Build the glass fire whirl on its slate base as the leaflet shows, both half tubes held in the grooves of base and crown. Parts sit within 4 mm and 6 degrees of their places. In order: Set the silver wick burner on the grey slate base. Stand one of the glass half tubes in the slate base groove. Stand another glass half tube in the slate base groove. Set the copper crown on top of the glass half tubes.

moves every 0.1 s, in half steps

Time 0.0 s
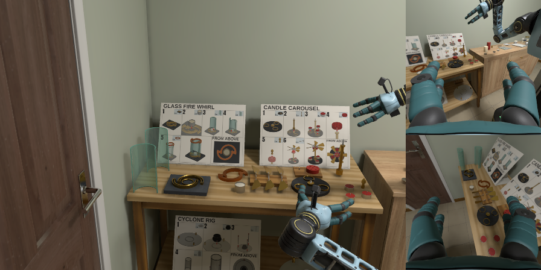C520 R641607588418550529534501594111t519434631i519566631m481566631r481434631e728641590 L584637488554507584584503446112t519566631i519434631m481434631r481566631e620655409

R503498497 L501498499
R503496497 L503496497
R501488499e500490500 L503490497e499490501
R501478499e500478500 L503480497e500478500
R501466499e500466500 L501466499e499466501
R503454497e500456500 L501454499e499456501
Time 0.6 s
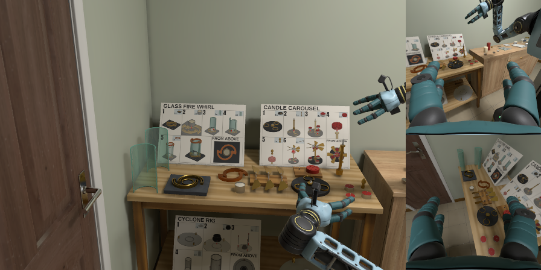C520 R641604589418550529534501594111t519434631i519566631m481566631r481434631e728638590 L584634488554507584584503446112t519566631i519434631m481434631r481566631e620652409

R503442497e497444503 L503444497e499448501
R503432497e497434506 L503434497e497440503
R503432497e497432506 L503432497e499438501
R503436497e499436501 L501436499e499440501
R503440497e500442500 L501440499e499440501
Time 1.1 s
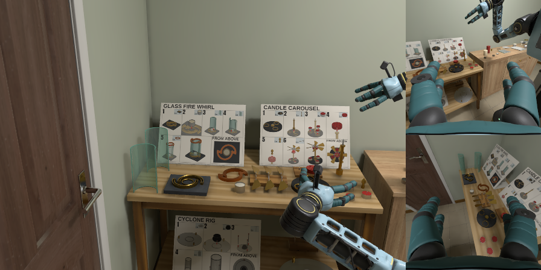C520 R641592589418550529534501594111t519434631i519566631m481566631r481434631e727626590 L584622488554507584584503446112t519566631i519434631m481434631r481566631e620641409

R500438497e499440501 L501438499e499440501
R500442497e500442500 L503442497e499440501
R503442497e500442500 L503440497e500440500
R503440497e500442500 L503440497e500440500
R503438497e500438500 L503438497e499440501
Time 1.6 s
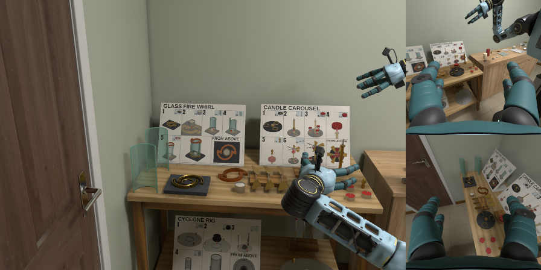C520 R641580589418550529534501594111t519434631i519566631m481566631r481434631e727614590 L584610488554507584584503446112t519566631i519434631m481434631r481566631e620629409

R503438497e501438501 L503438497e499440501
R503440497e501440501 L503442497e499442501
R503444497e500444500 L501446499e499444501
R501444496e500444500 L500444497e499444501
R500446497e500446500 L500446497e499444501
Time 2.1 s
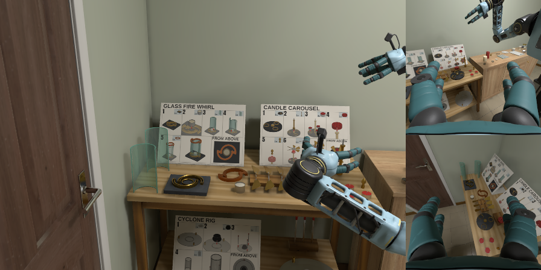C520 R641568588418550529534501594111t519434631i519566631m481566631r481434631e727603591 L584599488554507584584503446112t519566631i519434631m481434631r481566631e620618409

R501444499e500446500 L503444497e499444501
R503444497e501446499 L503446497e500444500
R503442497e500444500 L503444497e500442500
R503442497e500442500 L503442497e499442501
R503442497e500442500 L503442497e499442501
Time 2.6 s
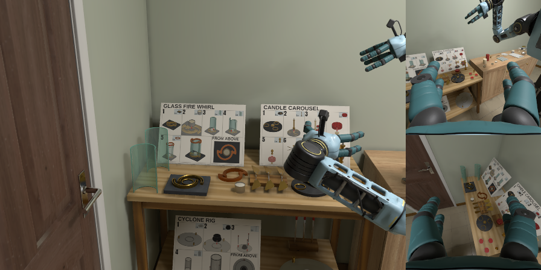C520 R641557589418550529534501594111t519434631i519566631m481566631r481434631e727592590 L584588488554507584584503446112t519566631i519434631m481434631r481566631e620607409

R503442497e500442500 L503442497e499442501
R503442497e500442500 L503442497e499442501
R503448497e503448497 L503448497e500444503
R503456497e505456494 L503456497e501448501
R503468497e504468496 L503468497e501460501
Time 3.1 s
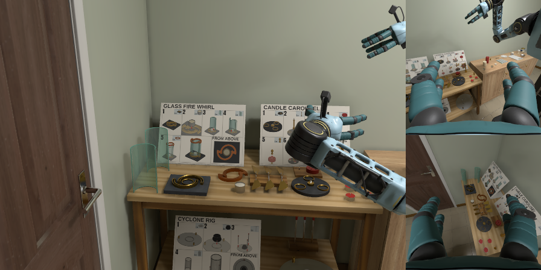C520 R641547589418550529534501594111t519434631i519566631m481566631r481434631e727581590 L584577488554507584584503446112t519566631i519434631m481434631r481566631e620596409

hold
hold
hold
hold
hold
hold
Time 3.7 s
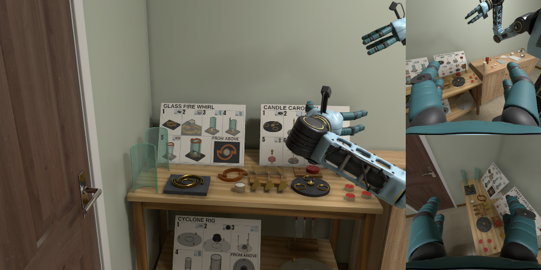C520 R641545589418550529534501594111t519434631i519566631m481566631r481434631e728579590 L584575488554507584584503446112t519566631i519434631m481434631r481566631e620593409

B501501499
B503502495
B506505488
R498498496 B510508481
B514511474
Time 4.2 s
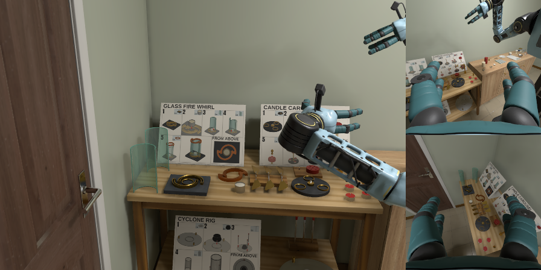C520 R643545590420550532538501593111t519434631i519566631m481566631r481434631e729579588 L581575492557507582582503442112t519566631i519434631m481434631r481566631e615593410

B517514468
B520516462
B524518457
B527520451
B529523445
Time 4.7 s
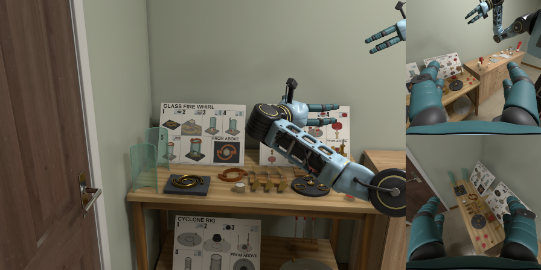C520 R648545593426550545552501585111t519434631i519566631m481566631r481434631e733579578 L571575506570507571571503430112t519566631i519434631m481434631r481566631e593593420

B532525440
B535526436
B538527432
B540529428
B541531425
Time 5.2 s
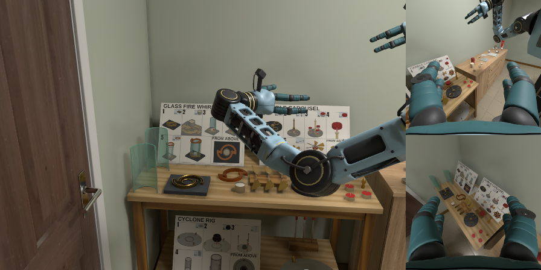C520 R658545596440550563573501569111t519434631i519566631m481566631r481434631e736579560 L561575532586507551551503414112t519566631i519434631m481434631r481566631e562593442

B543531422
B544532420
B545533418
B546533417
B547533417
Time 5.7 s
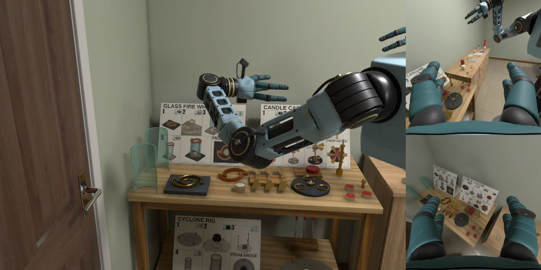C520 R670545596462550578590501543111t519434631i519566631m481566631r481434631e734579538 L559575565597507522522503402112t519566631i519434631m481434631r481566631e532593479

B547533417
B546533417
B545533417
L503498497 B545533419
B544532421
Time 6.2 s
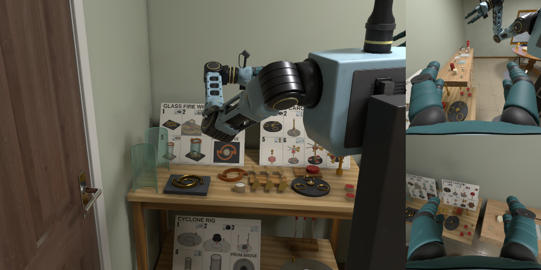C520 R682545593488550586599501513111t519434631i519566631m481566631r481434631e724579518 L566575597599507491490503401112t519566631i519434631m481434631r481566631e514593525

B542530424
B540529427
B538528430
B536527434
B533525439
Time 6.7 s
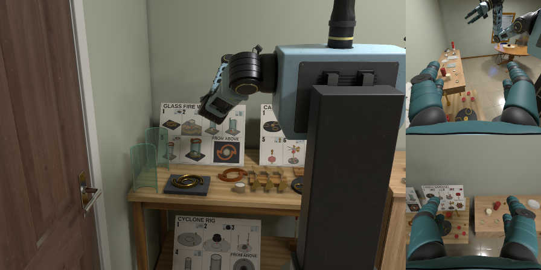C520 R691545587512550586599501486111t519434631i519566631m481566631r481434631e712579503 L581575623593507464464503407112t519566631i519434631m481434631r481566631e511593567

B531523444
B528521449
B525519454
B521517460
B518515466
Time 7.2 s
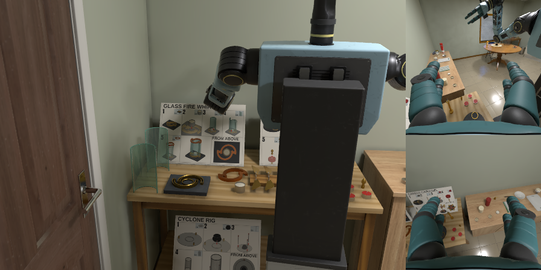C520 R696545582527550582595501469111t519434631i519566631m481566631r481434631e701579496 L594575637585507448448503415112t519566631i519434631m481434631r481566631e516593596

B515512472
B511509478
B508506485
B504503492
hold
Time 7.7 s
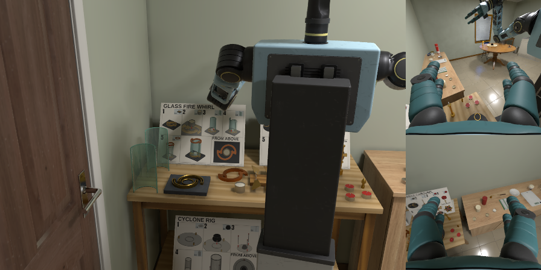C520 R698545580532550581593501463111t519434631i519566631m481566631r481434631e696579493 L600575641582507443443503418112t519566631i519434631m481434631r481566631e519593607

hold
hold
hold
hold
L489512498500500506500t500495500i500505500m500505500r500495500
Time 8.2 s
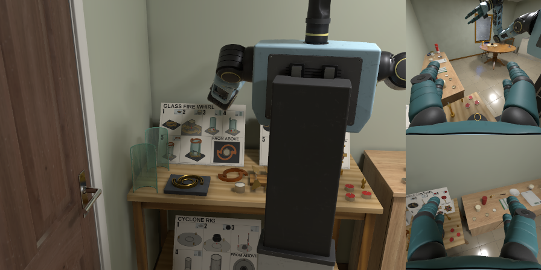C520 R698545580532550581593501463111t519434631i519566631m481566631r481434631e696579493 L600575640582507443443503418112t519566631i519434631m481434631r481566631e520593607

L481526494501498511500t500488500i500512500m500512500r500488500
L467548486502496521500t500488500i500512500m500512500r500488500
L452568481504494531500t500489500i500511500m500511500r500489500
L441586479505492539500t500498500i500501500m500501500r500499500
L435596476505492545500t500493500i500511501m500511501r500489501
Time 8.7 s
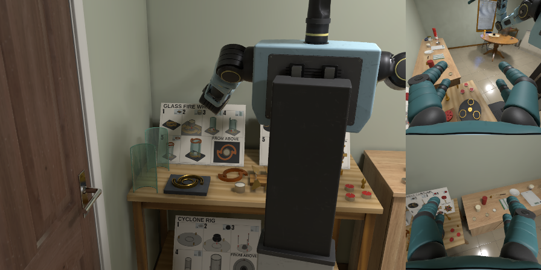C520 R698545579532550581593501463111t519434631i519566631m481566631r481434631e696579493 L592587638581523447447494416089t519552631i519447631m481447631r481553631e512596604

L432604476504490547500t500496500i500504500m500504500r500496500
L432606476505488548500
L431606475505486548500t500498500i500502500m500502500r500498500
L432606474505484548500t500488500i500517500m500517500r500483500
L432606474507482546500t500499500i500501500m500501500r500499500
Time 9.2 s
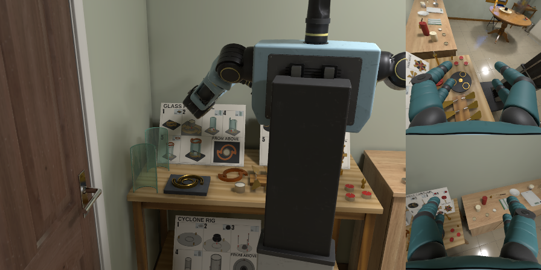C520 R698545580532550581593501463111t519434631i519566631m481566631r481434631e696579493 L579609634574550455459481411066t519542631i519459632m481459632r481541632e497597597

L432608474508482545500t500503500
L432608474508480545500i500493499m500493499r500507499
L432606474509480543500
L434606475509478543500
L434606475511476542500
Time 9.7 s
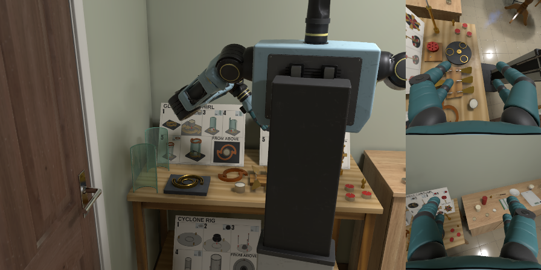C520 R698545580532550581593501463111t519434631i519566631m481566631r481434631e696579493 L566631629561573469479477405078t519547631i519453631m481453631r481547631e485596588

L435608473512474540500
L434608472515474540500
L434608472515472540500
L434608472516472539500
L435608473516470536500
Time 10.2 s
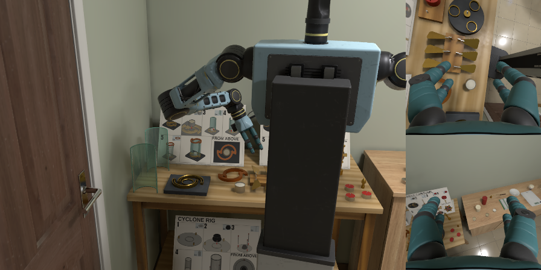C520 R698545580532550581593501463111t519434631i519566631m481566631r481434631e696579493 L553654624543589486503483401078t519547631i519453631m481453631r481547631e476594579

L435608473517470535500
L438610473519470533500
L441610476518474530500
L454610480515478525500
L465602485512484516500
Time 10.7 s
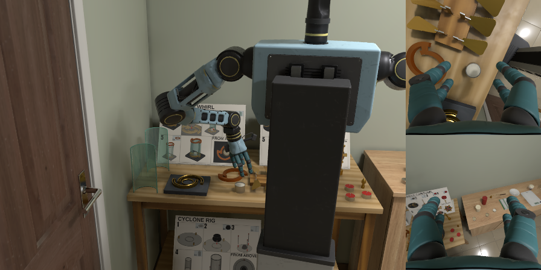C520 R698545580532550581593501463111t519434631i519566631m481566631r481434631e696579493 L541676621525597503524497403078t519547631i519453631m481453631r481547631e473595572

L480582490e516526488
L490558493e515518495
L496534496
hold
L499506499501500501500
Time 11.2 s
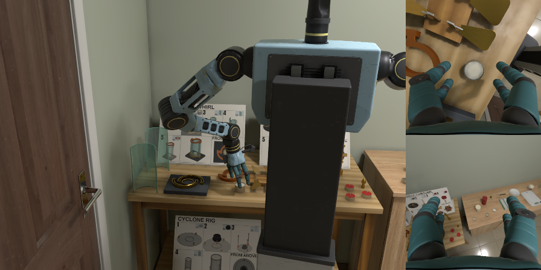C520 R698545580532550581593501463111t519434631i519566631m481566631r481434631e696579493 L539686620522597506526500404078t519547631i519453631m481453631r481547631e476599570

hold
hold
hold
L500516497t500495500i500506500m500506500r500494500
L498534496500498500500t500489500i500512500m500512500r500488500
L498544496t500489500i500512500m500512500r500488500
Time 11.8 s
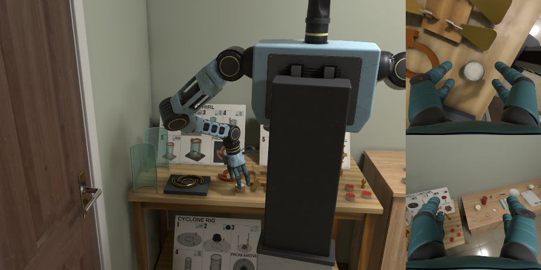C520 R698545580532550581593501463111t519434631i519566631m481566631r481434631e696579493 L539688620522597506527500404068t519542632i519458631m481458631r481542631e477600570

L497540494t500489500i500512500m500512500r500488500
L498528496t500488500i500512500m500512500r500488500
Lt500488500i500512500m500512500r500488500
Lt500487500i500512500m500512500r500488500
Lt500497499i500503499m500503499r500497499
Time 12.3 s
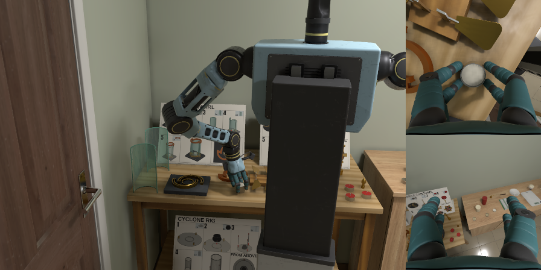C520 R698545580532550581593501463111t519434631i519566631m481566631r481434631e696579493 L539694619522597506527500404032t519524632i519475631m481475631r481525631e479602570

Lt500494498i500509498m500509498r500491498
Lt500492497i500512496m500512496r500488496
Lt500495499i500507498m500507498r500493498
L499496499t500495499i500507498m500507498r500493498
L499486499t500494499i500509498m500509498r500492498
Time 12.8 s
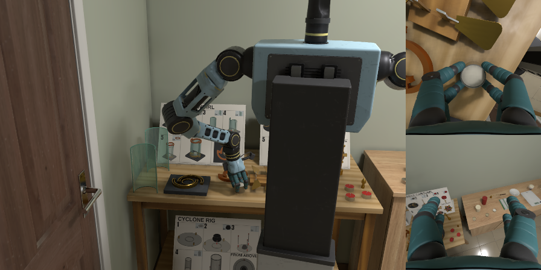C520 R698545580532550581593501463111t519434631i519566631m481566631r481434631e696579493 L539694619522597506527500404026t519521631i519479630m481479630r481521630e479602570

L499472499t500493498i500510497m500510497r500490497
L499452499i500511497
L499438499m500511497
L499440499t500493497i500513496m500512496r500488496
L499450499t500491497i500514495m500514495r500487495
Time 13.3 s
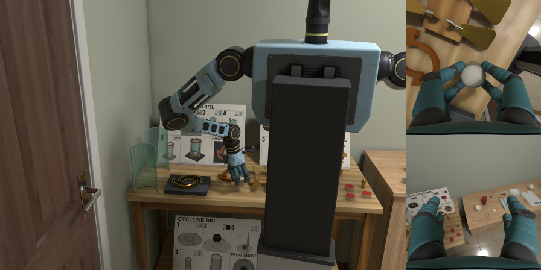C520 R698545580532550581593501463111t519434631i519566631m481566631r481434631e696579493 L539685619522597506527500404025t519520630i519479631m481479631r481520630e476598570

Li500515495m500515495r500486495
L500484497
hold
hold
hold
hold
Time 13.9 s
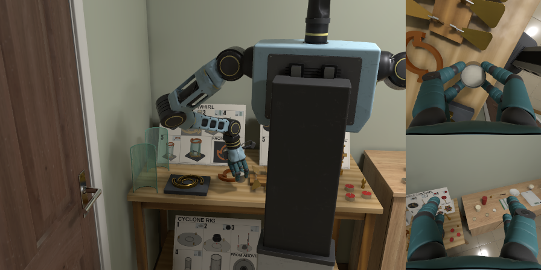C520 R698545580532550581593501463111t519434631i519566631m481566631r481434631e696579493 L539681619522597506527500404025t519520630i519479630m481480630r481520630e474597570

hold
hold
hold
L497498497
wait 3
L494484500500498500500
L489470501499494501500
L475464504499482501500
L459470506497472503500
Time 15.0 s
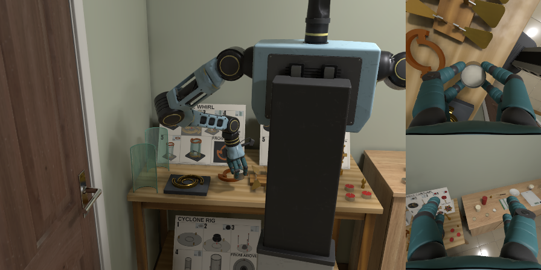C520 R698545580532550581593501463111t519434631i519566631m481566631r481434631e696579493 L537678620521598507531500405025t519520630i519479630m481480630r481520630e472594570

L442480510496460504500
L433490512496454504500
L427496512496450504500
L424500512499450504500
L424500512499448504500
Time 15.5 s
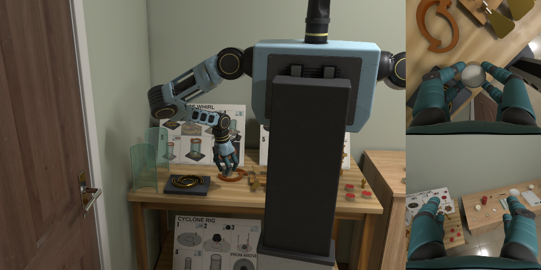C520 R698545580532550581593501463111t519434631i519566631m481566631r481434631e696579493 L525676622516598510558499418025t519520630i519479630m481480630r481520630e467588568

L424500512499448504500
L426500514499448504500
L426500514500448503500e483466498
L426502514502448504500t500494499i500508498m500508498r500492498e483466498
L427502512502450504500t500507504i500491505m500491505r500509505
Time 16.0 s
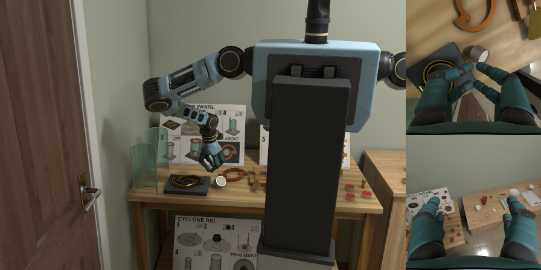C520 R698545580532550581593501463111t519434631i519566631m481566631r481434631e696579493 L510676625510599514583500444001t519511628i519493626m481493626r481507626e463581567

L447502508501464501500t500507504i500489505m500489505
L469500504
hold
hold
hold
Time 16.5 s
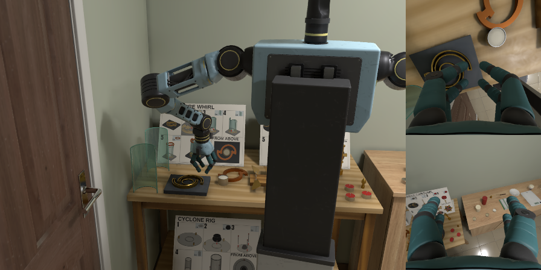C520 R698545580532550581593501463111t519434631i519566631m481566631r481434631e696579493 L503676626507599515591500458019t519518631i519483631m481483631r481517631e462578567

L510500504t500502499i500498500m500498500r500503500
L523498510501502499500t500514499i500486500m500486500r500514500
L546498520503506497500t500520500i500479500m500480500r500521500
L565500529506508497500r500517500
L581506539507510495500
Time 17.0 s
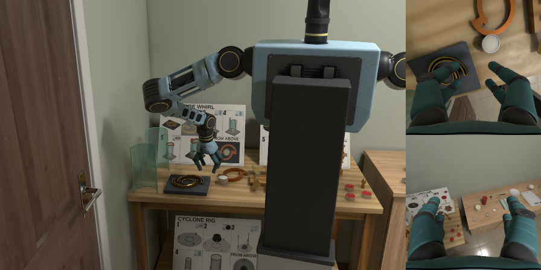C520 R698545580532550581593501463111t519434631i519566631m481566631r481434631e696579493 L508676629508598516590500456053t519535631i519466631m481467631r481534631e465584567

L586516543507510495500i500496500
L574534535506508497500
L554548524506506497500
L530548511m500499500r500501500
L514538505
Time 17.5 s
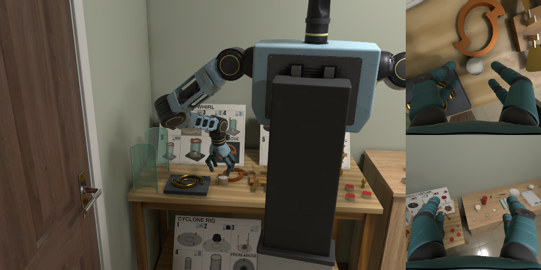C520 R698545580532550581593501463111t519434631i519566631m481566631r481434631e696579493 L522683636511598519587500451060t519538631i519462631m481463631r481537631e474597569

L506522500
hold
hold
hold
hold
L499516499499502501500
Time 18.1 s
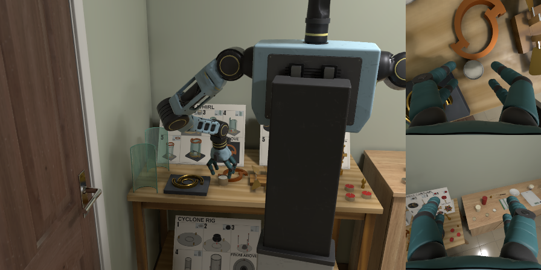C520 R698545580532550581593501463111t519434631i519566631m481566631r481434631e696579493 L523686636511597520587500451060t519538631i519462631m481462631r481538631e476599569

L497530500
L497540500
L499540499
L499530499
hold
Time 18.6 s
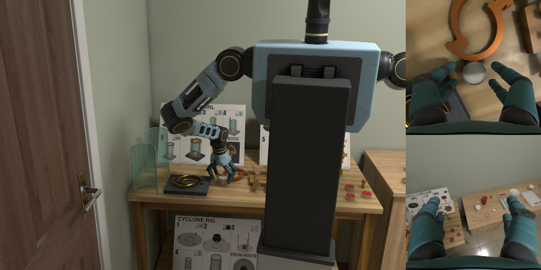C520 R698545580532550581593501463111t519434631i519566631m481566631r481434631e696579493 L522692636511598519587500450060t519538631i519462631m481462631r481538631e479602569

hold
hold
hold
L500500497t500494500i500506500m500506500r500494500
L500502497501498499500t500488500i500512500m500512500r500488500
Lt500488500i500512500m500512500r500488500
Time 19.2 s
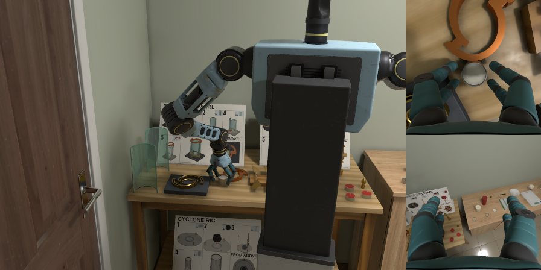C520 R698545580532550581593501463111t519434631i519566631m481566631r481434631e696579493 L522693636511598519587500450050t519533631i519467631m481467631r481533631e480603569

Lt500488500i500512500m500512500r500488500
Lt500492500i500509500m500509500r500491500
Lt500495499i500506499m500506499r500493499
Lt500494498i500510497m500510497r500490497
Lt500493497i500511496m500510496r500490496
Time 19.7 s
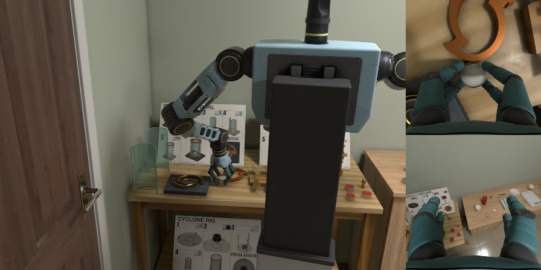C520 R698545580532550581593501463111t519434631i519566631m481566631r481434631e696579493 L522694636511597520587500451027t519521631i519478631m481478631r481521631e480603569

Lm500509497r500491497
Li500509497
L500486497
L500472497
L499452499
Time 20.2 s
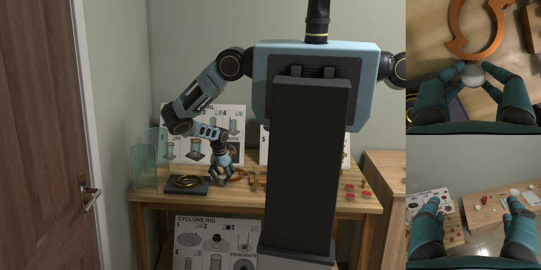C520 R698545580532550581593501463111t519434631i519566631m481566631r481434631e696579493 L522692636511597520587500451026t519521630i519479630m481479630r481520630e479602569

L500438500
L500438500
L500450497t499493498i500512496m500511496r500490496
L500468497t499492498i500513496m500513496r500488496
Lt499491498i500514496
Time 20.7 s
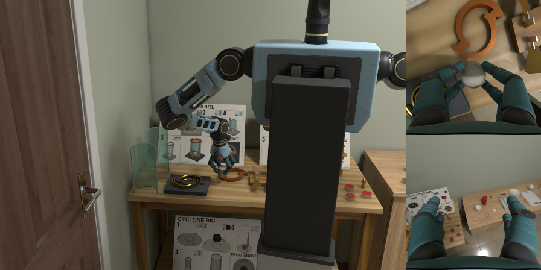C520 R698545580532550581593501463111t519434631i519566631m481566631r481434631e696579493 L522682636511597520587500451026t519521630i519479630m481479630r481520630e474598569

Lr500488496
Lt500491497
L499498499i500514495
hold
L499496499
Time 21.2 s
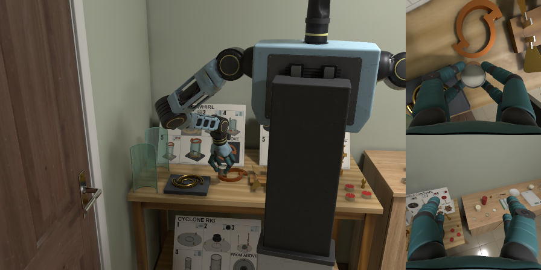C520 R698545580532550581593501463111t519434631i519566631m481566631r481434631e696579493 L522681636511597520587500451025t519520630i519479630m481479630r481520630e474597569

L494484497
L487472496501496501500
L464468492500486500500e469462496
L437472486500474500500
L408482482501464499500
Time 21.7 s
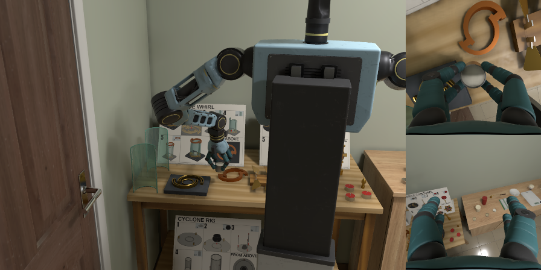C520 R698545580532550581593501463111t519434631i519566631m481566631r481434631e696579493 L518677635510597521590500456025t519520630i519479630m481480630r481520630e470592568

L391490480501458499500
L381498479503454500500
L380502478503452500500
L383508477503454500500
L393516478503458500500
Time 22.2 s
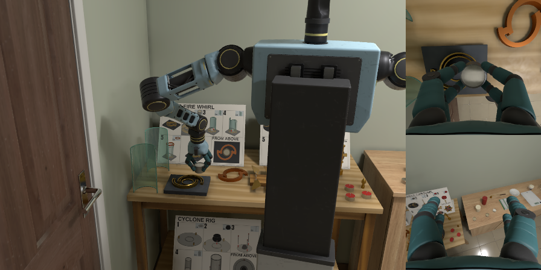C520 R698545580532550581593501463111t519434631i519566631m481566631r481434631e696579493 L495677631504597524599499486025t519520630i519479630m481480630r481520630e462579563

L419530486503468500500
L447542490501480501500
L473544494
L488538495
L497526497
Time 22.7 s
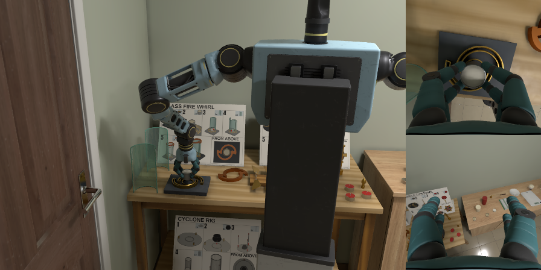C520 R698545580532550581593501463111t519434631i519566631m481566631r481434631e696579493 L484684629500597525600500500025t519520630i519479630m481480630r481520630e462582560

hold
L500504497500500500500t500495499i500509497m500508498r500493498
hold
hold
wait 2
L504498498
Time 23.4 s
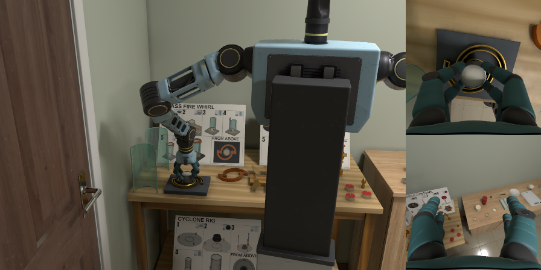C520 R698545580532550581593501463111t519434631i519566631m481566631r481434631e696579493 L484686629500597525600500500026t519521631i519479630m481479630r481520630e463583560

L507498498499500501500
L507502498
L504506498
L501510499
L500510500
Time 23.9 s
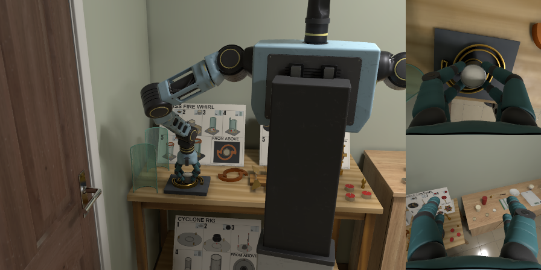C520 R698545580532550581593501463111t519434631i519566631m481566631r481434631e696579493 L485687629500597524600500500026t519521631i519479630m481479630r481520630e464585560

L500512500
L500512497
L500512497
L501510499
L501508499
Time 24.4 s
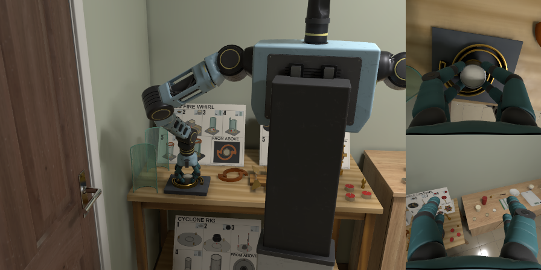C520 R698545580532550581593501463111t519434631i519566631m481566631r481434631e696579493 L485689629500597524600500500026t519521631i519479630m481479631r481519630e465587560

L499498499t499493498i500511497m500510497r500492498
L500498497t499492498i500513496m500512496r500491498
hold
Lt500493498
Lr500491497
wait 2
Lt500497499i500506498m500506498r500496499
Lt500501500i500499500m500499500r500501500
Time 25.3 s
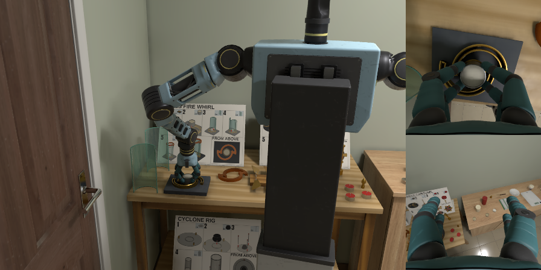C520 R698545580532550581593501463111t519434631i519566631m481566631r481434631e696579493 L485689629500597524600500500026t519521631i519478631m481479630r481520630e465587560

Lt500502500i500498500m500498500r500503500
Lt500504500i500496500m500496500r500505500
Lt500506500i500494500m500494500r500508500
Lt500506500i500494500m500494500r500510501
Li500497500m500497500r500512501
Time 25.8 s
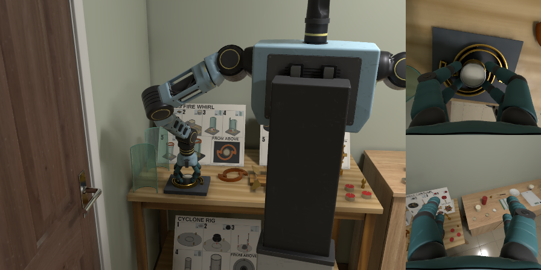C520 R698545580532550581593501463111t519434631i519566631m481566631r481434631e696579493 L485689629500597524600500500040t519528631i519471631m481472631r481521629e465587560

Lr500513502
L501488499t499500500r500514502
L501472499r500515502
L501446501500498500500r500515502
L500418506500496500500r500503501
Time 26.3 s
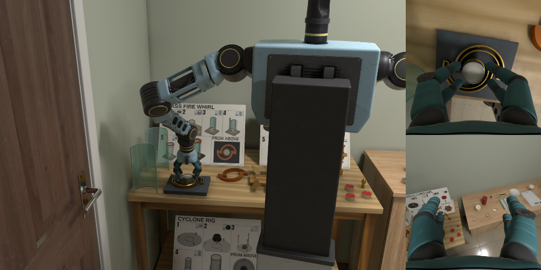C520 R698545580532550581593501463111t519434631i519566631m481566631r481434631e696579493 L485683629499597525600500501041t518528631i519471631m481472631r481536631e463584560

L500396521500490500500r500495500
L499386545499482501500
L500380568499474501500r500495499e489434544
L500378584499466501500e498446552
L497378589500462503500r500498500
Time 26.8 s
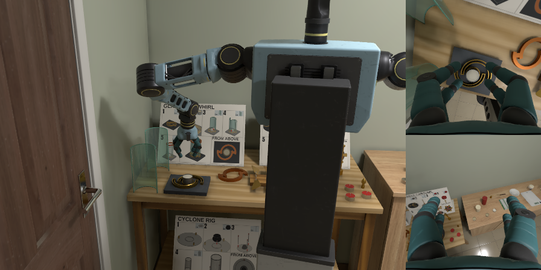C520 R698545580532550581593501463111t519434631i519566631m481566631r481434631e696579493 L484661640495597524599501516041t518528631i519471631m481472631r481529631e459569566

L490380594500460503500
L479386597502456504500
L467394599503454506500
L455412597503450506500
L442432593506450505500
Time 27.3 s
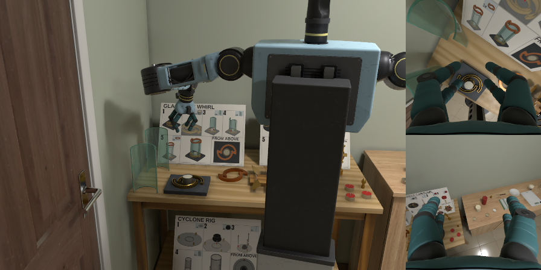C520 R698545580532550581593501463111t519434631i519566631m481566631r481434631e696579493 L478640660485596522589504546041t518528631i519471631m481472631r481528631e462572575

L429460587506448505500
L415486579507448507500
L407508570509450508500
L407526561509454508500
L424536545509464508500
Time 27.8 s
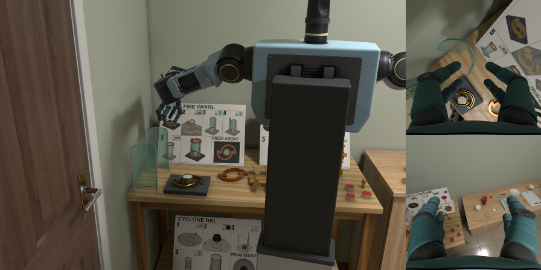C520 R698545580532550581593501463111t519434631i519566631m481566631r481434631e696579493 L460639675475595519568504573041t518528631i519471631m481472631r481528631e473582587

L452538526
L475532513504488504500
hold
hold
hold
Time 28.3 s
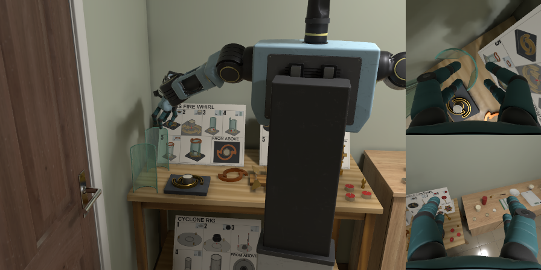C520 R698545580532550581593501463111t519434631i519566631m481566631r481434631e696579493 L456644678472594518562503578041t518528631i519471631m481472631r481528631e478584591

hold
hold
L500500497r500499500
L500508497t500496500i500504500m500504500r500495500
L500516497
L501524499501502501500t500496500i500504500m500504500r500495500
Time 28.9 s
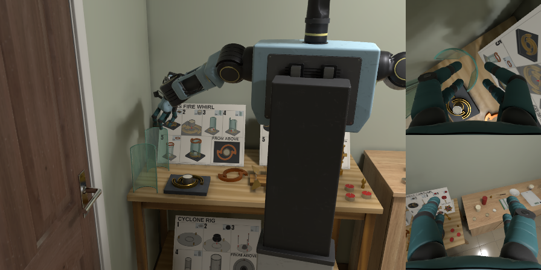C520 R698545580532550581593501463111t519434631i519566631m481566631r481434631e696579493 L456645678472594519562503578036t518526631i519473631m481474631r481525631e478584591

L500526500t500496500i500504500m500504500r500495500
L500526500t500496500i500504500m500504500r500495500
L500524500t500496500i500504500m500504500r500495500
L500522497499500501500t500496500i500504500m500504500r500495500
L500520497t500496500i500504500m500504500r500495500
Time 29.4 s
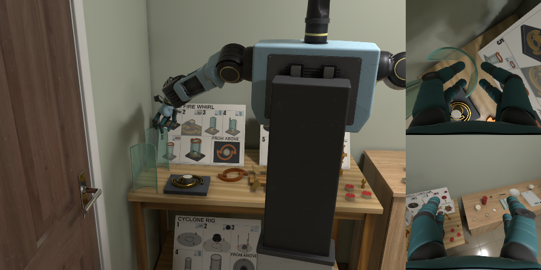C520 R698545580532550581593501463111t519434631i519566631m481566631r481434631e696579493 L456650678471594519562503578025t518520631i519479631m481480631r481518631e480586592

L501518499t500496500i500504500m500504500r500495500
L501516499t500496500i500504500m500504500r500495500
L500510497t500496500i500504500m500504500r500495500
Lt500496500i500504500m500504500r500495500
Lt500496501i500499501m500504501r500499500
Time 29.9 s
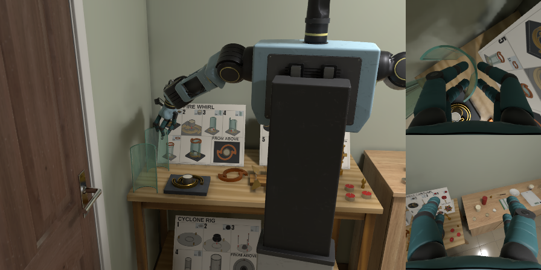C520 R698545580532550581593501463111t519434631i519566631m481566631r481434631e696579493 L456653678471594519562504578013t518513631i519484631m481485631r481512631e481587593

Lt500496501m500504501r500501500
Lt500495500m500504500
Lt500494500i500499500m500505500
Lt500499500m500505500
Lm500505500
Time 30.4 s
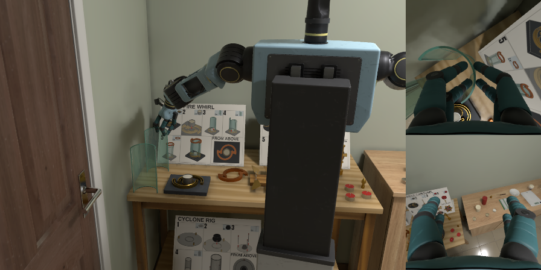C520 R698545580532550581593501463111t519434631i519566631m481566631r481434631e696579493 L456654678471594519562504578008t518508632i519483631m481491631r481513631e482587593

Lt500497499i500504499m500503499r500496499
Lt500489495i500515494m500512493r500485494
Lt500486494i500518493m500515492r500482492
L501496499t500488494i500516493m500517490r500484492
L501486499t500488493i500517492m500520488r500482490
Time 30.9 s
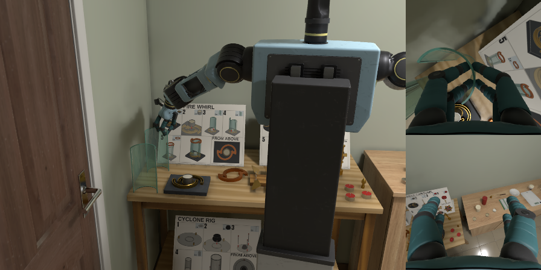C520 R698545580532550581593501463111t519434631i519566631m481566631r481434631e696579493 L456654678471594518562504578000t518504630i519489629m481494630r481508630e481587593

L500470497t500486492i500520490m500523486r500479488
L500450497
L500434497
L501436496t500485491i500524487m500526483r500476486
L501446496t500483490i500527484m500529480r500473483
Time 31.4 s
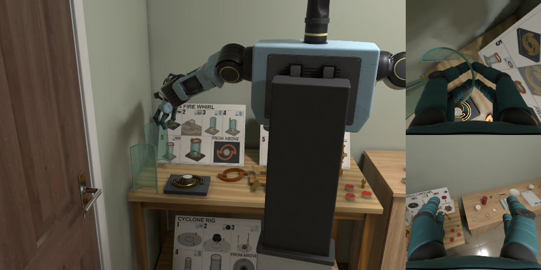C520 R698545580532550581593501463111t519434631i519566631m481566631r481434631e696579493 L456645678471594519562504578000t519504630i519489629m481494630r481508630e478585592

L503466497t500481488i500529481m500531477r500471480
Li500529482
hold
L500494497
hold
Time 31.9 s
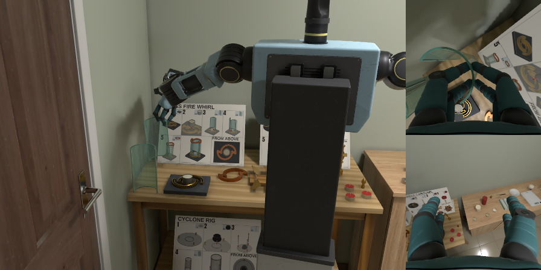C520 R698545580532550581593501463111t519434631i519566631m481566631r481434631e696579493 L456641678471594519562504578000t519503629i519490629m481494630r481507629e477584591

hold
hold
hold
L503496497
hold
hold
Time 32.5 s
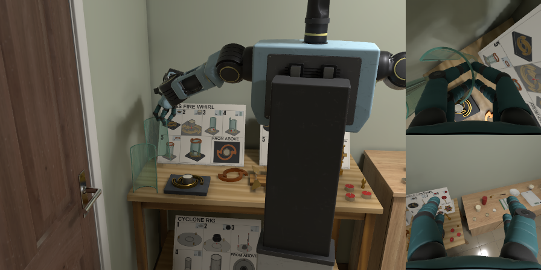C520 R698545580532550581593501463111t519434631i519566631m481566631r481434631e696579493 L456641678471594519562504578000t519503629i519490629m481494630r481507629e477584591

L501496496
hold
hold
hold
L518496501
L540494501501502501500e501502501
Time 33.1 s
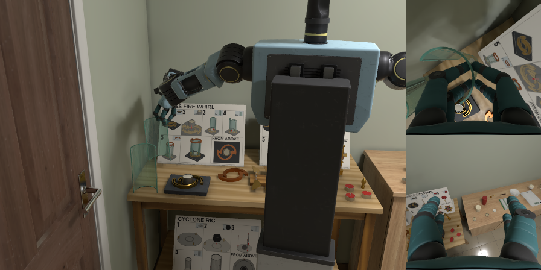C520 R698545580532550581593501463111t519434631i519566631m481566631r481434631e696579493 L456641678471594519562504578000t519503629i519490629m481494630r481507629e477584591

L573492496499506501500e503504500
L600488485497510503500e500508494
L617486460496512504500t499482489i501529481m501532476r501472481e488508478
L618486432496514504500
L607486403494514503500
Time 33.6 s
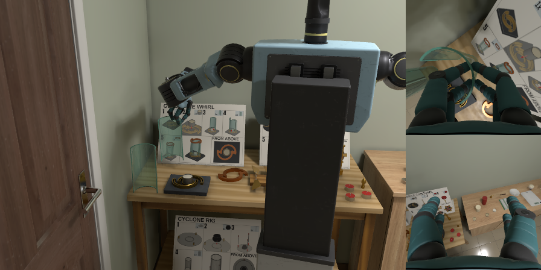C520 R698545580532550581593501463111t519434631i519566631m481566631r481434631e696579493 L475639674470593519567506574000t518503629i519490629m481494630r481507629e476585588

L593486382494516503500
L580484367493516502500
L571486359492516503500e450466436
L566492362492516503500e464488435
L559500373492514503500e483520433
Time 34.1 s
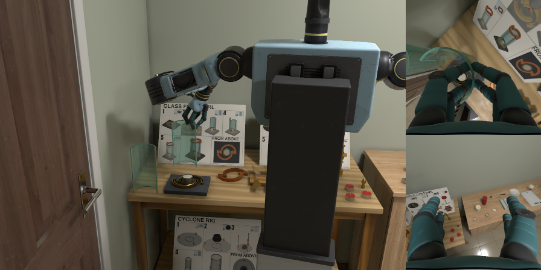C520 R698545580532550581593501463111t519434631i519566631m481566631r481434631e696579493 L491637650470593520574510566000t518503629i519490629m481494630r481507629e466580575

L543516402493510502500e498544439
L525532434e512554448
L510542463e517552464
L503540481e517542475
L501528490
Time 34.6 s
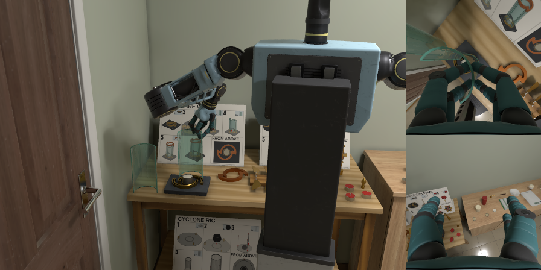C520 R698545580532550581593501463111t519434631i519566631m481566631r481434631e696579493 L497643637470594519577512562000t518503629i519490629m481494630r481507629e467589566

hold
hold
hold
L500498497
hold
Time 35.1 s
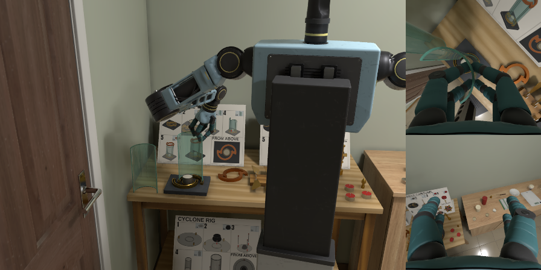C520 R698545580532550581593501463111t519434631i519566631m481566631r481434631e696579493 L497645637470594518577513562000t518503629i519490629m481494630r481507629e468590565

hold
Lt500482490i501529480r501472481
L499498499
hold
hold
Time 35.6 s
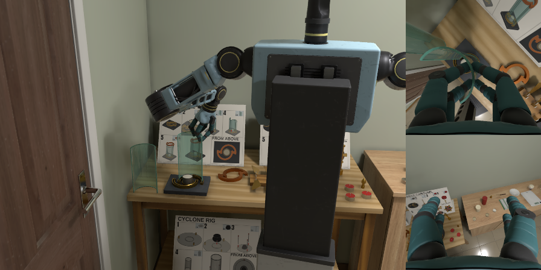C520 R698545580532550581593501463111t519434631i519566631m481566631r481434631e696579493 L497645637470594518577513562000t519504630i519490629m481494630r481507629e468590565

hold
L499498499
L497498500500500503500e507510498
L497500500e511516497
L497504500e514522494
L499508499e514522491
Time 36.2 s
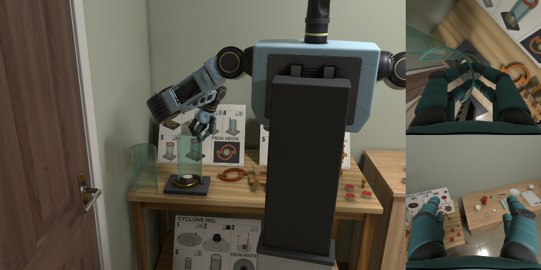C520 R698545580532550581593501463111t519434631i519566631m481566631r481434631e696579493 L497645637469593518577513562000t519504630i519490629m481494630r481507629e469592565

L500512497e514522491
L500512497e514522491
L500514497e515522489
L500498497e499498501
hold
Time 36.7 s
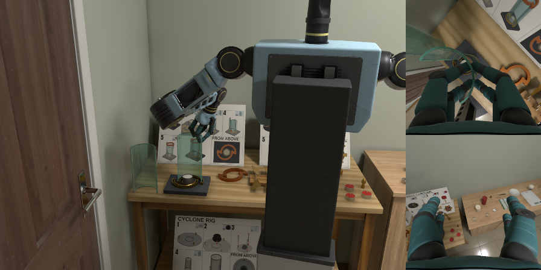C520 R698545579532550581593501463111t519434631i519566631m481566631r481434631e696579493 L497646637469593519577513562000t519504630i519490629m481494630r481507629e472596564

Lt499483490i501529481m501532476r501472482
hold
hold
hold
L500494494
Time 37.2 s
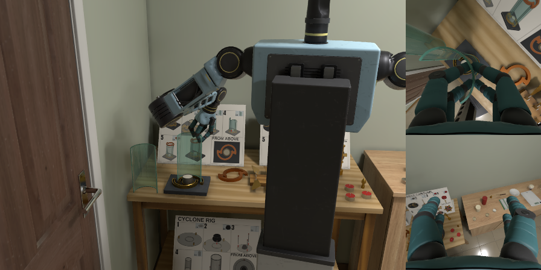C520 R698545580532550581593501463111t519434631i519566631m481566631r481434631e696579493 L497646637469593518577513562000t519504630i519490629m481494630r481507629e471595564

L500488494499500499500
Li501529481m501532475r501472482
Li501529481m501532475r501472482
Li501529481m501532475r501472482
L500496497i501529481m501532475r501472482
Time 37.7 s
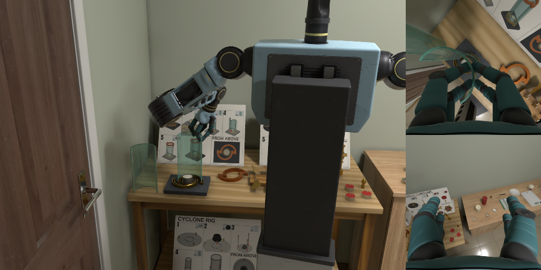C520 R698545580532550581593501463111t519434631i519566631m481566631r481434631e696579493 L497645637470594518577513562000t519504630i519490629m481494630r481507629e470594564

Li501529481m501532475r501472482
Li501529481m501532475r501472482
Li501529481m501532475r501472482
Li501529481m501532475r501472482
L500498497501500499500i501529481m501532475r501472482
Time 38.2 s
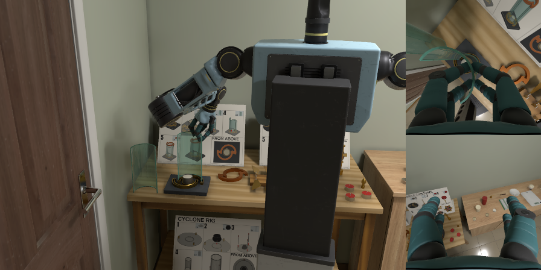C520 R698545580532550581593501463111t519434631i519566631m481566631r481434631e696579493 L497645637470594518577513562000t519504630i519490629m481494630r481507629e470594564

L500502497i501529481m501532475r501472482
L500506497i501529481m501532475r501472482
L500510497i501529481m501532475r501472482
L500512497i501529481m501532475r501472482e510514495
L501512499i501529481m501532475r501472482e514520491
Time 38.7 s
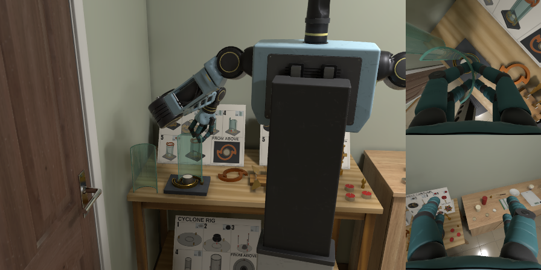C520 R698545580532550581593501463111t519434631i519566631m481566631r481434631e696579493 L497647637470594518577512562000t519504630i519490629m481494630r481507629e471595563

L501512499i501529481m501532475r501472482e517522491
L500514497i501529481m501532475r501472482e514518491
L500514497i501529481m501532475r501472482
L500510497t499483491i501529481m501532475r502472482
L500506497i501529481m501532475r502472482
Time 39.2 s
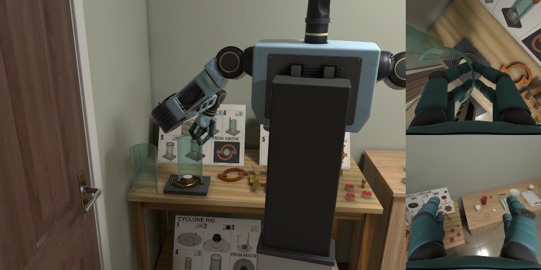C520 R698545580532550581593501463111t519434631i519566631m481566631r481434631e696579493 L497649637470594518577512562000t519504630i519490629m481494630r481507629e473598562

Li501529481m501532476r502472482
Li502529481m501532476r502472482
L499498499500500500500i502528481m501532476r502472482
Li502528481m501532476r502472482
Li502528481m501532475r502472482
Li502529481m501532475r502472482
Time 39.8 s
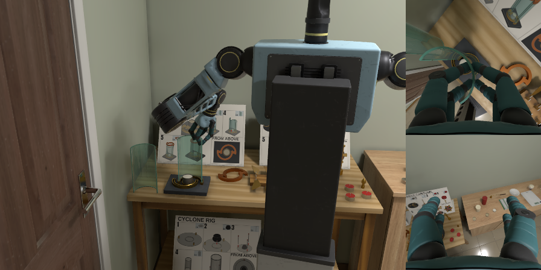C520 R698545580532550581593501463111t519434631i519566631m481566631r481434631e696579493 L497649637470594518577512562000t518504630i519490629m481494630r481507629e473598562

Li502529481m501532475r502472482
Li502528481m501532475r502472482
L499500499t499486493i501524486m501527481r501477486
Lt500494498i501510496m501511495r501491496
Lt500501500i500499500m500499500r500501500
Lt500503500i500497500m500497500r500503500
Lt500505500i500496500m500496500r500505500
Lt500514500i500488501m500489500r500512501
Lt500513500i500487501m500489500
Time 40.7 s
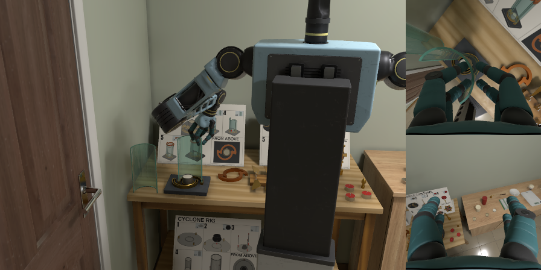C520 R698545580532550581593501463111t519434631i519566631m481566631r481434631e696579493 L497649637470594518577512562016t519514631i519482630m481486631r481516630e473598562

L500500497t500509500i500491501m500492500r500506501
L500498497i500499501
L500484497t500500501i500504501
L499466499
L493446507499504499500
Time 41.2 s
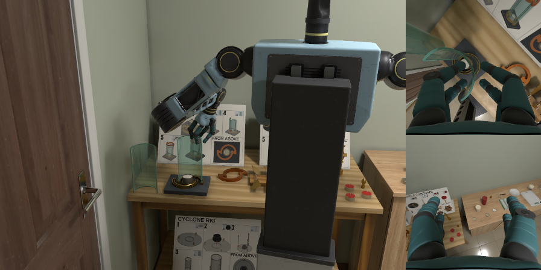C520 R698545580532550581593501463111t519434631i519566631m481566631r481434631e696579493 L497646637470594518577512562024t519519631i519480631m481481631r481519631e473598562

L487432520497506500500
L473442551494514500500
L459462581490522502500
L445482602486532501500
L436492609484538499500
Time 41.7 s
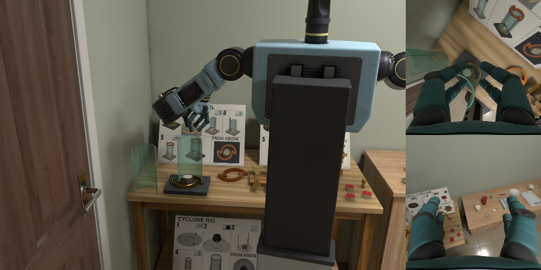C520 R698545580532550581593501463111t519434631i519566631m481566631r481434631e696579493 L490638650472595516585516551023t519519631i519480631m481481631r481519631e473594571

L431496594483542498500
L430498569483546498500
L431498540486548498500
L433498520486550498500e482464511
L436500502486550498500
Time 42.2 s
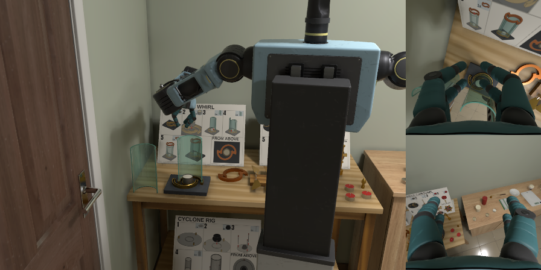C520 R698545580532550581593501463111t519434631i519566631m481566631r481434631e696579493 L477638662479597512596519519023t519519631i519480631m481481631r481519631e473589580

L436500490484550497500
L438500482484548497500
L441500473487548496500
L442500466487548496500
L443500459487550496500
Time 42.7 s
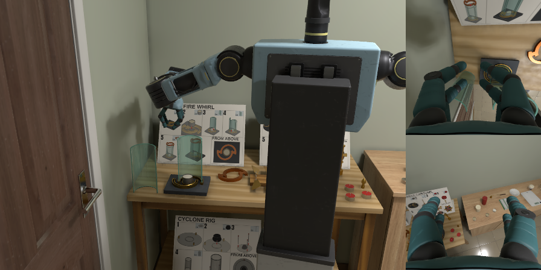C520 R698545580532550581593501463111t519434631i519566631m481566631r481434631e696579493 L465639657485598509597517484023t519519631i519480631m481480631r481519631e467582577

L443498453486550495500
L444498449487550494500
L444498446487550494500
L444500446488550495500
L444500446490550493500
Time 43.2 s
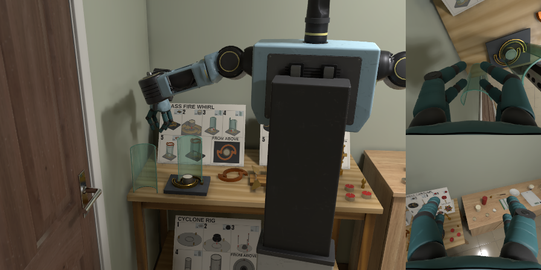C520 R698545580532550581593501463111t519434631i519566631m481566631r481434631e696579493 L454639647491600504587510451023t519519631i519480631m481480631r481519631e462577570

L445500445490550493500
L445500445490550493500
L445500445490550493500
L443500443491550492500
L445504445491550492500
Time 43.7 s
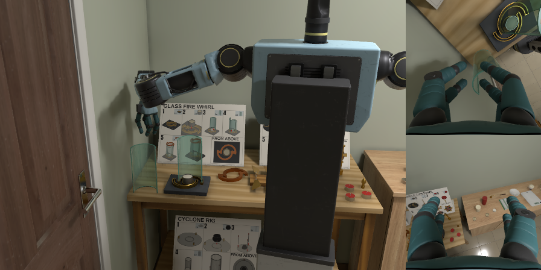C520 R698545580532550581593501463111t519434631i519566631m481566631r481434631e696579493 L443639637498600500565502424023t519519631i519480631m481480631r481519631e461577563

L448510447493546493500
L454516453493542493500
L466524463494530495500
L479526478497520497500
L489522488
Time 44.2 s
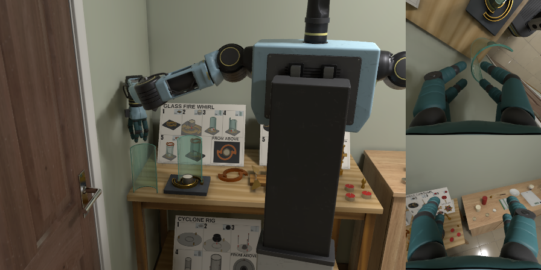C520 R698545580532550581593501463111t519434631i519566631m481566631r481434631e696579493 L435643629501600496546496411023t519519631i519480631m481480631r481519631e461578560

hold
L500504497500502500500
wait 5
L501498499
hold
hold
L501520499t500494500i500505500m500504501r500496501
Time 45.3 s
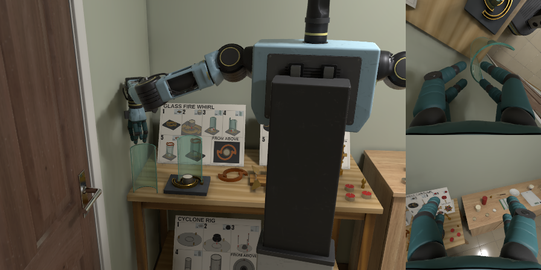C520 R698545580532550581593501463111t519434631i519566631m481566631r481434631e696579493 L435644629501600496544496410022t519519631i519481631m481481631r481519631e461578560

L504540498503500500500r500496501
L503552497t500494500i500506500m500504500r500495500
L501550499t500494500i500506500m500506500r500494500
L501534499t500494500i500506500m500506500r500494500
Lt500494500i500506500m500505500r500494500
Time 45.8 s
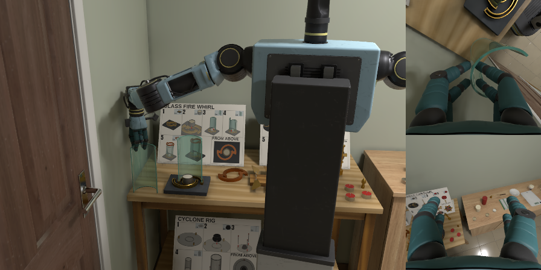C520 R698545580532550581593501463111t519434631i519566631m481566631r481434631e696579493 L436653629502600497544497410004t519509632i519489631m481488631r481512632e462581561

L501506499t500494500i500506500m500506500r500494500
Lt500499500i500501500m500506500r500494500
Lt500498499i500502499m500501499r500498499
Lt500489494i500516492m500514493r500486492
Lt500480489i500528483m500526484r500474483
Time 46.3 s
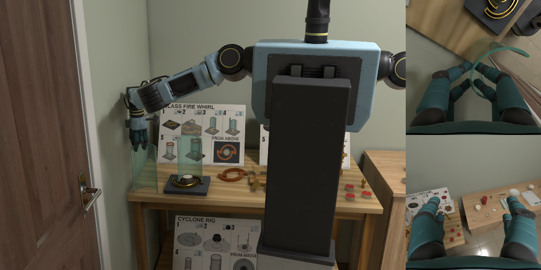C520 R698545580532550581593501463111t519434631i519566631m481566631r481434631e696579493 L436653629502600497544497410000t518506631i519491631m481491631r481507631e462581561

Lt500476485i500536475m500534476r500466476
Li500535476m500533477r500468478
L500496497i500534476
L500486497
L501472499e491482495
L501450499e490480491
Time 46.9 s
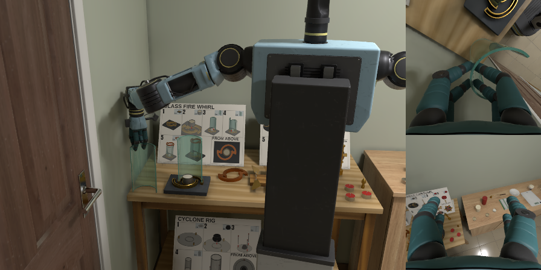C520 R698545580532550581593501463111t519434631i519566631m481566631r481434631e696579493 L435652629502600497544497410000t518505630i519492631m481492630r481506630e462580561

L501434499
L501434499
L501446499
L501466499
hold
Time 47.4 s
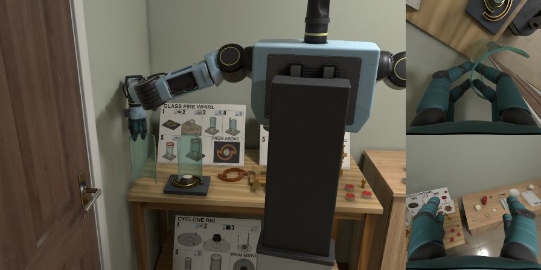C520 R698545580532550581593501463111t519434631i519566631m481566631r481434631e696579493 L436642629501600498544497410000t518505630i519492631m481492630r481506630e460578559

hold
hold
hold
L505496494500506500500
L508496491500512500500
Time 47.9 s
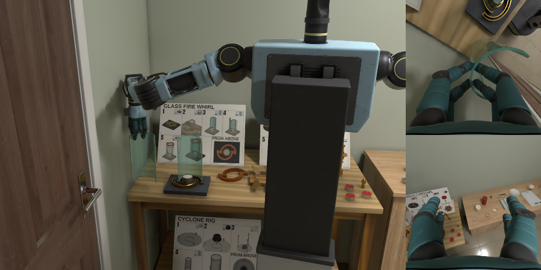C520 R698545580532550581593501463111t519434631i519566631m481566631r481434631e696579493 L436641629501600497543497410000t518505630i519492631m481492630r481506630e460577559

L512496487500524500500
L516494482501532499500
L520496478501542499500
L520496475501546499500
L523496475501550499500
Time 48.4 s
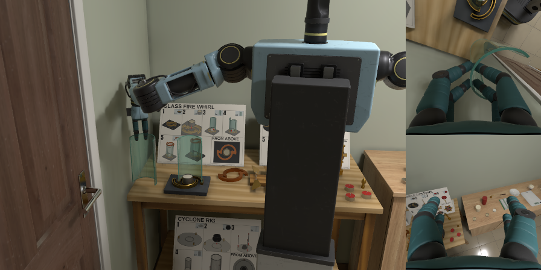C520 R698545580532550581593501463111t519434631i519566631m481566631r481434631e696579493 L439641626501600498520498402000t518505630i519492631m481492630r481506630e460579554

L523496475501550499500
L523496475500550500500
L523496475500550500500
L523494475500550500500
L523494475501552499500
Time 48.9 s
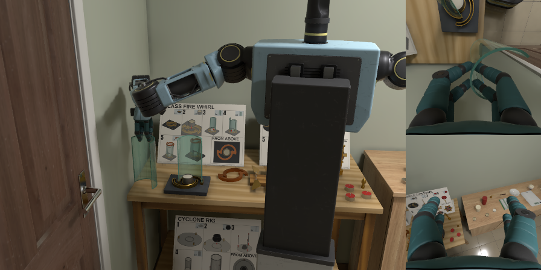C520 R698545580532550581593501463111t519434631i519566631m481566631r481434631e696579493 L443640621500600498485499401000t518505630i519492631m481492630r481506630e461580548

L523494475501552499500e506510473
L523496475501550499500e509514473
L523496475500550500500
L523496475500550500500
L523496475500550500500
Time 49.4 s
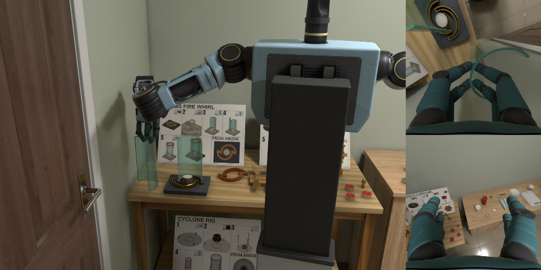C520 R698545580532550581593501463111t519434631i519566631m481566631r481434631e696579493 L448640616500600499451499413000t518505630i519492631m481492630r481506630e462582542

L523496475500550500500e512518475
L523496475500550500500e513518477
L524496476500550500500
L523496478500552500500e510508477
L523496478500552500500e513516477
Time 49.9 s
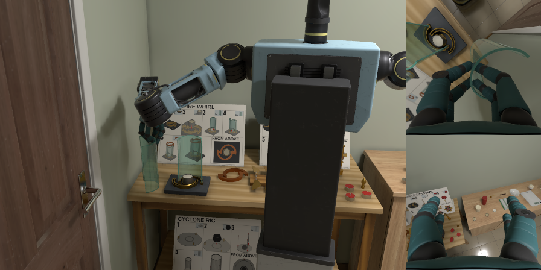C520 R698545580532550581593501463111t519434631i519566631m481566631r481434631e696579493 L452639612500600500424500435000t518505630i519492631m481492630r481506630e464584537

L523496475500550500500t501478487i499534476m499533477r499469479e514516475
L523496475500550500500
L523496475500550500500
L523496478500550500500e515512478
L523496478500550500500e515514478
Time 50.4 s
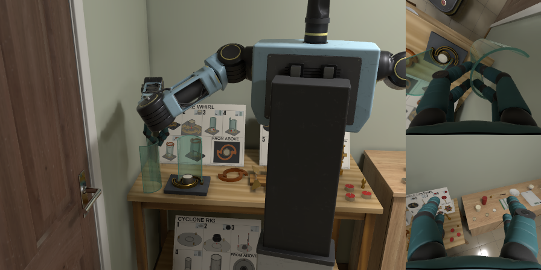C520 R698545580532550581593501463111t519434631i519566631m481566631r481434631e696579493 L457639608499600500406500465000t518505631i519492631m481492630r481506630e467586532

L524496479500550500500
L524496479500552500500
L524496479500552500500e510502480
L524496479499552501500e515510481
L525496482499550501500
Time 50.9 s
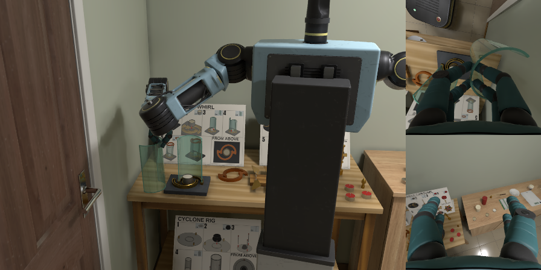C520 R698545580532550581593501463111t519434631i519566631m481566631r481434631e696579493 L461639604499600501400499500000t518505631i519492631m481492630r481506630e469587528

L526496483500550500500
L526496483500550500500e510504483
L526496486500550500500e515512484
L528496487499550501500e511508485
L528498490499550501500
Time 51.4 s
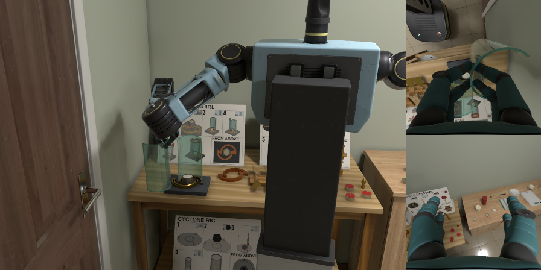C520 R698545579532550581593501463111t519434631i519566631m481566631r481434631e696579493 L467638601499600501406499534000t518505631i519492631m481492630r481506630e471589524

L529496491499550501500
L529496494501550501500e507504493
L532496497501552501500e510512495
L534496504501550501500i499534476m499533477r499469479
L536496508499550501500i499534476m499533477r499469479
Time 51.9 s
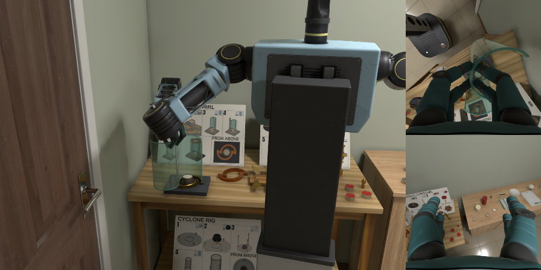C520 R698545579532550581593501463111t519434631i519566631m481566631r481434631e696579493 L473638600498600502423498564000t518505631i519492631m481492630r481507630e472589523

L539496517499550501500i499534476m499533477r499469479
L544498523499552501500i499534475m499533476r499469478
L545498530501550501500i499534475m499533476r499469478
L546498539501550501500i499534475m499533476r499469478
L542500552501542501500i499534476m499532477r499469479
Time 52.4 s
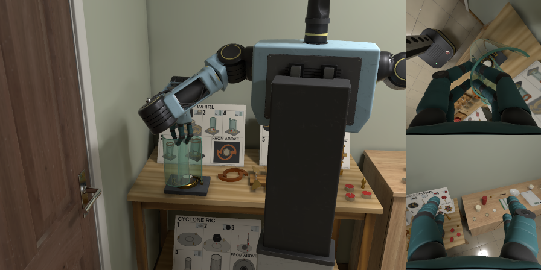C520 R698545579532550581593501463111t519434631i519566631m481566631r481434631e696579493 L481638606498600502450497587000t518505631i519492631m481492630r481507630e468587529

L538504562500534500500i499534476m499532477r499469479
L529512567500522500500i499534475m499532476r499469478
L517518564i499534475m499533476r499469478
L509524546t502478487i499534475m499532477r499469478
L504526525i499534475m499532477r499469478
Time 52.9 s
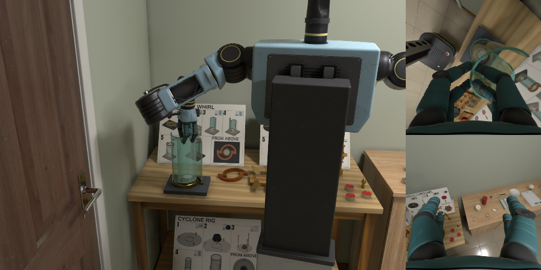C520 R698545580532550581593501463111t519434631i519566631m481566631r481434631e696579493 L486642618498600501461498592000t519505631i519492631m481493630r481507630e464585544

L502520510t501478487i499534475m499532477r499469478
L500510500i499534475m499532477r499469478
Li499534475m499532477r499469478
Li499534475m499532477r499469478
Li499534475m499532477r499469478
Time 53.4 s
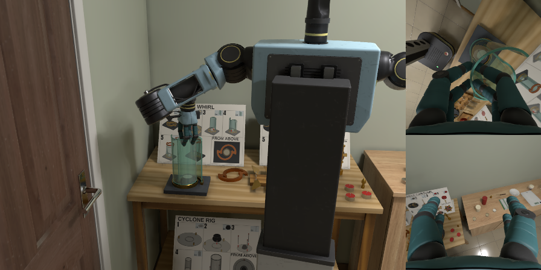C520 R698545580532550581593501463111t519434631i519566631m481566631r481434631e696579493 L486644619498600502461497592000t519505631i519492631m481492630r481507630e464585545

Li499534475m499532477r499469478
L501498499501502501500i499534475m499532477r499469478
L501500501503502503500i499534475m499532477r499469478
L503500503506502503500i499534475m499532477r499469478
L503500503i499534475m499532477r499469478
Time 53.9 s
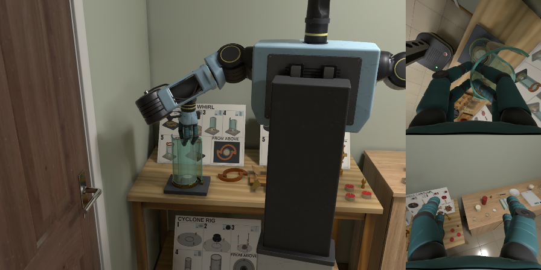C520 R698545580532550581593501463111t519434631i519566631m481566631r481434631e696579493 L486644619497600504462495592000t519505631i519492631m481493630r481507630e464585545

Li499534475m499532477r499469478
Li499534475m499532477r499469478
Li499534475m499532477r499469478
Li499534475m499532477r499469478
Li499534475m499532477r499469478
Li499534475m499532477r499469478
L500500497i499534475m499532477r499469478
L500502497i499534475m499532477r499469478
L500506497i499534475m499532477r499469478
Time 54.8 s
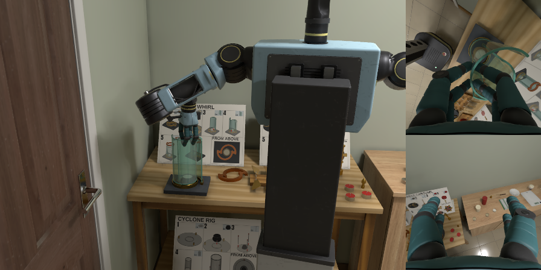C520 R698545580532550581593501463111t519434631i519566631m481566631r481434631e696579493 L486644620497600505462495592000t519505631i519492631m481493630r481507630e464586545

L501510499i499534475m499532477r499469478
L500512500i499534476m499532477r499469479
L500512500500500500500i499534476m499532477r499469479
L500512497i499534475m499532477r499469478
L500512497i499534475m499532477r499469478
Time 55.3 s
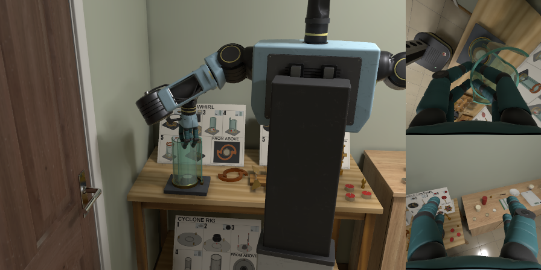C520 R698545580532550581593501463111t519434631i519566631m481566631r481434631e696579493 L486647620497600504462495592000t519505631i519492631m481493630r481507630e464586545

L500512497i499534475m499532477r499469478
L499510499i499534476m499532477r499469479
L500508500i499534476m499532477r499469479
Li499534475m499532477r499469478
L500504497i499534475m499532477r499469478
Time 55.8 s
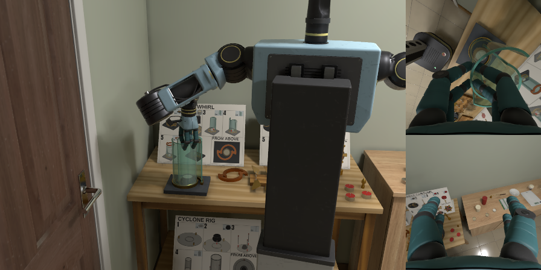C520 R698545579532550581593501463111t519434631i519566631m481566631r481434631e696579493 L487648620497600505462495592000t519505631i519492631m481493630r481507630e464586545

L499498499i499534475m499532477r499469478
Li499534476m499532477r499469479
Li499534476m499532477r499469479
Li499534476m499532477r499469479
Li499534476m499532477r499469479
Li499534475m499532477r499469478
L501500499t501485493i499524486m499523487r499478488
L501498499t500496499i500506498m500506498r500495498
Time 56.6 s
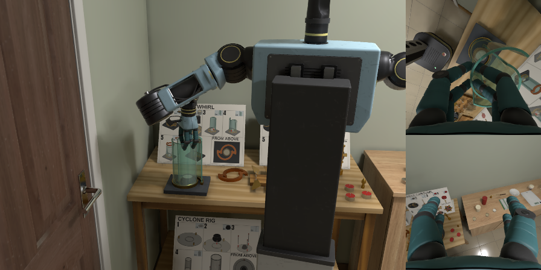C520 R698545580532550581593501463111t519434631i519566631m481566631r481434631e696579493 L486648620497600504462495592000t519506631i519492631m481492630r481507631e464586545

L501492499t500501500i500498500m500498500r500502500
L500476497t500503500i500496500m500497500r500503500
L501456499t500507499i500494499m500494499r500506499
L504430498500498500500t500521499i500481499m500480499r500519499
L517420496499494499500t500527500i500471500m500469500r500529500
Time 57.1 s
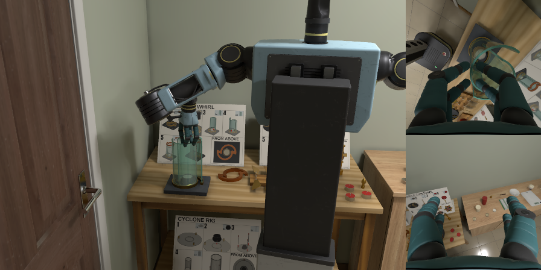C520 R698545580532550581593501463111t519434631i519566631m481566631r481434631e696579493 L487643620497600505462495592016t518515631i519484631m481484631r481515631e464585545

L545428495499484499500t500535500i500465500m500463500r500536500
L578448495497472497500t500534500i500466500m500465500r500535500
L612468496497462497500m500477500
L632484498497456497500r500514499
L640502503498452496500e508494602
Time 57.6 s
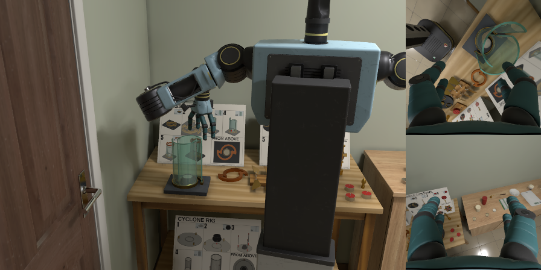C520 R698545579532550581593501463111t519434631i519566631m481566631r481434631e696579493 L502633619497600503445496584100t518559631i519442632m481441632r481558631e463585554

L637520513498450496500e524510608
L623544528497450494500e547542600
L608566547498454496500e572572584
L588588564498462496500
L570602574500470497500
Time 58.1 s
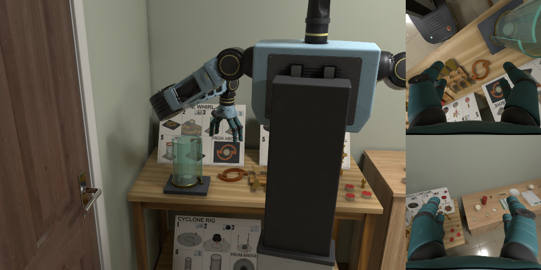C520 R698545580532550581593501463111t519434631i519566631m481566631r481434631e696579493 L526642626498600500421498562103t518560631i519441631m481440631r481560631e472593572

L549612580500478497500
L532618583501484499500
L521620584501488499500
L515622584501488499500
L512624582503490500500
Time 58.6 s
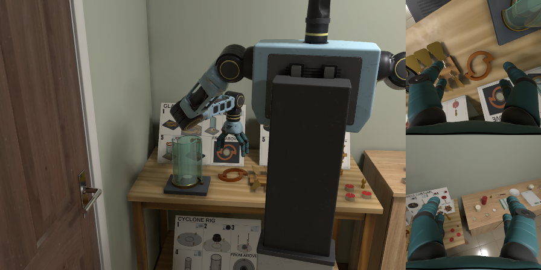C520 R698545580532550581593501463111t519434631i519566631m481566631r481434631e696579493 L533665643500600499414500551103t518560631i519441631m481440631r481560631e488604581

L509622573503490500500
L508618556
L506608538503494500500
L501586520
L499560507
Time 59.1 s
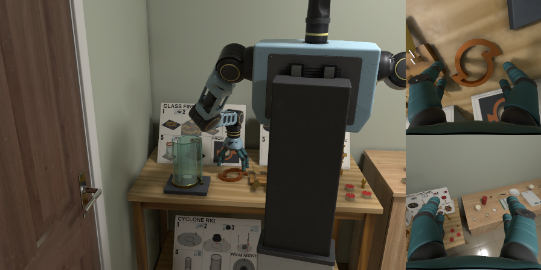C520 R698545580532550581593501463111t519434631i519566631m481566631r481434631e696579493 L535687654500600498411501546103t518560631i519441631m481440631r481560631e504607589

L497534500
L499516499
hold
hold
hold
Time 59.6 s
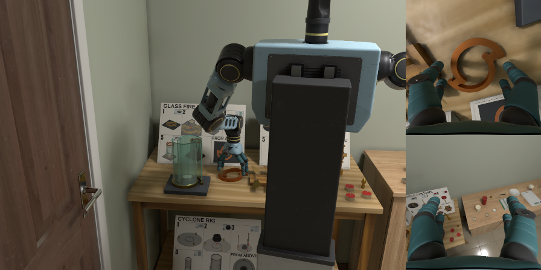C520 R698545580532550581593501463111t519434631i519566631m481566631r481434631e696579493 L535691654500600499411500546103t518560631i519441631m481440631r481560631e506607589

hold
hold
hold
L497500500
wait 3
L499510499
L499520499503502500500
L499528499
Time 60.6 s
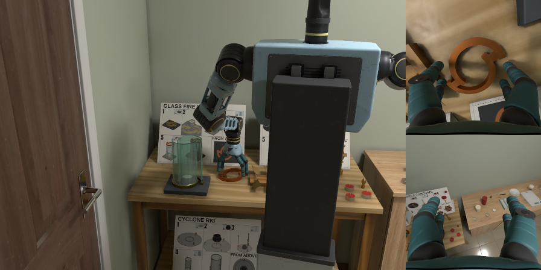C520 R698545580532550581593501463111t519434631i519566631m481566631r481434631e696579493 L535693654500600500412500547103t518560631i519441631m481440631r481560631e507608590

L499528499
hold
L499510499500500500500
hold
L499500499
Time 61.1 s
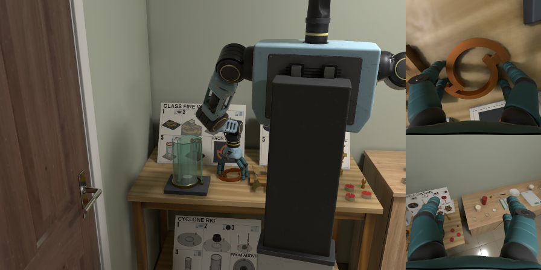C520 R698545580532550581593501463111t519434631i519566631m481566631r481434631e696579493 L534696655500600500412500547103t518560631i519441631m481440631r481560631e509608590

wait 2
L499500499t500488500i500511500m500511500r500488500
L499502499500498500500
Lt500489500i500511500m500511500r500488500
Lt500496500i500498500m500509500r500499500
Lt500496500m500504500r500501500
Lt501500500i500501500m500499500r500498500
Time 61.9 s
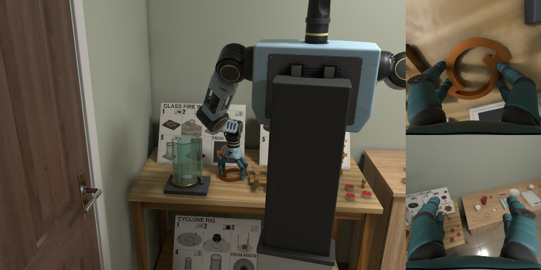C520 R698545580532550581593501463111t519434631i519566631m481566631r481434631e696579493 L535697655500600500411500546085t518547631i519446631m481452631r481552631e510608590

Lt500492500i500515501m500511500r500485501
L499500499t500484500i500528500m500525499r500472500
Lt500479498i500535498m500534496r500465497
L499498499
L499488499
L499472499t500482499i500533498m500530497r500468497
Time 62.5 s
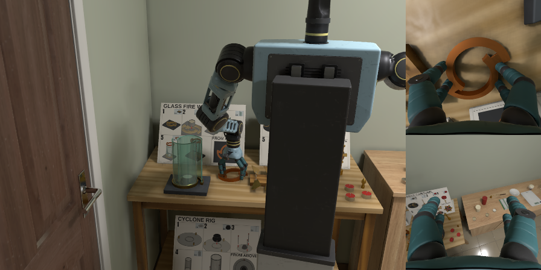C520 R698545580532550581593501463111t519434631i519566631m481566631r481434631e696579493 L534696655500600500411500546079t519544631i519449631m481453632r481549631e510608590

L499450499t500484499i500531499m500528498r500470498
L499436499i500530499m500527498r500471498
L497438497t499485499i500529499m500526498r500472498
L499448499
L500466497
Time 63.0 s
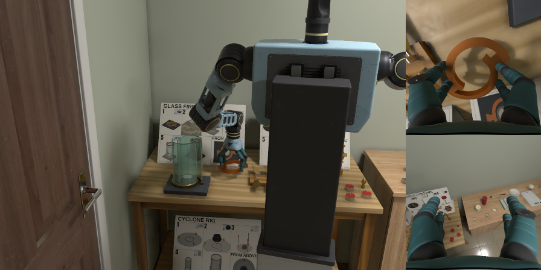C520 R698545580532550581593501463111t519434631i519566631m481566631r481434631e696579493 L534686655500600500411499546079t519544631i519449631m481453631r481549631e503607589

L499482499t500485499i500528499r500473498
hold
hold
hold
L499482499
L497464497
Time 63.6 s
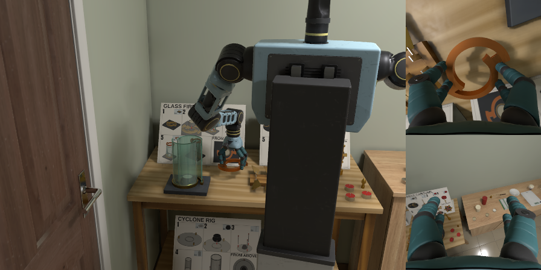C520 R698545580532550581593501463111t519434631i519566631m481566631r481434631e696579493 L534684655500600500411500546079t519544631i519449631m481453632r481549631e502607589

L493434496500502500500
L485408492
L480384490500504500500
L475370486499506499500
L469364483499508499500
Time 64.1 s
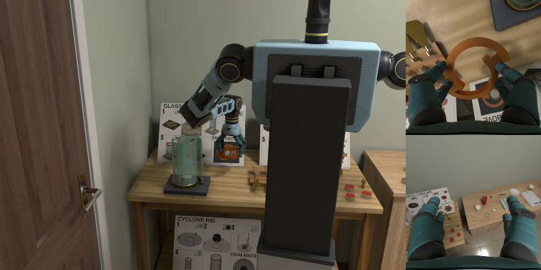C520 R698545580532550581593501463111t519434631i519566631m481566631r481434631e696579493 L532666654500600501412500548079t519544631i519449631m481453632r481549631e494603587

L464362481499508499500e447468495
L456364477500510500500
L445370472500512500500
L429384462500514500500
L411400455499518501500e413430465
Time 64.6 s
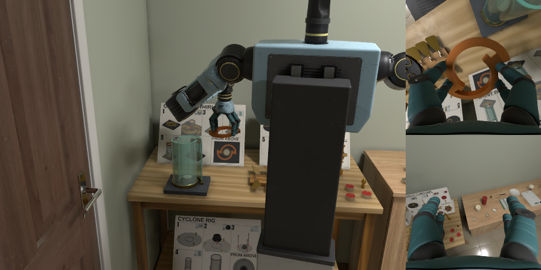C520 R698545580532550581593501463111t519434631i519566631m481566631r481434631e696579493 L523641649501600501416500554079t519544631i519449631m481453632r481549631e481595585

L394426447497520500500e400406450
L381448441497522500500e399394433
L379472436500524500500e414408416
L379488436500524500500e442452404
L385502439500524500500e468492401
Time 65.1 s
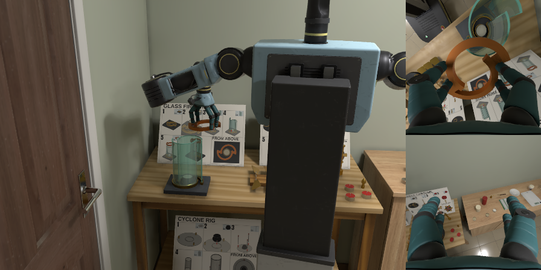C520 R698545580532550581593501463111t519434631i519566631m481566631r481434631e696579493 L501631638501600501424501565079t519544631i519449631m481453632r481549631e464580570

L390514443499522501500t499486499i501527499m501525498
L411528455
L439542469499510504500i501527499m501525498r501474498
L465544482
L484540491500502503500
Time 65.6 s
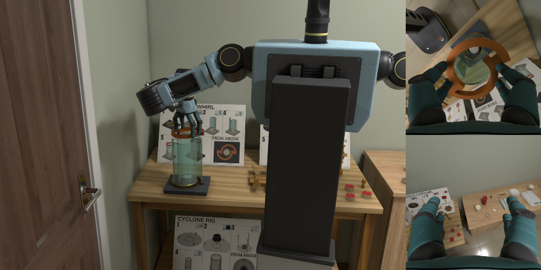C520 R698545580532550581593501463111t519434631i519566631m481566631r481434631e696579493 L485637630501600500432501573079t518544631i519449631m481453631r481549631e462583557

L494526495
hold
hold
hold
Lt500486500i501526500m501524499r501474499
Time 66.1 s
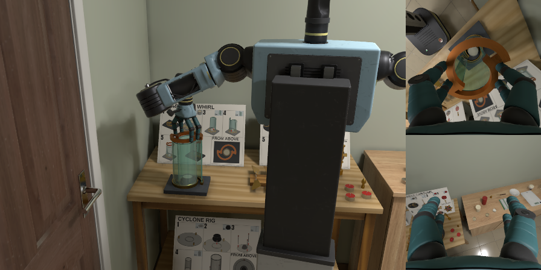C520 R698545580532550581593501463111t519434631i519566631m481566631r481434631e696579493 L484641630500600500432500573079t518544631i519449631m481453632r481549631e462583556

hold
hold
Lt500485499i501527499m501525498
L503496497i501528499m501526498r501472498
hold
hold
Li501528499m501526498r501473498
hold
Li501527499m501525498r501474498
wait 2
L501498499500498500500
L501498499500496500500t500486500i501526500m501524499r501474499
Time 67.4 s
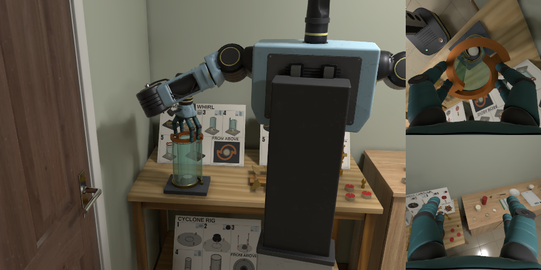C520 R698545580532550581593501463111t519434631i519566631m481566631r481434631e696579493 L485640630501600500431500573079t519544631i519449631m481453632r481549631e462583556

L501500499500494500500
L501504499
L500508497t500485499i501527499m501525498r501473499
L500510497t500484499i501529499m501527498r501472498
L500512497
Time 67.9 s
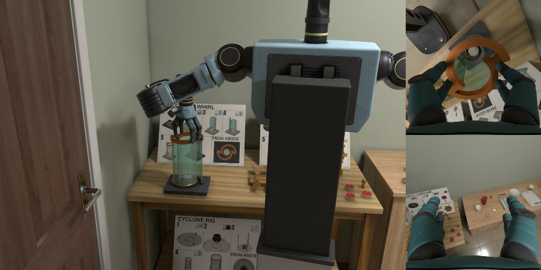C520 R698545580532550581593501463111t519434631i519566631m481566631r481434631e696579493 L485642630500600500430500571079t519544631i519449631m481453632r481549631e463584556

L501512499
L501512499i501528499m501526498r501472498
L500510497t499485499i501528499m501526498r501473498
L500508497i501528499m501526498r501473499
Li501528499m501526498r501473498
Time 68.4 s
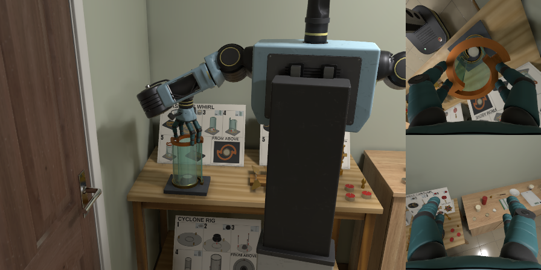C520 R698545580532550581593501463111t519434631i519566631m481566631r481434631e696579493 L485644630500600500430500571079t518544631i519449631m481453632r481549631e463584556

Li501527499m501525498r501473498
L499498499i501527499m501525498r501474498
L500498500i501527499m501525498r501474499
Li501527499m501525498r501474499
Li501527500m501525498r501473499
Li501527499m501525498r501473498
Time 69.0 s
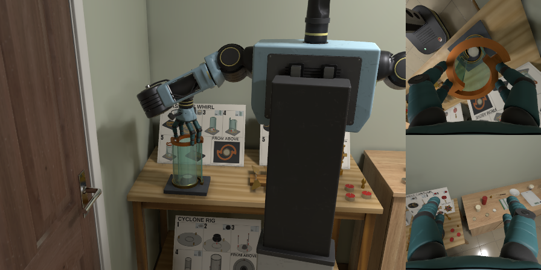C520 R698545580532550581593501463111t519434631i519566631m481566631r481434631e696579493 L485644630500600500430500571080t518545631i519449631m481453632r481550631e463584556

Li501527499m501525498r501474498
L500500497t500491500i501516501m501515500r501484500
Lt500498500i500503500m500503500r500497500
Lt500502500i500498500m500498500r500502500
Lt500504500i500496500m500496500r500503500
Lt500510500i500493500m500492500r500507500
Lt500520500i500487500m500480499r500517500
Lt500516500i500490500m500479498r500514500
Lt500510500m500488499r500508500
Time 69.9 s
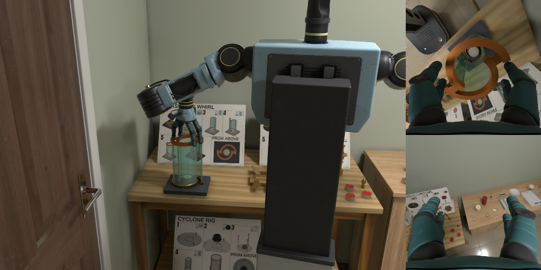C520 R698545580532550581593501463111t519434631i519566631m481566631r481434631e696579493 L485644630501600500430500571112t518564631i519436631m481435631r481565631e463584556

Lm500498500
hold
L500494500m500502500
L500482500t500499500
L501464499m500501500
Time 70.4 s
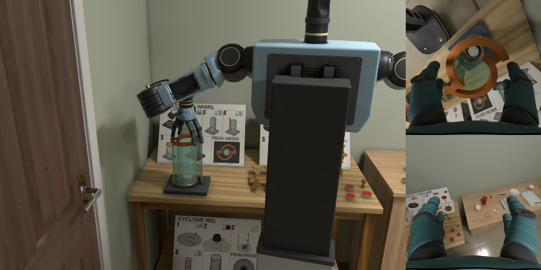C520 R698545580532550581593501463111t519434631i519566631m481566631r481434631e696579493 L485643630500600500430500571112t518566631i519434631m481434631r481566631e463584556

L507444498503500500500
L521432500507500504500
L546436509515500508500
L572448516523500513500
L592460521530500514500
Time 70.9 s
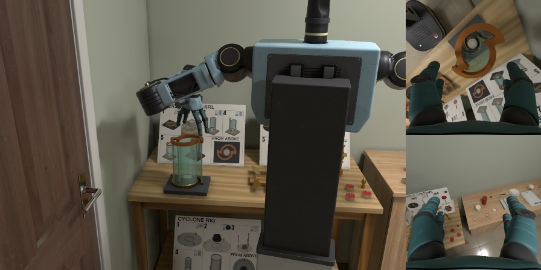C520 R698545580532550581593501463111t519434631i519566631m481566631r481434631e696579493 L492631632495599509430490570112t518566631i519434631m481434631r481566631e462582557

L600470523533500517500
L600476523533500514500
L587480520529502513500
L566486514522502509500
L541490508516500506500
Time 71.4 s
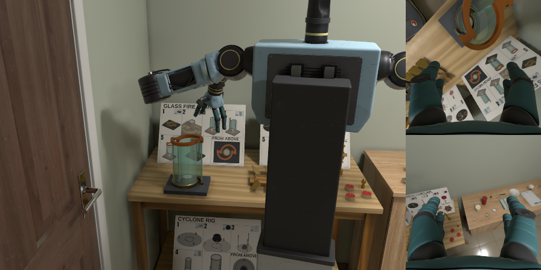C520 R698545580532550581593501463111t519434631i519566631m481566631r481434631e696579493 L509627637485595528432470567112t518566631i519434631m481434631r481566631e462576568

L521494503
hold
hold
hold
hold
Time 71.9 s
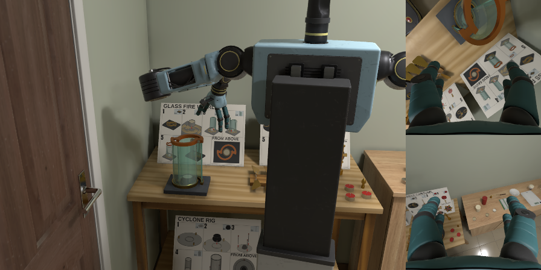C520 R698545580532550581593501463111t519434631i519566631m481566631r481434631e696579493 L511627637484594531432467566112t518566631i519434631m481434631r481566631e462575570

hold
hold
hold
hold
hold
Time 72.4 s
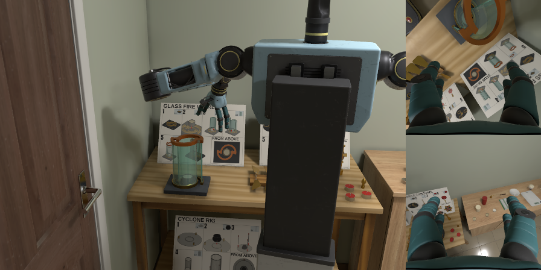C520 R698545580532550581593501463111t519434631i519566631m481566631r481434631e696579493 L511627637484594531432467566112t518566631i519434631m481434631r481566631e462575570

done
